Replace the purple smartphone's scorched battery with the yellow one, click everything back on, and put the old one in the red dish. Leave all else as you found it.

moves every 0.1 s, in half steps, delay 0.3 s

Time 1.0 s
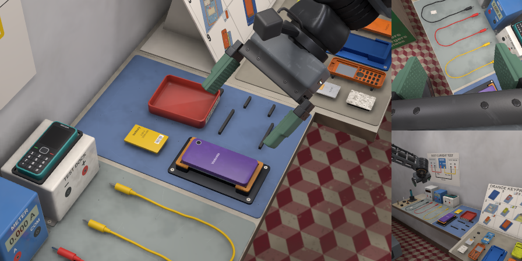C547 R519648390437562454429478567094e613583366

hold
B505500500
B519500500
B534500500
B543500499
B542500499
B531500500
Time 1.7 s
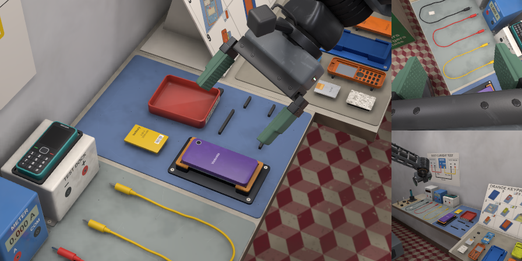C547 R515647392436562454430478567094e610583367

B514500500
hold
hold
hold
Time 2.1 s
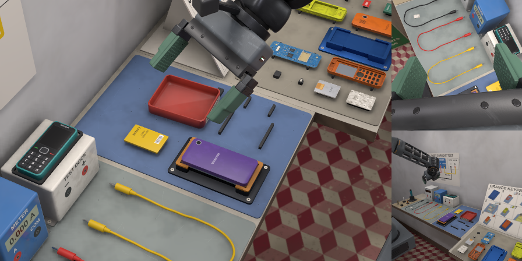C547 R501648400437562454429478567094e596583376

hold
hold
R507516513511486500478
R514534526525472500500
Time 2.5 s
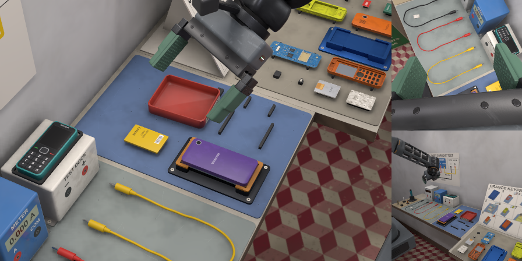C547 R502648400437562454429478567094e596583376

R518546536537464500500
R519548537540460500500
R521552538540458500500
R521552541541458499500
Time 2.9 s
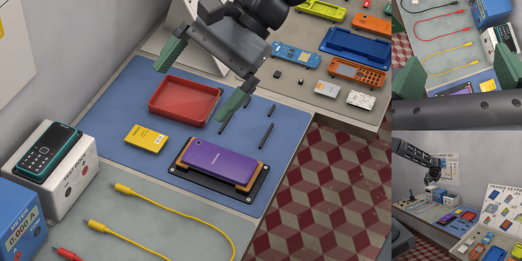C547 R504652403442567454422470555090e594583378

R522552540541458499500
R521550541541458499500
R521552541540458500500
R519552543541458502500
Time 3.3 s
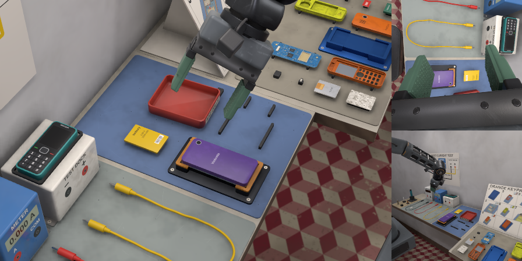C547 R508663411455580460411459518072e589584382

R519554540542458500500
R517554537541458499500
R515556533541458499500
R512558530541458499500
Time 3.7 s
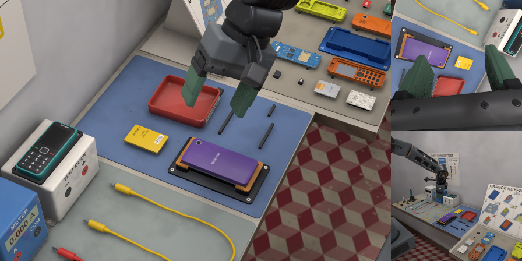C547 R513674420465589472411459478072e586586386

R512558527542458500500
R510560524541458502500
R507560521540458500500
R505562517540458500500
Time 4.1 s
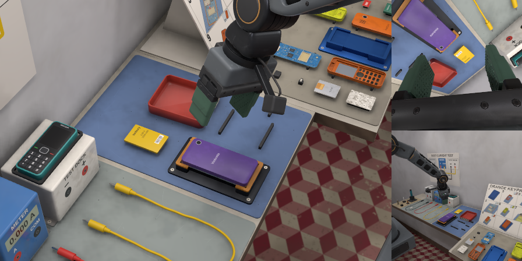C547 R516687428472596492426473438072e582587389

R504562513537462500500
R504558510531470500500
R501548507517484500500
R500534503506494500500
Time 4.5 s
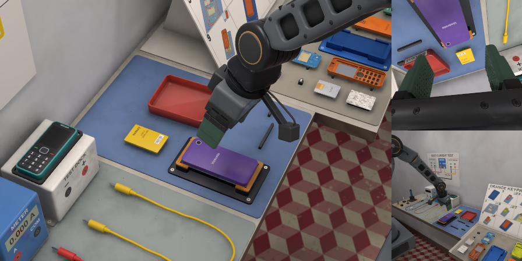C547 R517698431471595508447491416072e579589390

R500518500
R501506499
hold
hold
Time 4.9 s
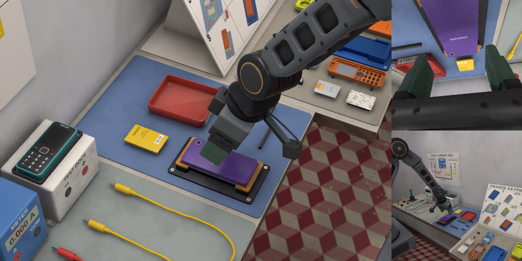C547 R517707432470594515456500410072e573592394

R493518501
R486534500
R486540500
R490532501
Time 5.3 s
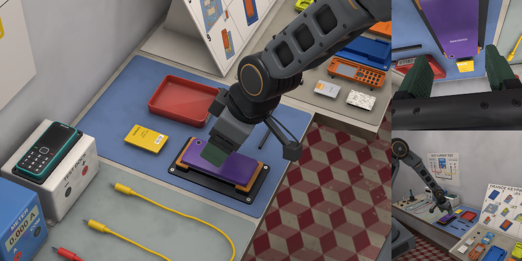C547 R517708432470594515456500410072e573592394

R497524500
R499518501
R500508500
hold
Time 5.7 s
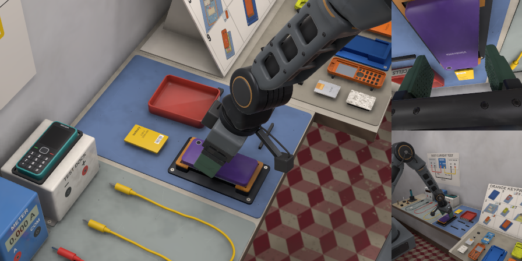C547 R515715432470594515456500410072e568596397

hold
R500500500500500500472
hold
hold
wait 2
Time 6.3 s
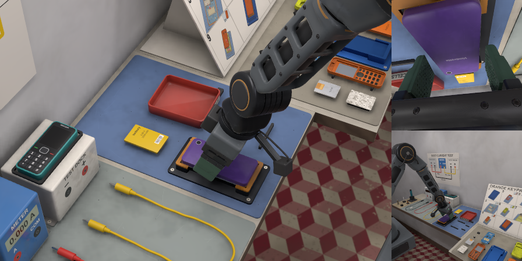C547 R515717432470594515456500410072e566598398

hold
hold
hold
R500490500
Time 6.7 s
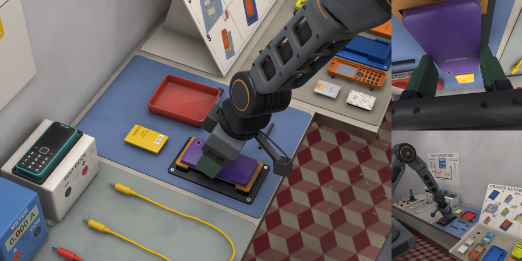C547 R515717432470594515456500410058e566598398

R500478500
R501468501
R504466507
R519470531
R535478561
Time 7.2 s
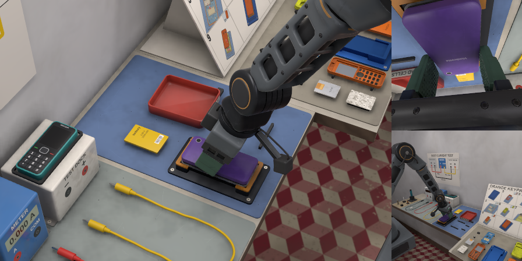C547 R515715432470594515456500410058e567597397

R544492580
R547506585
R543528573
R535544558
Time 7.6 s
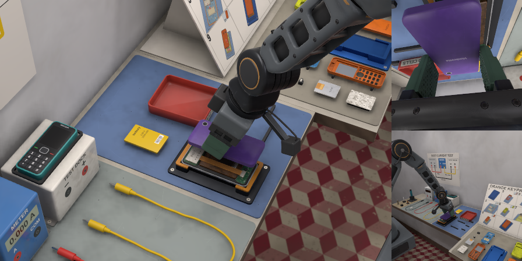C547 R520709441469594515456500410058e574594399

R521546536
R510538518
R501526504
R500516500
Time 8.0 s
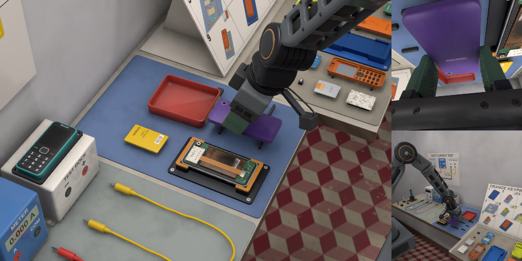C547 R528715454469594514456499410058e574599409

R500508500
R500504500500500500514
R500502500
hold
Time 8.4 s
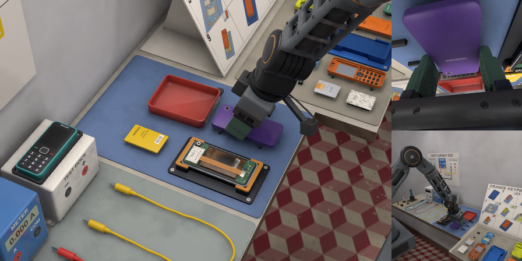C547 R528720456469594515456500410058e572602411

hold
hold
hold
hold
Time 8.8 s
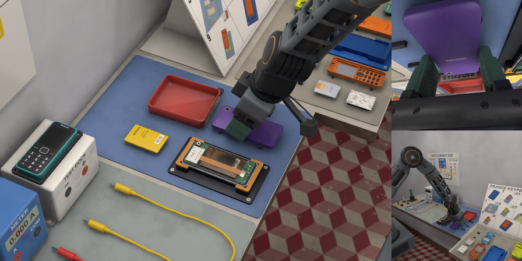C547 R528720456469594515456500410065e572602412

hold
R499480499
R493458493501500501472
R472442477
R450444457
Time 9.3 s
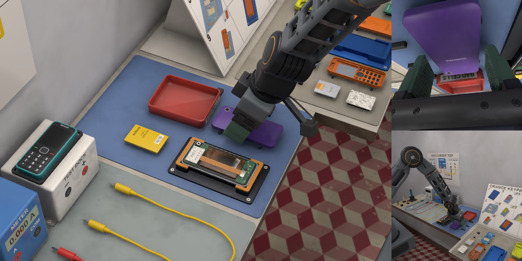C547 R528720456470594515456500410072e572601411

R430462443
R421484434500500503500
R423500436
R430508443
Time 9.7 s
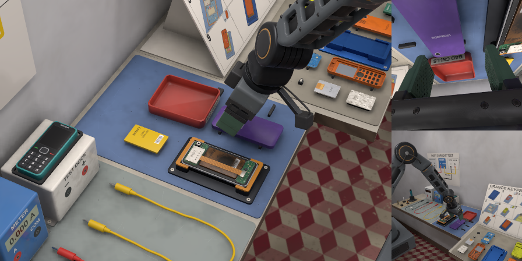C547 R523710451469594515456500410072e574597404

R451516461
R473520479
R490514493
hold
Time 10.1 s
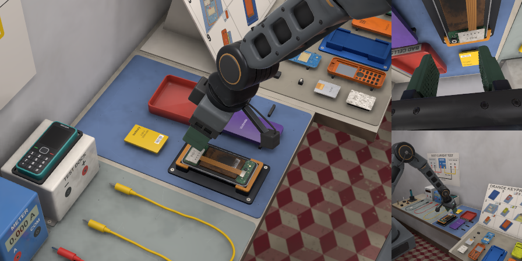C547 R508709438468594516456500410052e567597398

hold
hold
R503514500
R504526499
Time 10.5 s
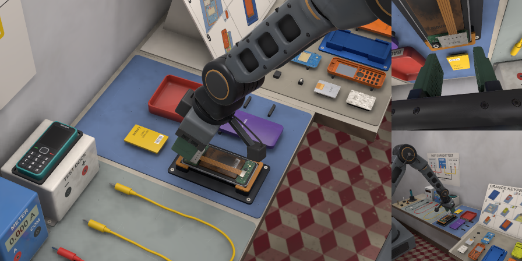C547 R504712436468593516456500410044e564599398

R503528500
R500518500
hold
R500502500
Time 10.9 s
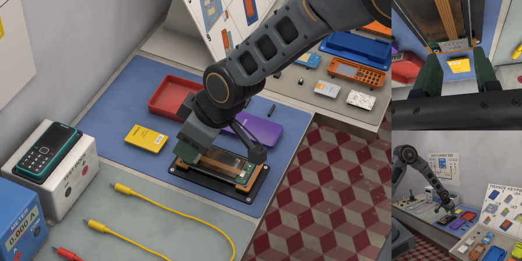C547 R504715435468593516456500410044e562601399

hold
R500500500500500500478
hold
hold
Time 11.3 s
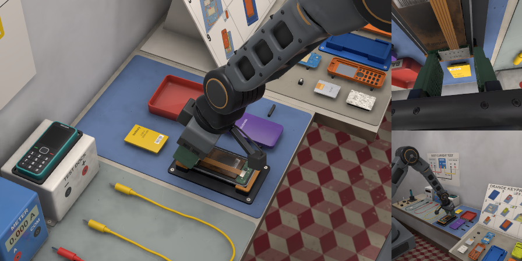C547 R505717435468593516456500410044e562601399

hold
hold
hold
hold
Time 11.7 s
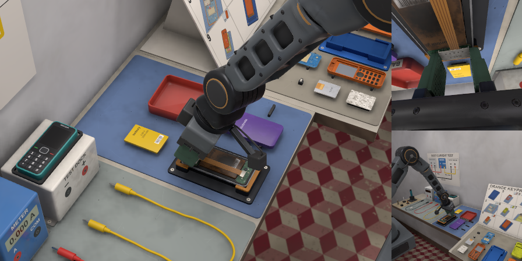C547 R505717435468593516456500410035e562601399

hold
R500490500
R499478501
R487466507
R470462512
R442468523
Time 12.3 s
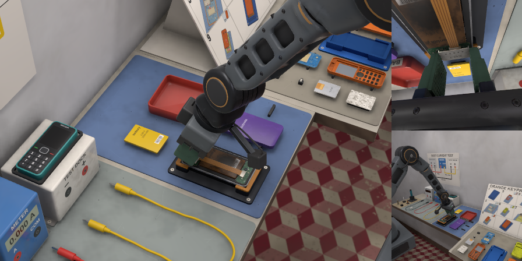C547 R504715435468593516456500410035e562601399

R419480535
R405492543
R402498543
R405506540
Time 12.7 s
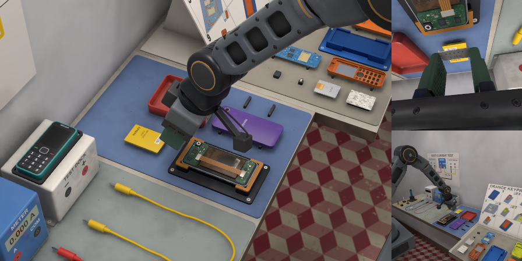C547 R496709439468594516456500410035e562600398

R408518540
R419538535
R435554528
R460552517
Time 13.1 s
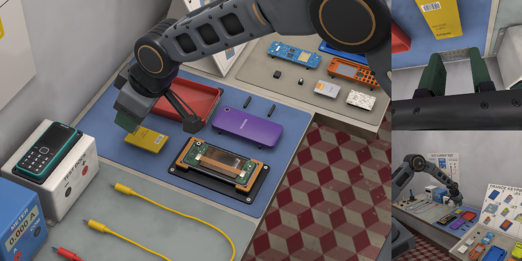C547 R476709448469594516456500410035e552611403

R483544508
R496528504
R499518501
R500510500
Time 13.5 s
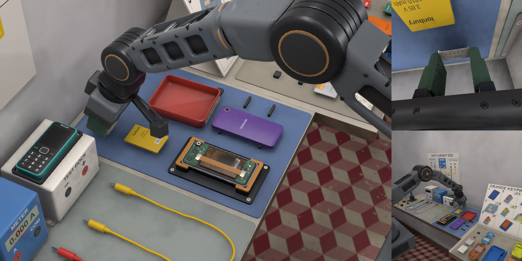C547 R465719453469594516456500410035e543627407

R501506499500500500510
R500502500500500500509
hold
R500500500
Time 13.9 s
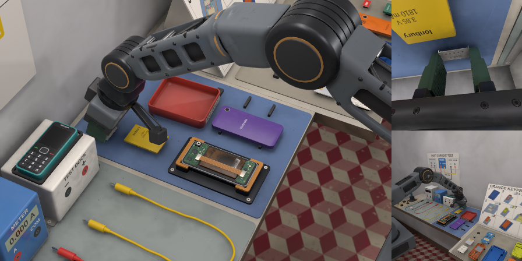C547 R464722453468593516456500410035e542630408

hold
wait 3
R503478500
R509456497500500500476
R531440486
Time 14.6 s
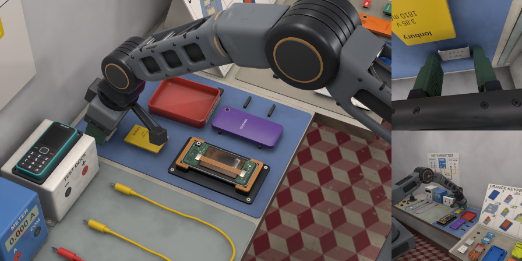C547 R464722453468593516456500410044e542631408

R558444474
R580456464499500499500
R592472457
R598486454
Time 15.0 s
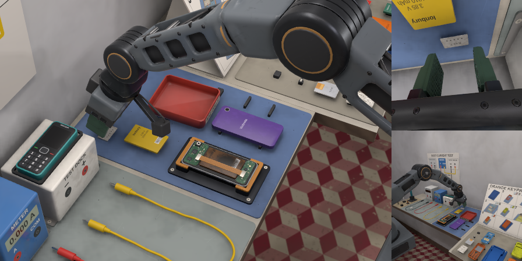C547 R468714451468593516456500410044e547619405

R599494453
R599498453500500497500
R601502454499500496500
R599504456
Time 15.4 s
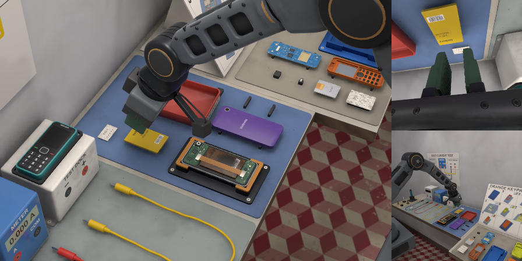C547 R487708442468594516456500410020e558604400

R598506454
R592510457
R581512463
R557518475
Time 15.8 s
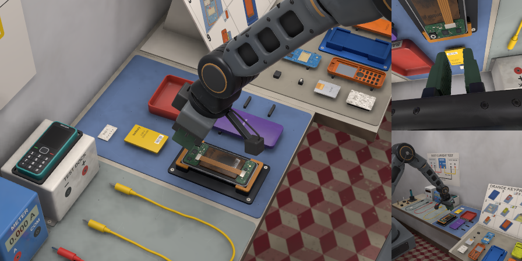C547 R508708433469594515456500410020e569594394

R534520486
R514514494
R504506499499500499500
hold
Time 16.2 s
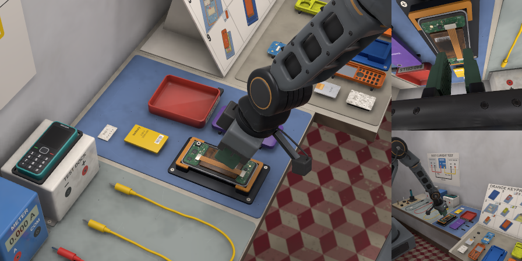C547 R522711426469594515456500410020e574592392

hold
R503512500
R504524499
R504528499
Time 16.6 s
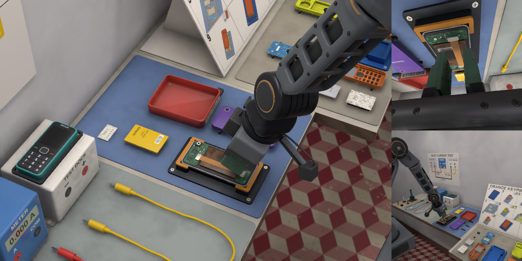C547 R523712426470594514456500410020e574592393

R501518499
R500510500
hold
hold
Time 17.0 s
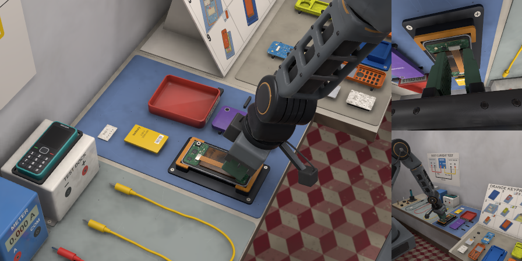C547 R524716425471594514456500410020e571594395

R500502500500500500480
hold
hold
hold
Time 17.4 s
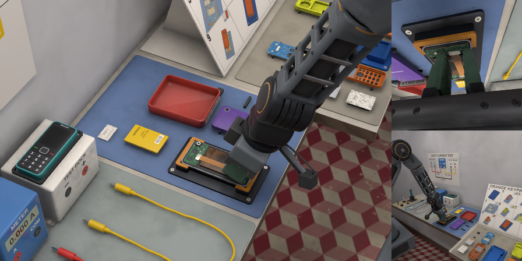C547 R524717425470594514456500410020e570594395

R499500501
hold
hold
hold
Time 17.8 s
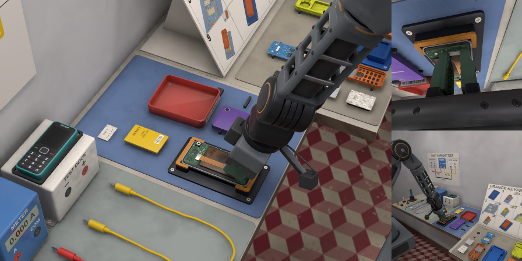C547 R524717425470594514456500410013e570594395

R497490500
R499478504
R505464517
R518460536
R532468561
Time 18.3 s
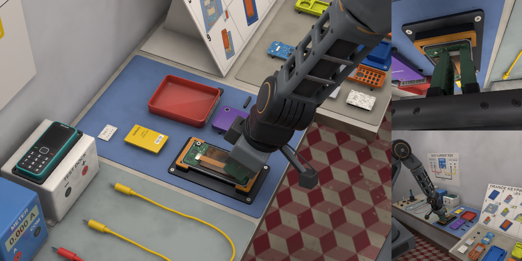C547 R524716425470594514456500410013e571594395

R542480582
R544492594
R546500595
R547508594
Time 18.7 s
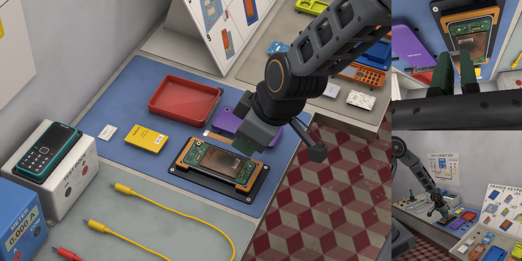C547 R528708435470594514456500410013e577591394

R546518592
R540532581
R532546567
R521546541
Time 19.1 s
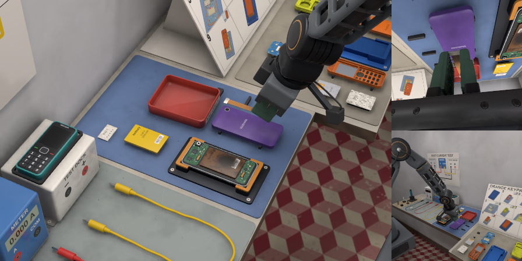C547 R539710456470594514456499410013e581595406

R510540521
R503528506
R501518501
R500510500
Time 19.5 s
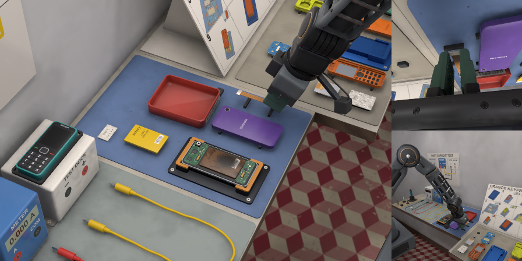C547 R544718466470594514456499410013e581601416

R500504500500500500510
R500502500501500499508
R500500500
R499500499500500500500
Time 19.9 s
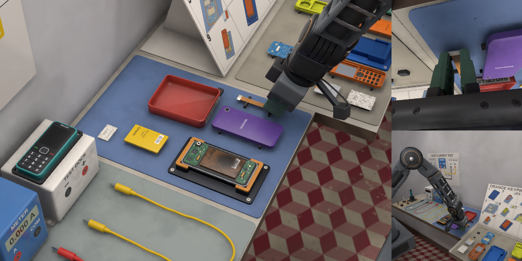C547 R544721466470594514456500410013e580603418

hold
hold
hold
hold
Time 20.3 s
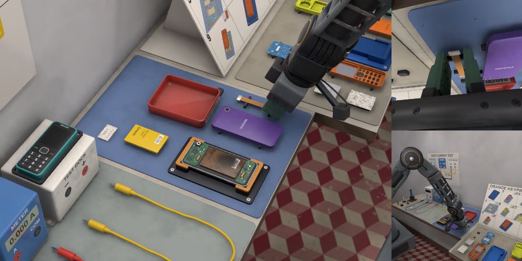C547 R544721466470594515456500410021e580603418

hold
R499478499
R493454490500500500533
R475442469501500501500
R454446444500500503500
R440460427500500503500
R433478417501500504500
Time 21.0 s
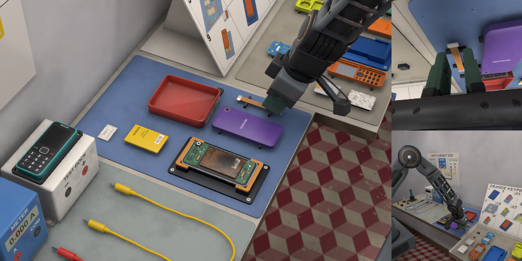C547 R543717466470594515456500410021e581600415

R430492414
R429500413500498503500
R433506420500498503500
R441512429500500503500
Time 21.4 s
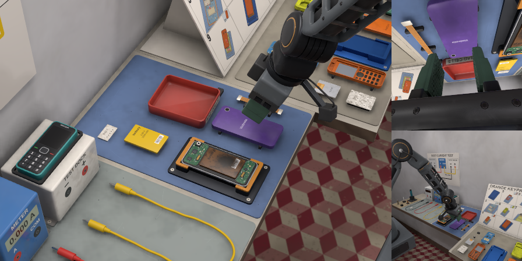C547 R532708452469594516456500410046e579594403

R458518449
R476520473
R492512491
R497504497
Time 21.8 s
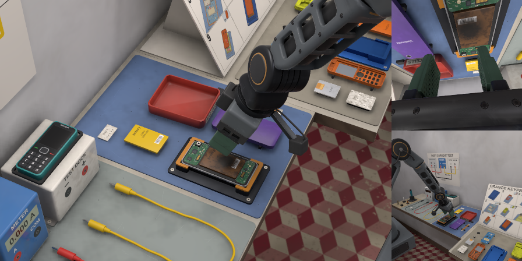C547 R518710434467593516456500410054e571594396

hold
hold
R500512500
R501524499
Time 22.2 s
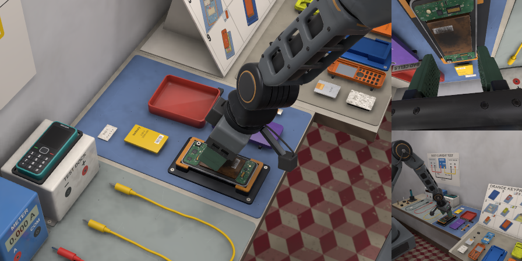C547 R516712432467593516456500410054e570595396

R501526499
R501518501
hold
R500502500
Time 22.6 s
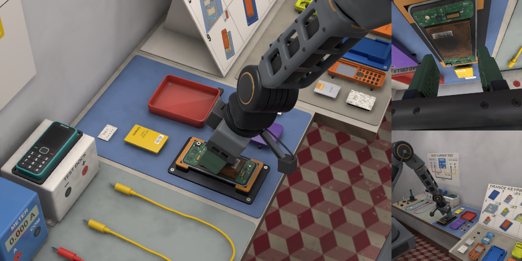C547 R516715431467593516456500410054e568596397

R500500500501500501476
hold
hold
hold
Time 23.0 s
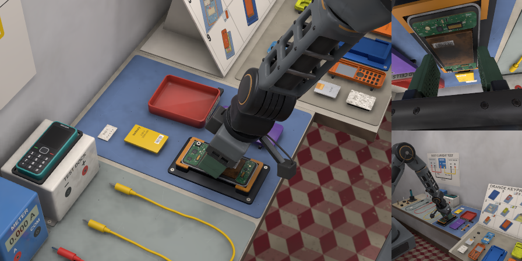C547 R516717432467593516456500410054e567597398

hold
hold
hold
hold
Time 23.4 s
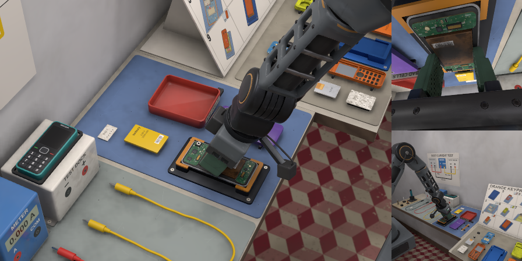C547 R516717432466593516456500410043e567597398

R497486500
R493472504
R474464520
R452464539
R432472556
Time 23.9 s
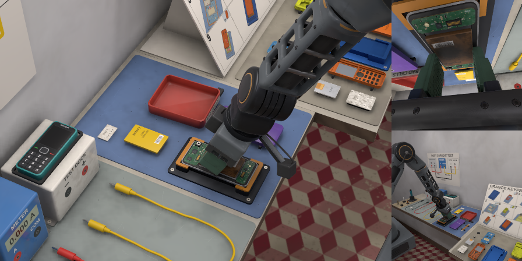C547 R515714432466593517456500410043e568596397

R423482564
R419490568
R419494568
R417498567
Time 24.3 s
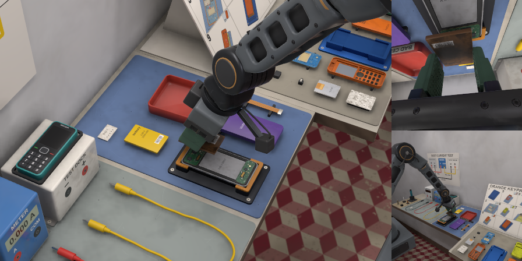C547 R503708442467593516456500410043e565599400

R419504566
R419512566
R420520564
R427534557
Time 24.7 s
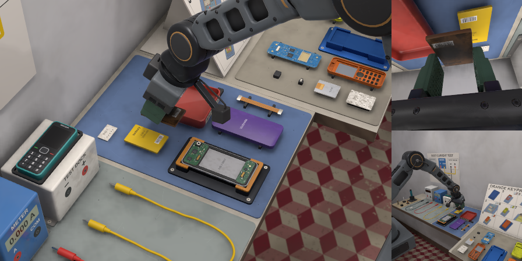C547 R486708456467593516456500410043e556610407

R440546547
R462546529
R480540514
R493528504
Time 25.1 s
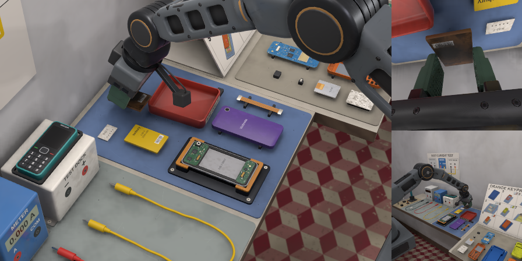C547 R471715468467593516456500410043e547629414

R497518500
R499510499
R499504499500500500510
hold
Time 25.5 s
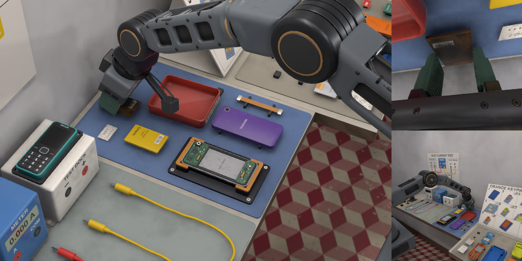C547 R469721470467593517456500410043e545635416

hold
hold
hold
hold
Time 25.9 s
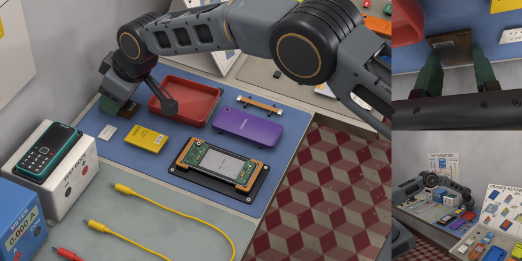C547 R468722470467593517456500410049e545636416

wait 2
R501480499
R504458496
R514440478
R526440455499500499500
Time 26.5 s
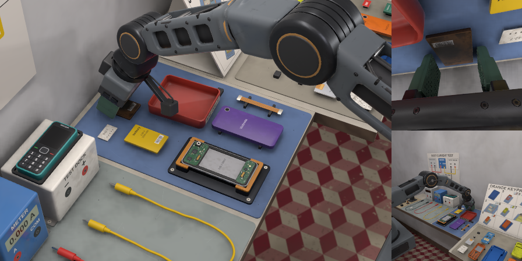C547 R468722470467593517456500410053e545636416

R539454434
R546480421
R546508424499500499500
R539526434
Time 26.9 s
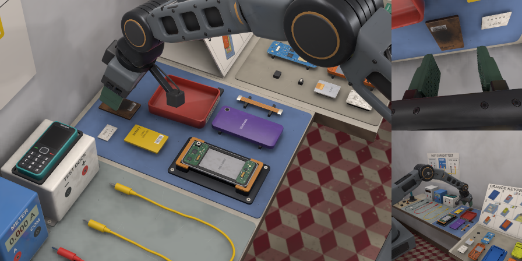C547 R472710464467593517456500410053e548625412

R524532459
R510530482499498499500
R501518496
R500508500499500499500
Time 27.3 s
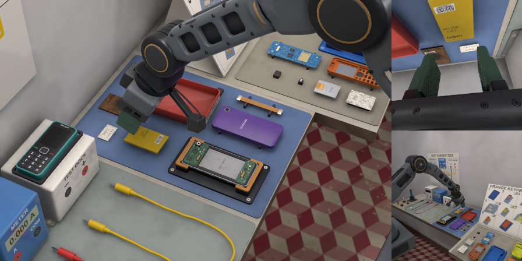C547 R481713449467593516456500410053e552612405

hold
hold
R503514500
R504526499
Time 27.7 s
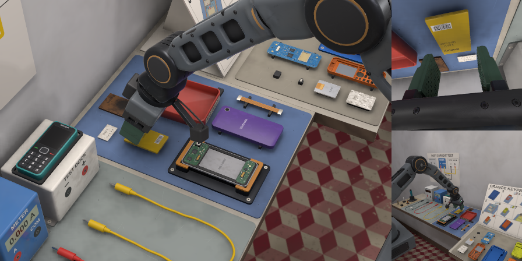C547 R481715448468593515457500410053e552613405

R504528499
R501518501
R501510501
hold
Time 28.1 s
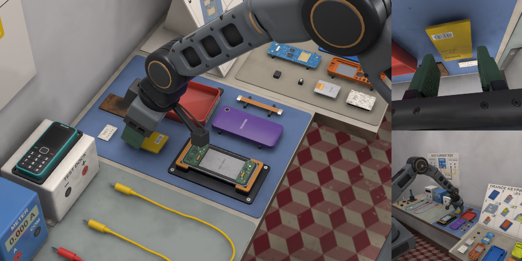C547 R482719448468593515456500410053e551615406

hold
R499500499500502500477
hold
R500500500
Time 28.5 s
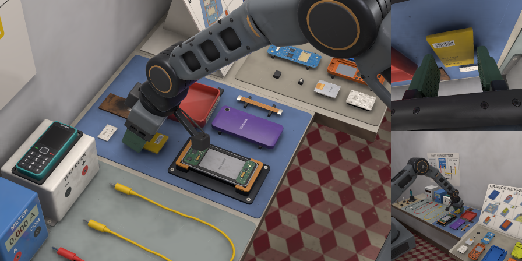C547 R482721448468593515457500410053e550616406

hold
hold
hold
hold
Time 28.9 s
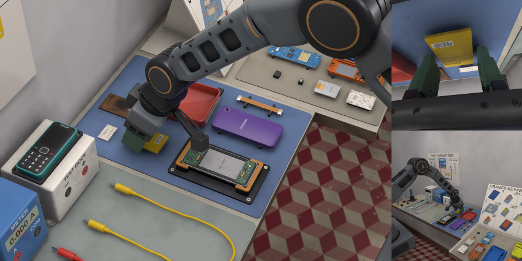C547 R482721448468593516456500410050e550616406

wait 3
R500484500
R506468497
R523450489
R543444478
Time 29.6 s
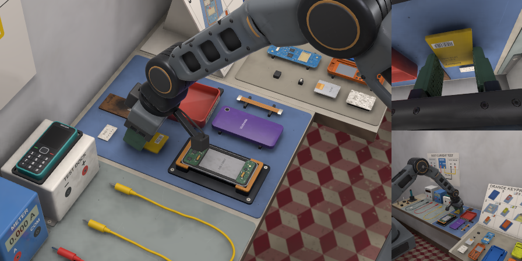C547 R482720448468593516456500410043e550616406

R565452467500498500500
R585472458
R595492454
R595502454
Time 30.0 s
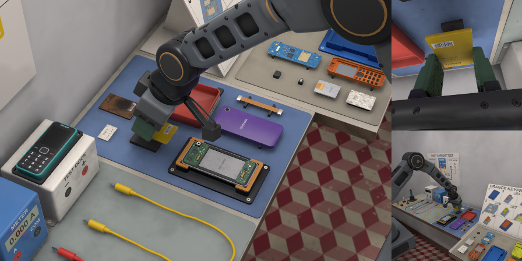C547 R488710445467593516456500410043e555608403

R588516458
R575526463
R550530476
R524528490
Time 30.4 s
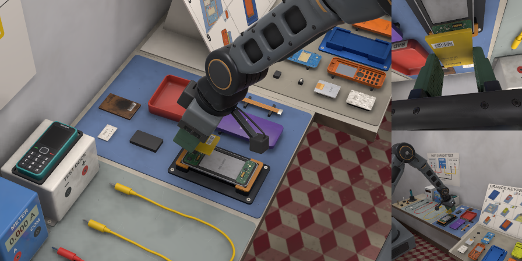C547 R509709435467593516457500410043e568596396

R509520497
hold
hold
hold
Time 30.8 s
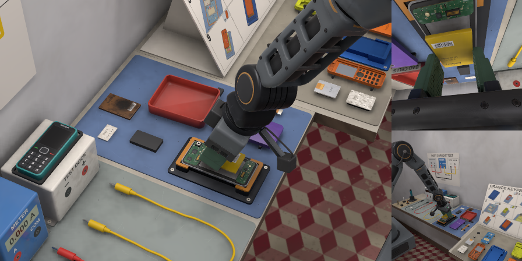C547 R516714432468593515457500410043e569595396

R499508501
R499514501
R500514500
R500508500
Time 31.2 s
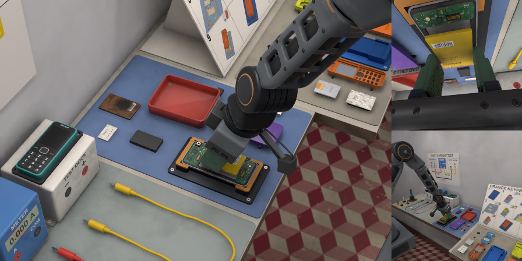C547 R516714432468593515457500410043e568596397

R500504500
R500504500500500500510
R500504500500500500509
hold
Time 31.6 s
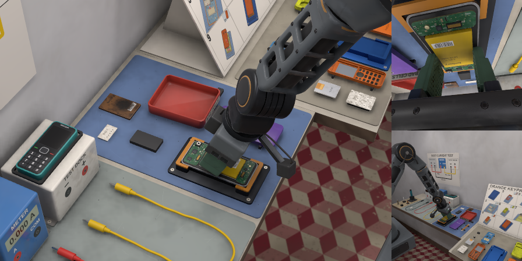C547 R516717432468593515457500410043e567597398

hold
hold
hold
hold
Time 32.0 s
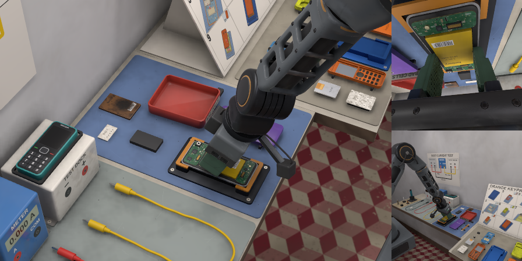C547 R516717432467593516456500410052e567597398

hold
R503482503
R510462513499500499468
R531454540
R553464566500500497500
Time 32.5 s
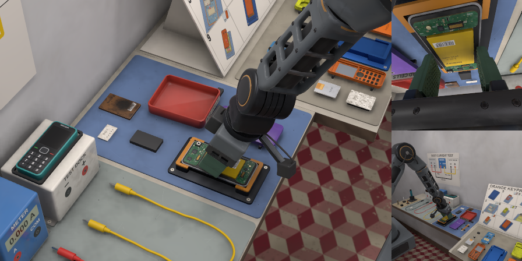C547 R516716432468593515457500410052e568597398

R566478581
R567488586
R568500587500500497500
R570510586
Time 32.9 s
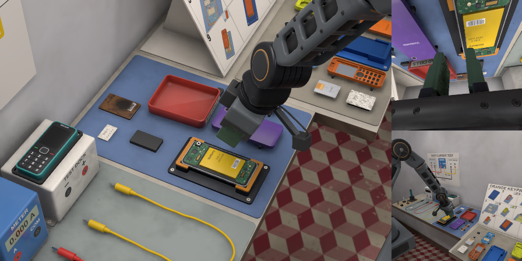C547 R523709441469594515457500410021e574594398

R563522578
R554532567499500499500
R533536543
R517532520
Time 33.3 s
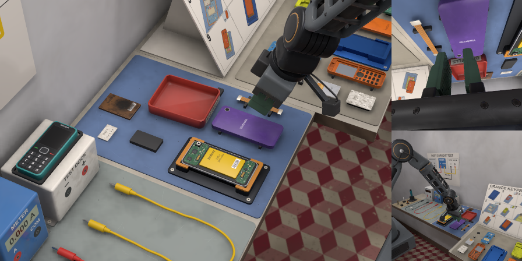C547 R539710461469594515457500410020e581596409

R504520504
hold
hold
hold
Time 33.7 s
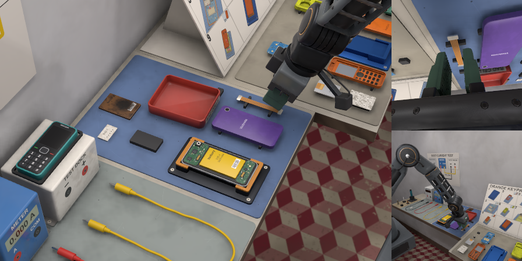C547 R544716467470594514457499410020e581600415

R500512500
R500524500
R500526500
R499518501
hold
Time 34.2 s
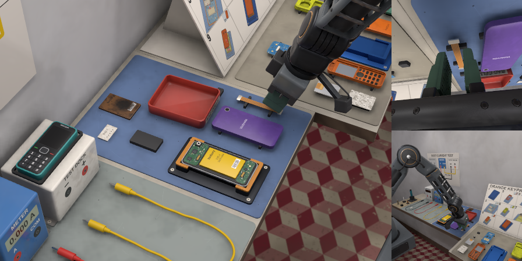C547 R544719467470594514457500410020e581602417

R500502500501502499500
R500500500
R500500500500500500480
hold
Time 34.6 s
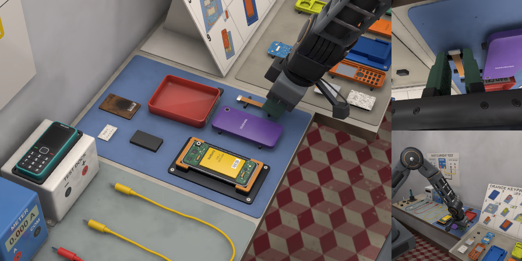C547 R544721467470594514457500410020e580603418

hold
hold
hold
hold
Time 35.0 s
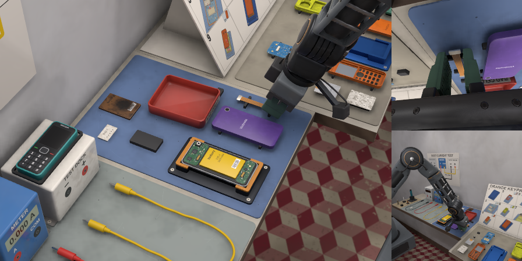C547 R544721467470594514457500410020e580603418

hold
hold
R499486499
R499470496
R492454480
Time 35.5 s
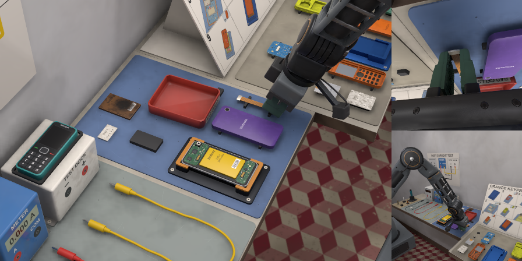C547 R544721467470594514457500410013e580603418

R482446462
R470452437
R463468419
R457484410
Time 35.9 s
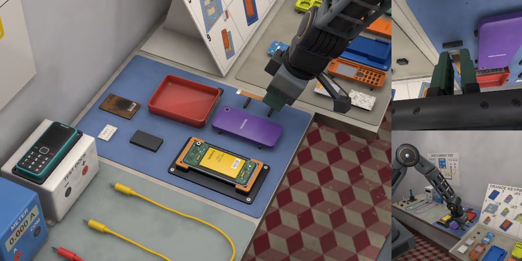C547 R543714464470594515457500410013e581599414

R456494409
R454502408499500501500
R456506409
R460512416
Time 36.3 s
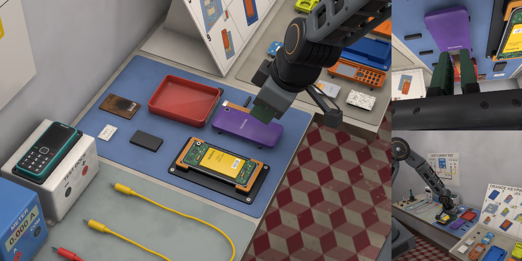C547 R535708448471594515456501410013e581593402

R467518429
R478524455
R487524479
R497514494
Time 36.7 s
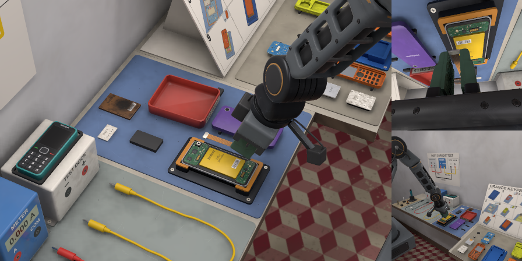C547 R526711428470594515456500410013e575591393

R500506500
R500500500
hold
R500500500
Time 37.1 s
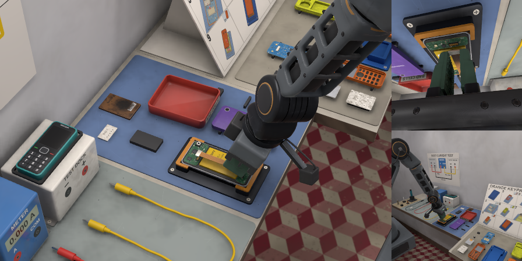C547 R524714425470594515456500410013e572593394

R500504500
R499510501
R499510501500502500500
R499508501
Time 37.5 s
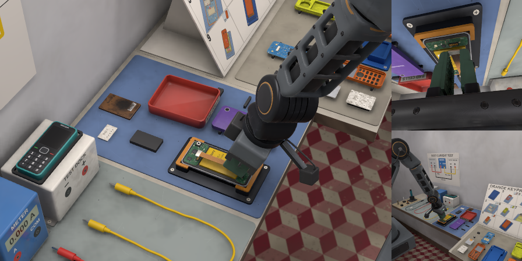C547 R524714425470594514456500410013e572593394

R500506500
R500504500500500500510
R500502500500500500507
hold
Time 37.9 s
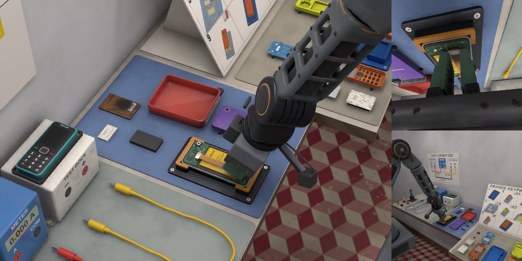C547 R524716425471594515456500410013e571594394

hold
hold
hold
hold
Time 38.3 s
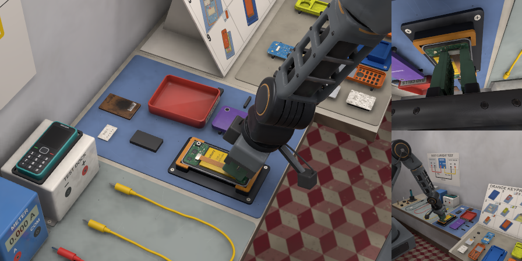C547 R524716425471594515456500410017e570594395

hold
R500492500
R500486500
R497486503
R491490506500500500480
R480492511
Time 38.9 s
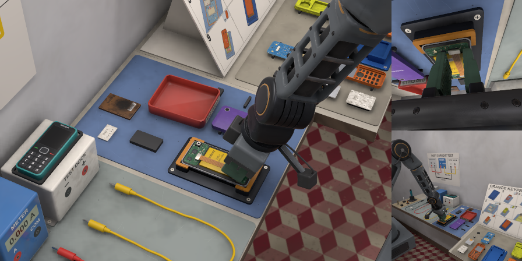C547 R524715425470594515456500410020e572593394

R470496512
R464500515
R466502517
R472504514
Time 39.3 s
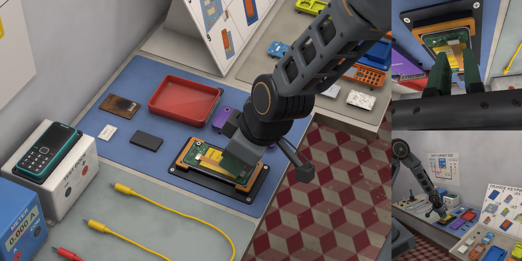C547 R522713427470594515456500410020e572593394

R479508510
R489510506
R497510503
R500510500
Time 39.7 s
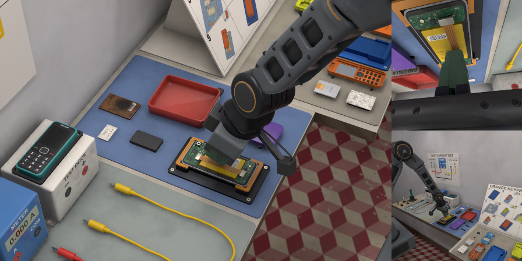C547 R515714430470594515456500410000e568596396

R500512500
R500514500
R500518500
R500520500
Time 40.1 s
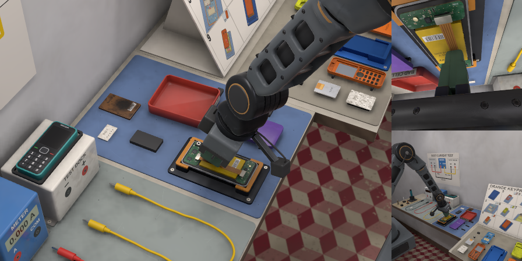C547 R514716430470594515456500410000e566597397

R499520499
hold
hold
R499514499
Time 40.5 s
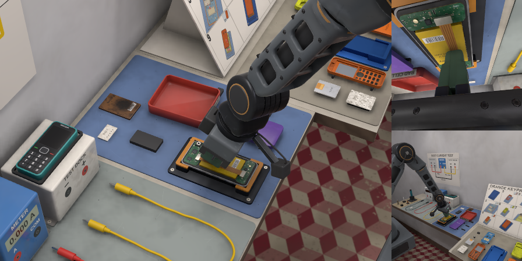C547 R514716431470594515456500410000e566597397

R499506499
R499498499
R499492499
R500490500
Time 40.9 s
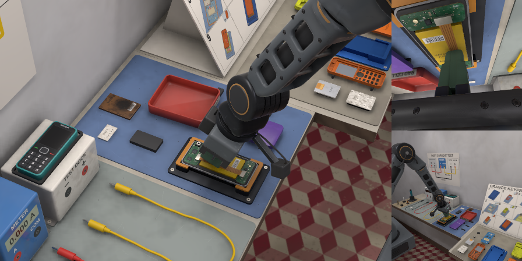C547 R514716431470594515456500410000e566597397

hold
hold
hold
R490484504
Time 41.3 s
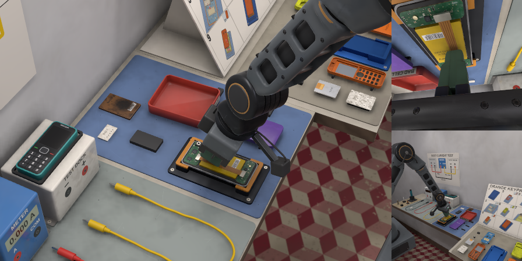C547 R514715430470594515456500410000e567597396

R474468511500500500540
R447466523500500500540
R425476535500500500540
R409486541501498501540
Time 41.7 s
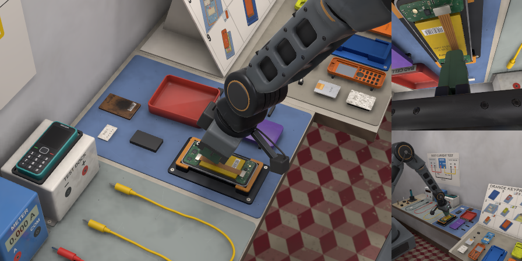C547 R512713431470594515456500410000e567596396

R405490543501498501536
R403496541500500503500
R403502544
R403508544
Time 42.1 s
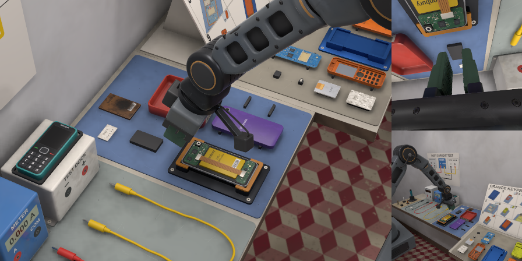C547 R497708438470594515456500410022e563599398

R405514543503500503500
R416526537
R432536530
R457538519
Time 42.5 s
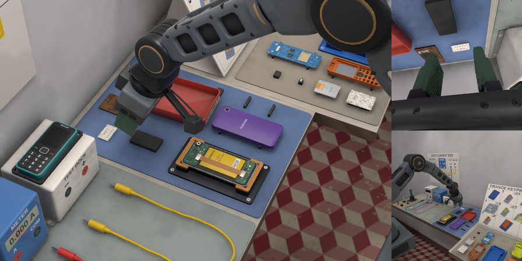C547 R477709447469594515456500410044e552611403

R480534508
R494520503
hold
hold
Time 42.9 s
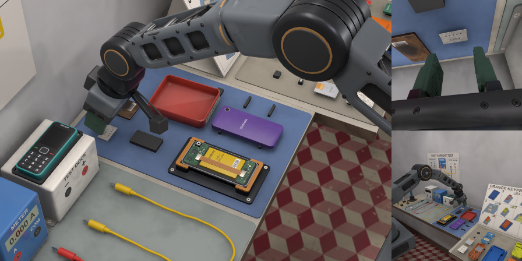C547 R464716453469594516456500410044e544626407

hold
R501514501
R501526501
R500528500
R500518500
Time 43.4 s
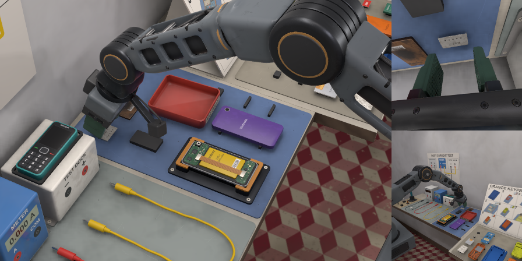C547 R464718453468593516456500410044e543628407

hold
hold
R500502500
R500502500500500500477
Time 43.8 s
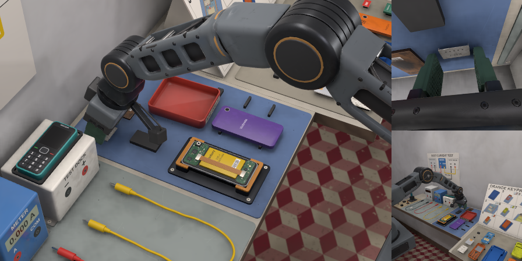C547 R464722453468593516456500410044e542631408

hold
hold
hold
hold
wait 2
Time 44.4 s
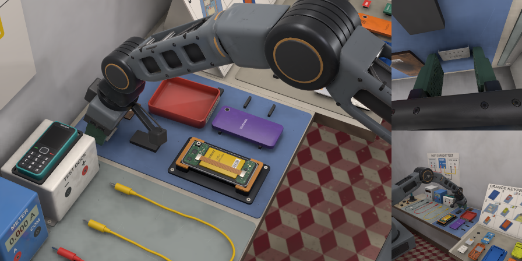C547 R464723453468593516456500410039e542631408

hold
R500488500
R503470500
R514448494
R530438488
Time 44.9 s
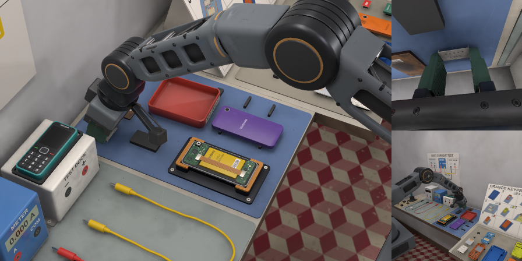C547 R464722453468593516456500410035e542630408

R554444475
R577460467
R589480463
R592492460
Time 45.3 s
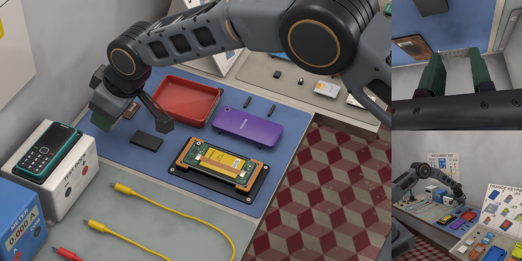C547 R470711450468593516456500410035e547618405

R594502459
R592506460
R585516464
R571522470
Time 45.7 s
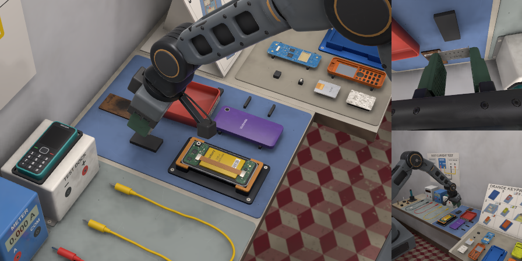C547 R489708442468593516456500410035e558604400

R545526481
R521526490
R507518496
hold
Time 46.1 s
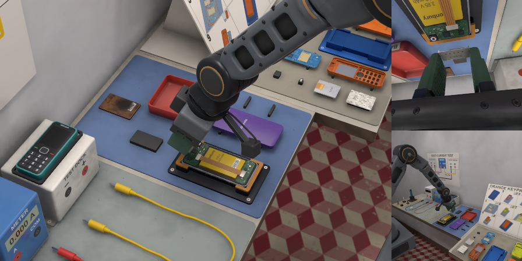C547 R504712436468593516456500410035e564599398

hold
R499500501
hold
R500506500
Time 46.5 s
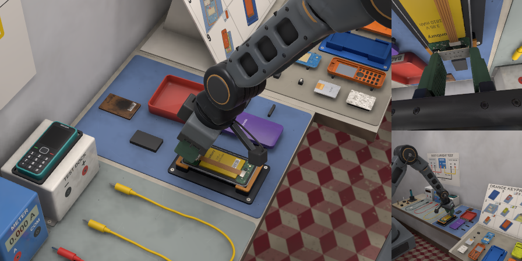C547 R505714435468593516456500410035e563600398

R500510500
R500512500
R499512501
R500512500
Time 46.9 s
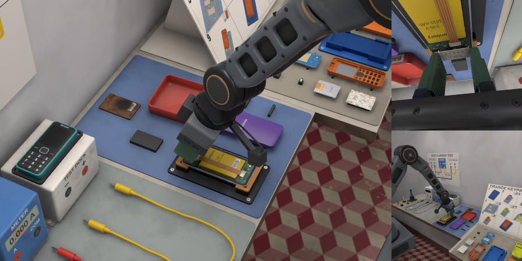C547 R505715436468593516456500410035e563600399

R500514500
R500516500
R500520500
R500520500
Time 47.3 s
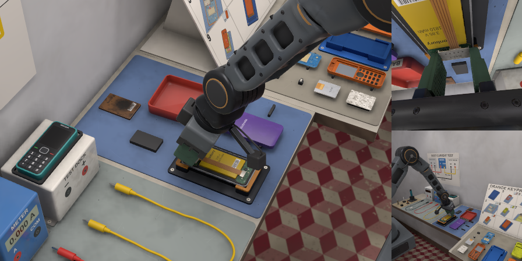C547 R504717436468593516456500410035e562601399

R500522500
hold
hold
R500516500
R500508500
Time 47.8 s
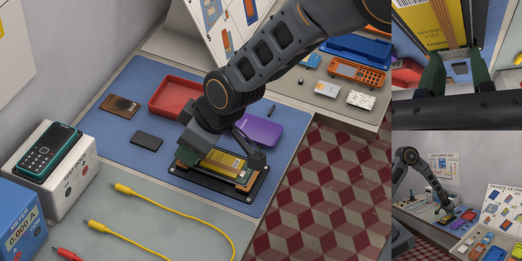C547 R504717436468593516456500410035e561601400

R500502500
R500498500
R500496500
hold
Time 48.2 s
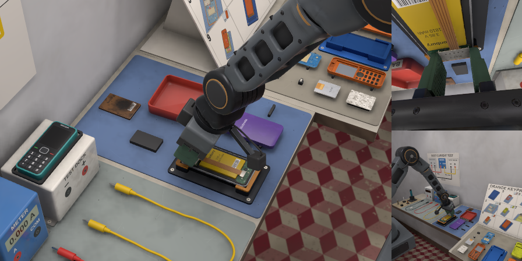C547 R504717436468593516456500410035e562601400

hold
R501502499
R500504500
hold
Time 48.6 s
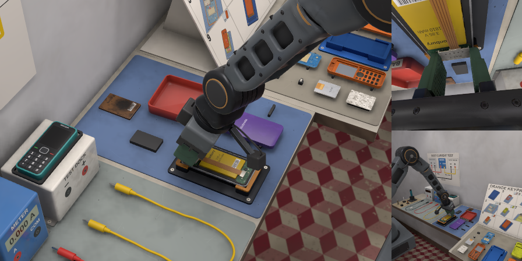C547 R505716436468593516456500410035e562601399

hold
R500502500500500500510
R500502500500500500509
hold
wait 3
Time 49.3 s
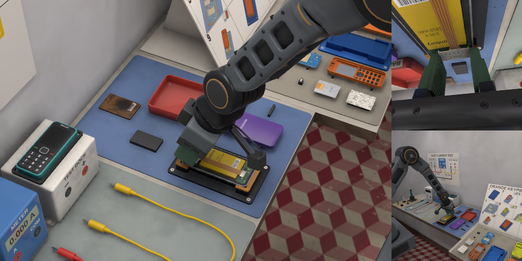C547 R505717436468593516456500410035e562601399

hold
R503484503
R507464507500498500528
R528456526
R552462547499500499500
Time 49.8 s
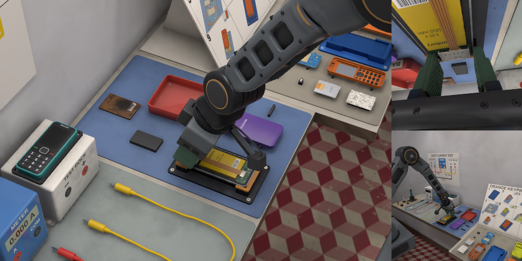C547 R505717435468593516456500410044e562601399

R570478563
R578494569
R574512564500500497500
R564526557
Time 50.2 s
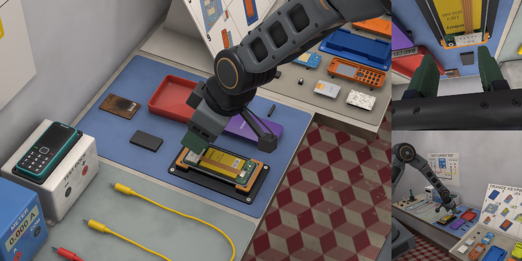C547 R512708442468594515456500410064e570596400

R543534539
R522532520
R507522507
R501510501
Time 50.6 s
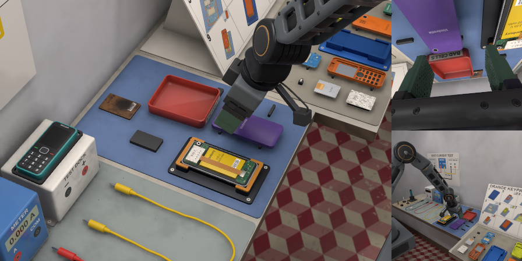C547 R526711455469594515456500410072e575598407

hold
hold
R493484493
R483468486500500500472
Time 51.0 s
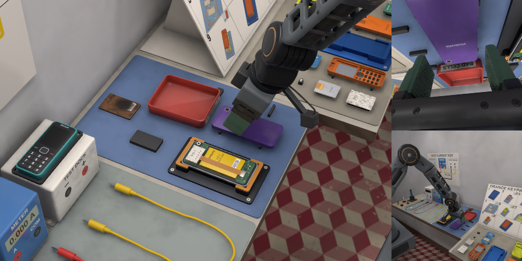C547 R528715456469594515456500410072e574599409

R464464469
R444470451
R430484437500500503500
R429494436
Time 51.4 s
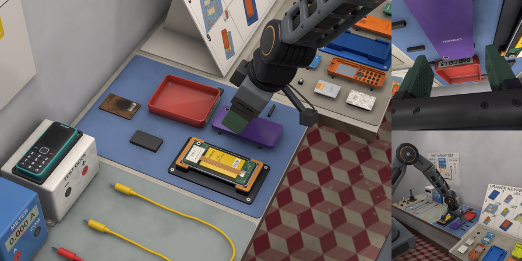C547 R526712455469594515456500410072e574598407

R433504440500500503500
R438510448
R459516464
R479518481
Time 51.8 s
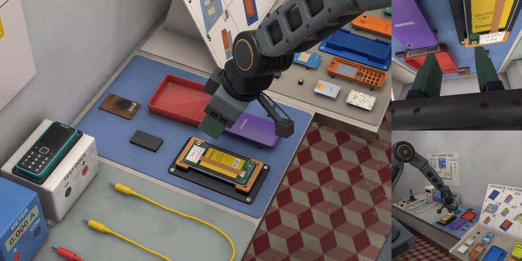C547 R512708442468594516456500410044e569596399

R493514493
hold
R500500500
hold
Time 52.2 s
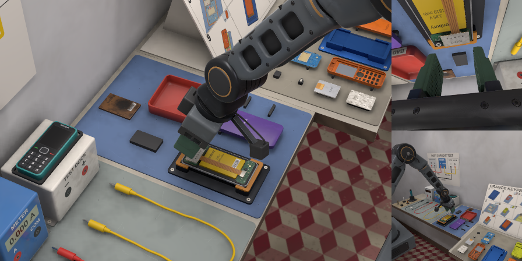C547 R505712436468593516456500410044e564599398

hold
hold
R500512500
R501524501500502500500
R501526501
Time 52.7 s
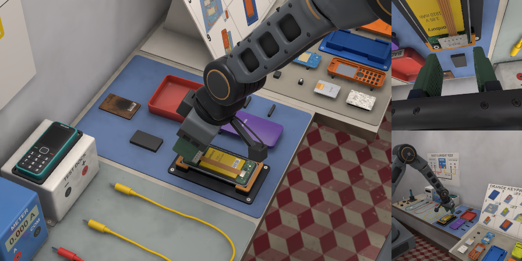C547 R504712435468593516456500410044e564599398

R500516500
R500508500
hold
hold
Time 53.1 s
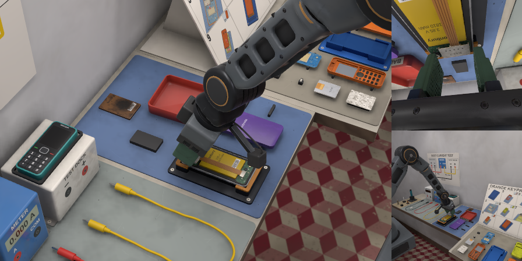C547 R505716436468593516455500410044e562600399

R500500500500500500478
hold
hold
hold
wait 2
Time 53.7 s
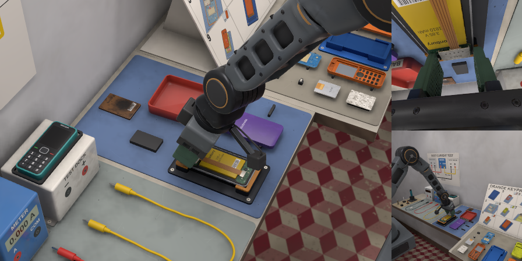C547 R504717436468593516455500410044e562601399

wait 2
R500488500
R500480500
R500482500
hold
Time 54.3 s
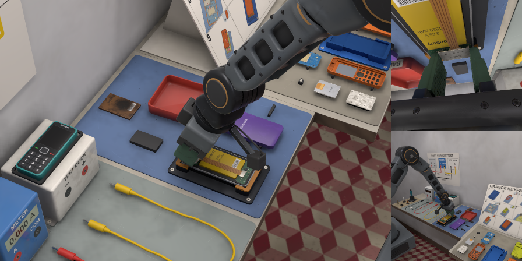C547 R504716436468593516455500410035e562601399

hold
hold
R500508500
R500514500
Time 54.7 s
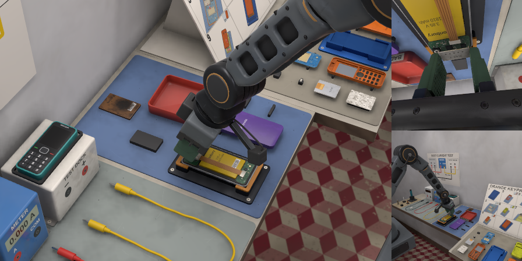C547 R504714436468593516456500410035e563600398

R499516501
R500512500
R500512500
R500512500
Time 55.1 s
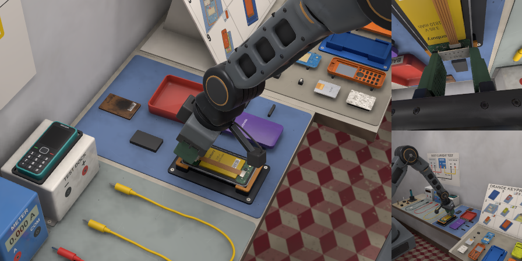C547 R504715436468593516456500410035e562600399

R500516500
R500520500
R500522500
R500524500
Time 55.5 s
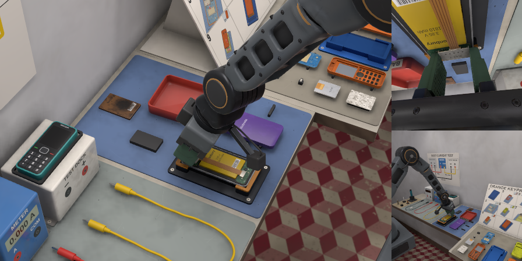C547 R504717436468593516456500410035e561601400

hold
R500522500
R500516500
R500510500
R500504500
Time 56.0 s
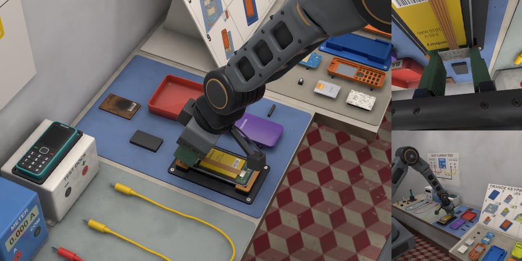C547 R504717436468593516456500410035e561602400

R500500500
hold
hold
R500500500500500500510
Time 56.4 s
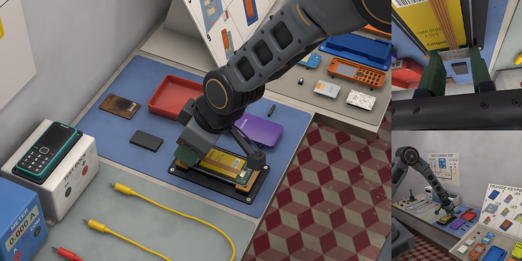C547 R504717436468593516456500410035e562601400

R499500501500500500509
hold
hold
hold
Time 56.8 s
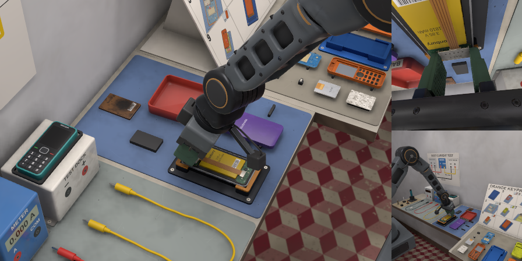C547 R504717436468593516455500410035e562601399

R500492500
R500484500
R496484501
R494492503
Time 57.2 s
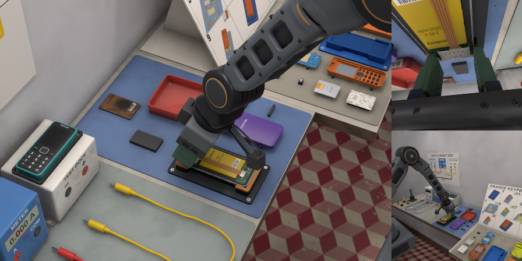C547 R504717436468593516455500410044e562601400

R494496503
hold
hold
R499500501500500500468
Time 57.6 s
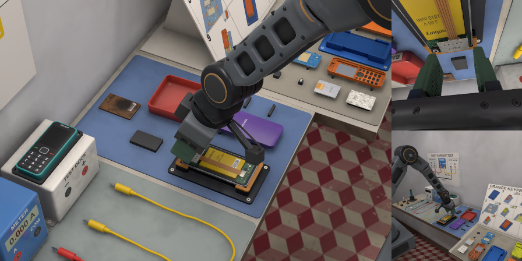C547 R503714436468593516456500410044e563600399

hold
hold
hold
hold
hold
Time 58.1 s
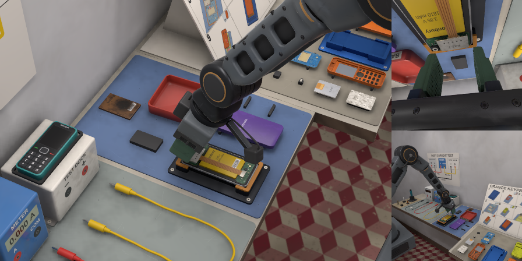C547 R503714436468593516455500410044e563600399

hold
hold
R500502500
R500506500
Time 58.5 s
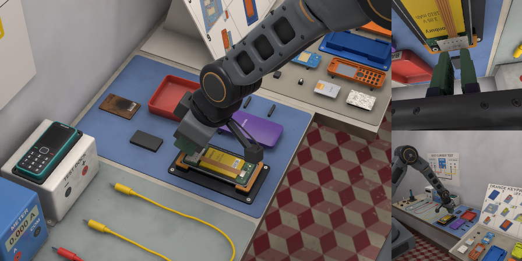C547 R503714436468593516455500410012e563600399

R500512500
R500516500
R500516500
R501516499
R501520499
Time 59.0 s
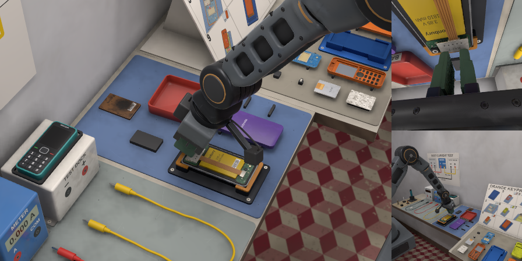C547 R503715436468593516455500410012e562601399

R500522500
R500522500
hold
hold
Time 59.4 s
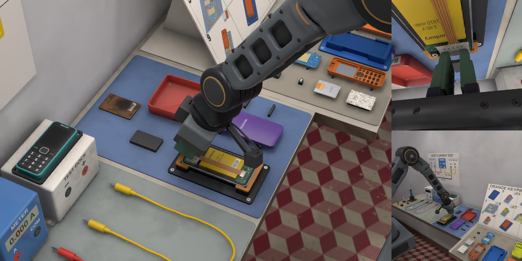C547 R503716436467593516455500410012e561602400

R500514500
R500506500
R500494500
R500484500
R500482500
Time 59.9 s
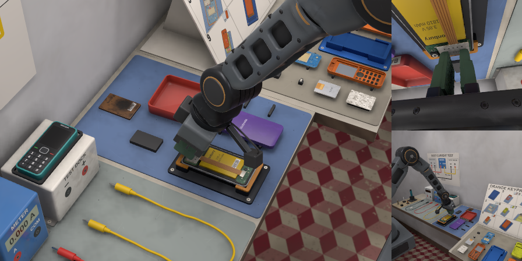C547 R503716436468593516455500410012e561601400

hold
hold
hold
R508484506
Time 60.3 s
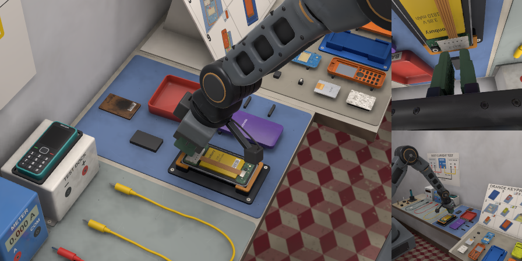C547 R503714436468593516455500410012e563600399

R520470514500500500540
R542470534500500500540
R565482552499500499540
R577494564499500499540
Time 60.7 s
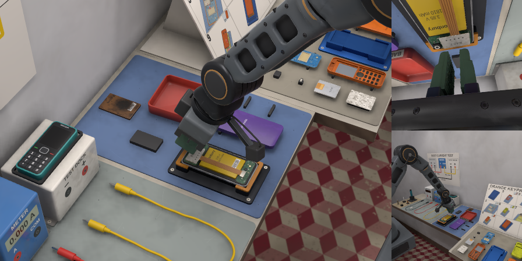C547 R505710438468593516455500410012e565598398

R577502564500500497540
R570518557500498497540
R559530546500498497539
R536534529
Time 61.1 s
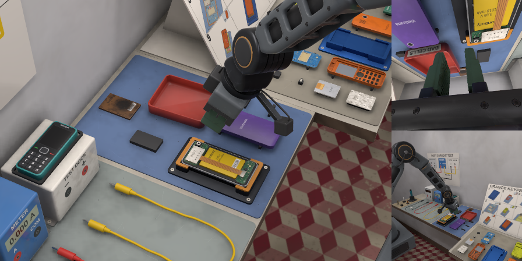C547 R517708448468594515456499410029e571596401

R517530514
R504518504
hold
hold
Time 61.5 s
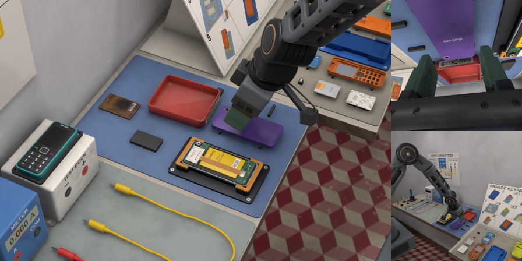C547 R527714456469594515456500410069e574599409

hold
R501512499
R501524499
R501528499
R500520500
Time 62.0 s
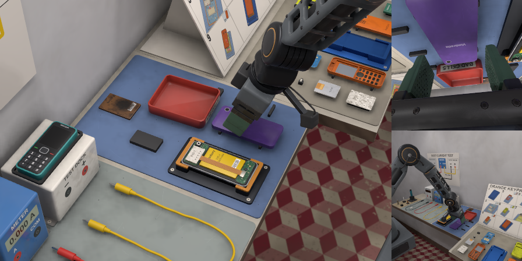C547 R528715456470594515456500410072e574599409

hold
hold
hold
R500500500500500500472
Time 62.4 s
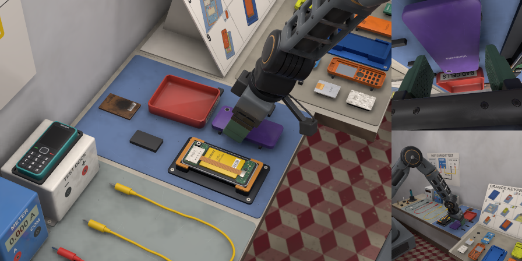C547 R528720456470594515456500410072e572602412

hold
hold
hold
hold
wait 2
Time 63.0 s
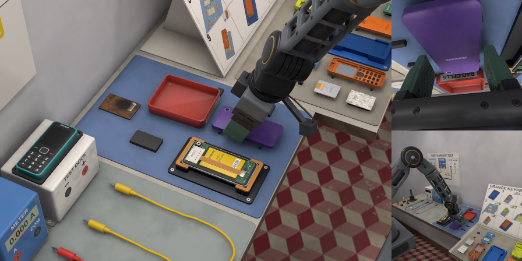C547 R528720456470594515456500410065e572602412

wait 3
R499486499
R497470494
R487450479
R476444459
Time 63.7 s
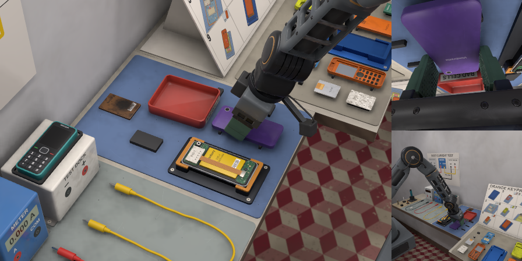C547 R528720456470594515456500410058e572602411

R464456435
R454480416
R453504415
R457518425
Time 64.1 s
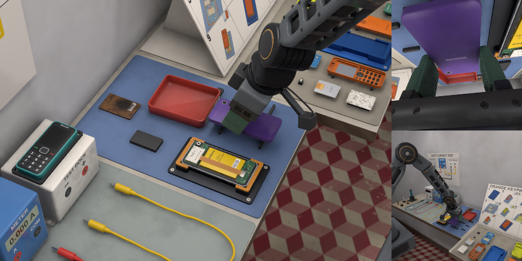C547 R525710450470594515456500410058e574595402

R472526452
R486526477
R496518493
hold
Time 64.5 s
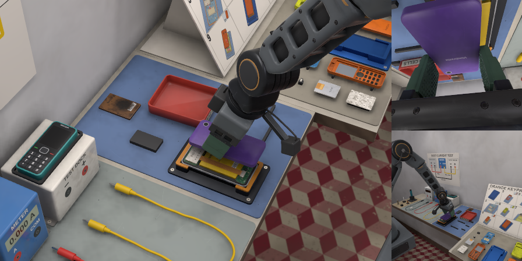C547 R516711434470594515456501410058e569595396

hold
hold
R499504501
R499510501
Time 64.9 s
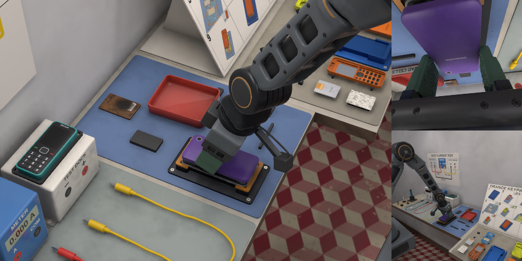C547 R515714432470594515456500410058e568596397

R499512501
R499510501
R500512500
R500516500
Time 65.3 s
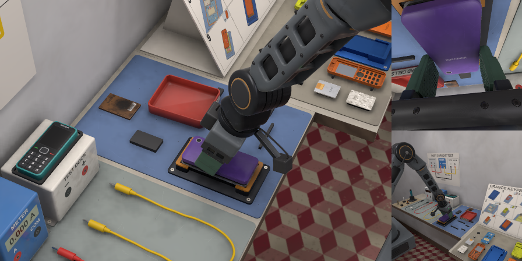C547 R514716432470594515456500410058e567597398

R500520500
R500524500
R500526500
R500528500
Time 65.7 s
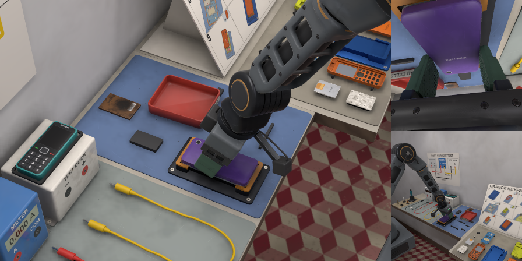C547 R514717432469594515456500410058e566598398

hold
hold
R500516500
R500506500
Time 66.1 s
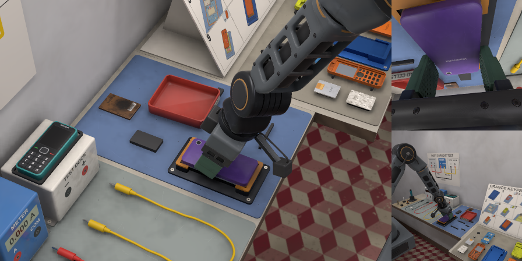C547 R514717432468594515456500410058e566598399

R500500500
R500494500
hold
hold
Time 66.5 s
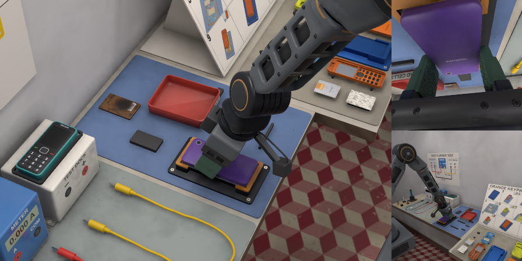C547 R514717432469594515456500410058e566598398

hold
R500498500
R500502500500500500514
hold
hold
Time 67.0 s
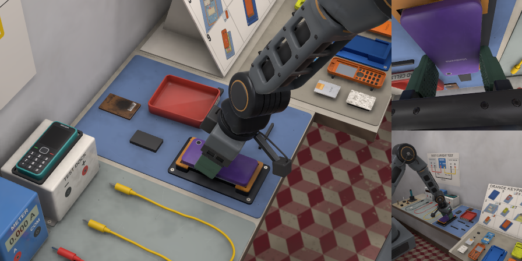C547 R514717432470594515456500410058e566598398

hold
hold
hold
R499496501
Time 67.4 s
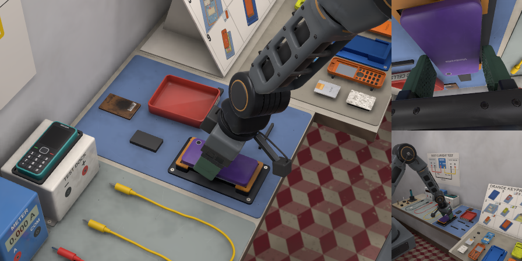C547 R514718432470594515456500410070e566598399

R493478507
R481460515500500500481
R457456536
R433464557500500503500
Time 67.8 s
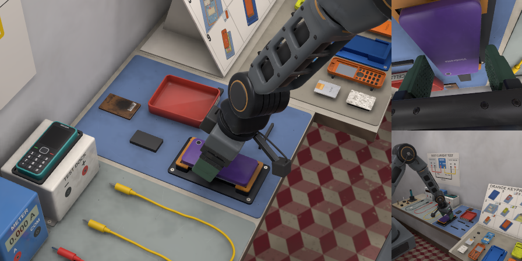C547 R514717432470594515456500410072e566598398

R417478570
R412486573
R410494571501500501500
R410498574503500503500
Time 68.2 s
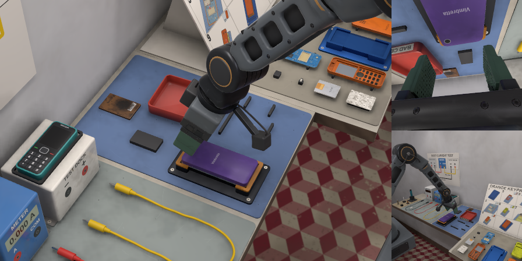C547 R501709443469594515456500410058e564600400

R412506573
R412512573
R417524567501500504500
R427534557
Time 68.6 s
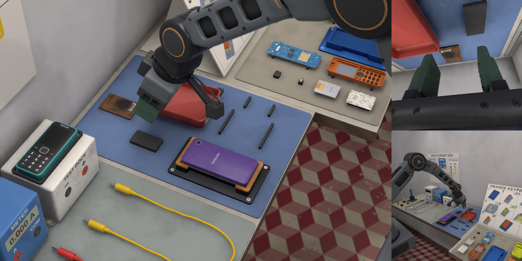C547 R485708456468593516456500410053e557609406

R453540538
R477538517
R493522504
hold
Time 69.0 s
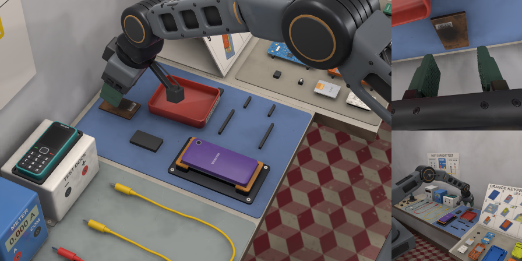C547 R469713469467593516456500410053e548628414

hold
hold
R500514500500502500500
R500526500
R499528499
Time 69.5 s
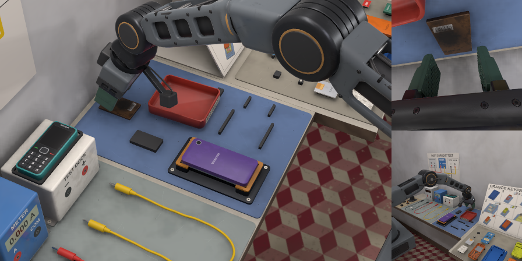C547 R468717471466593516456500410053e545634416

R499518499
R500510500
hold
hold
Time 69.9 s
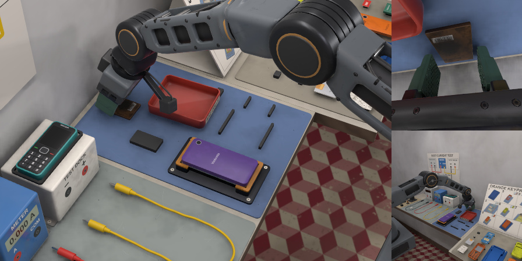C547 R468722471467593516455500410053e544637416

R500500500500500500476
hold
hold
hold
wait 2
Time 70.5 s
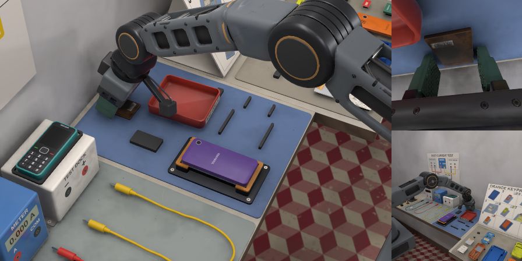C547 R468723471467593516456500410053e544638416

hold
hold
hold
hold
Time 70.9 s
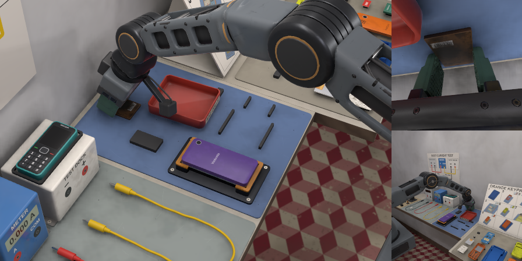C547 R468723471467593516456500410043e544638416

R501484499
R504464499
R518436499500498500500
R540426498500496500500
R572440497500494500500
R598468494500494500500
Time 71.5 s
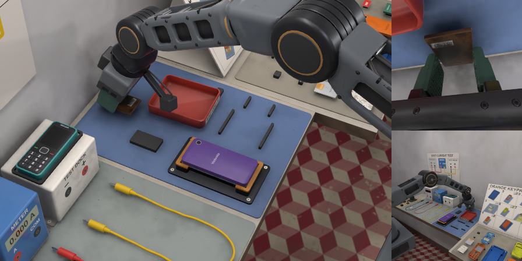C547 R469716470466593516456500410043e546632415

R612488494499494499500
R615496494500494497500
R610504493
R599510493500496500500
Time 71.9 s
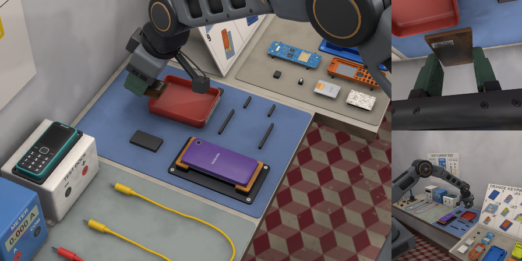C547 R484707469465592515459500409043e554618414

R569518496
R538522499
R514518500
hold
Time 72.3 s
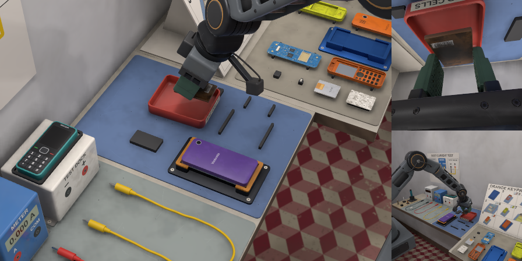C547 R507709468465592514462500407043e566606413

hold
hold
R482500507
R463504514
R450522521500502500500
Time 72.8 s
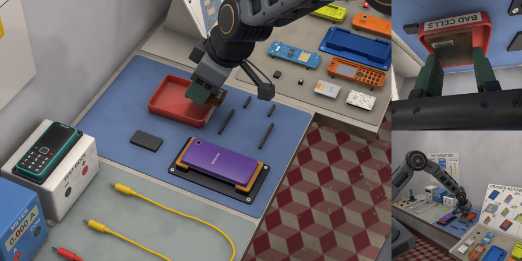C547 R509711468465593514463500407043e567607414

R452536519
R467542512500502500500
R487536504
R499526501
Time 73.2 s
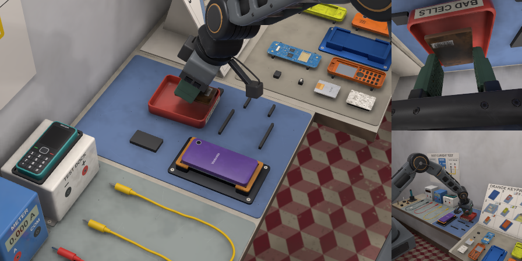C547 R502713470465593514462500407043e563611415

R500516500
R500508500
R501504499500500500510
R500502500500500500507
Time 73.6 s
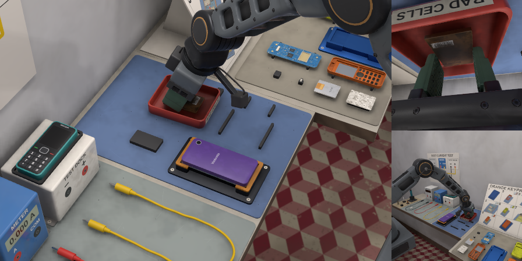C547 R498721472466593514461500408043e559618418

hold
hold
hold
hold
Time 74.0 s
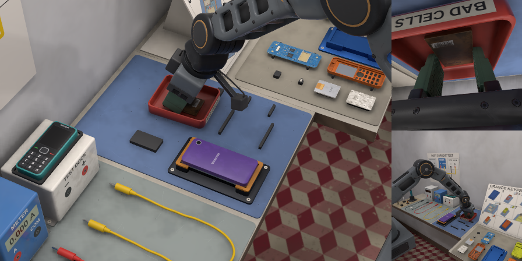C547 R498721472466593514461500408046e559618419

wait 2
R500484500
R501464499
R504436496
R509416492
R524406479
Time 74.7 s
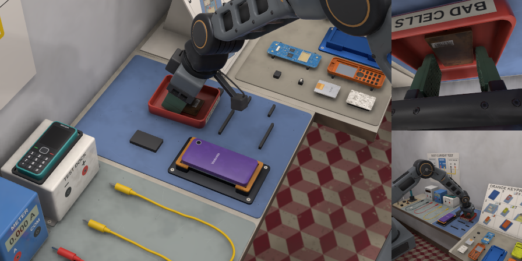C547 R498721472466593514461500408050e559618418

R540410464
R554424450
R561438443
R556456448
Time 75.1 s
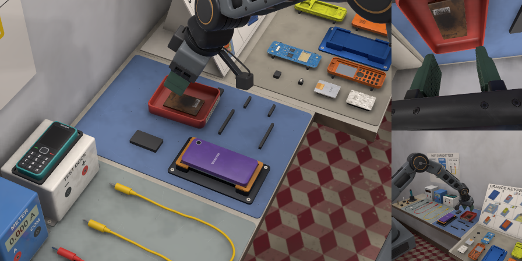C547 R502702469465593515461500408050e567604410

R543468461
R523484480
hold
hold
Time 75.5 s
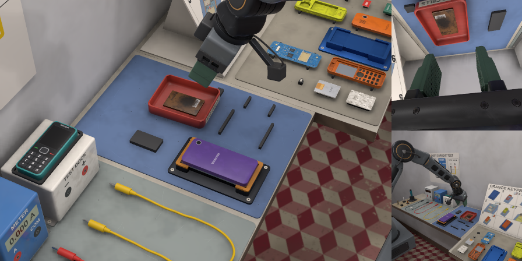C547 R512691459465593515461500408050e576594401

R500502500
hold
hold
hold
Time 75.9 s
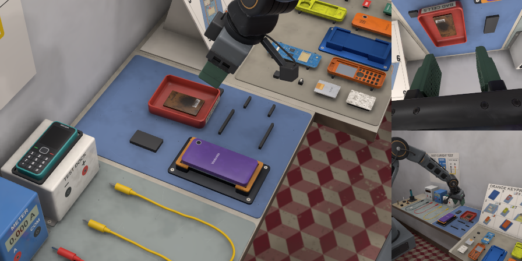C547 R515689457465593514461500408050e578592399

hold
hold
hold
hold
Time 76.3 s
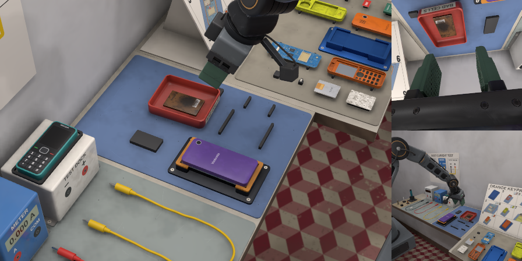C547 R515689457466593514461500408050e578592399

hold
hold
hold
hold
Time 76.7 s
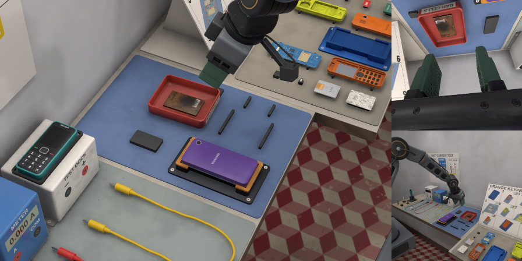C547 R515689457466593514461500408050e578592399

done
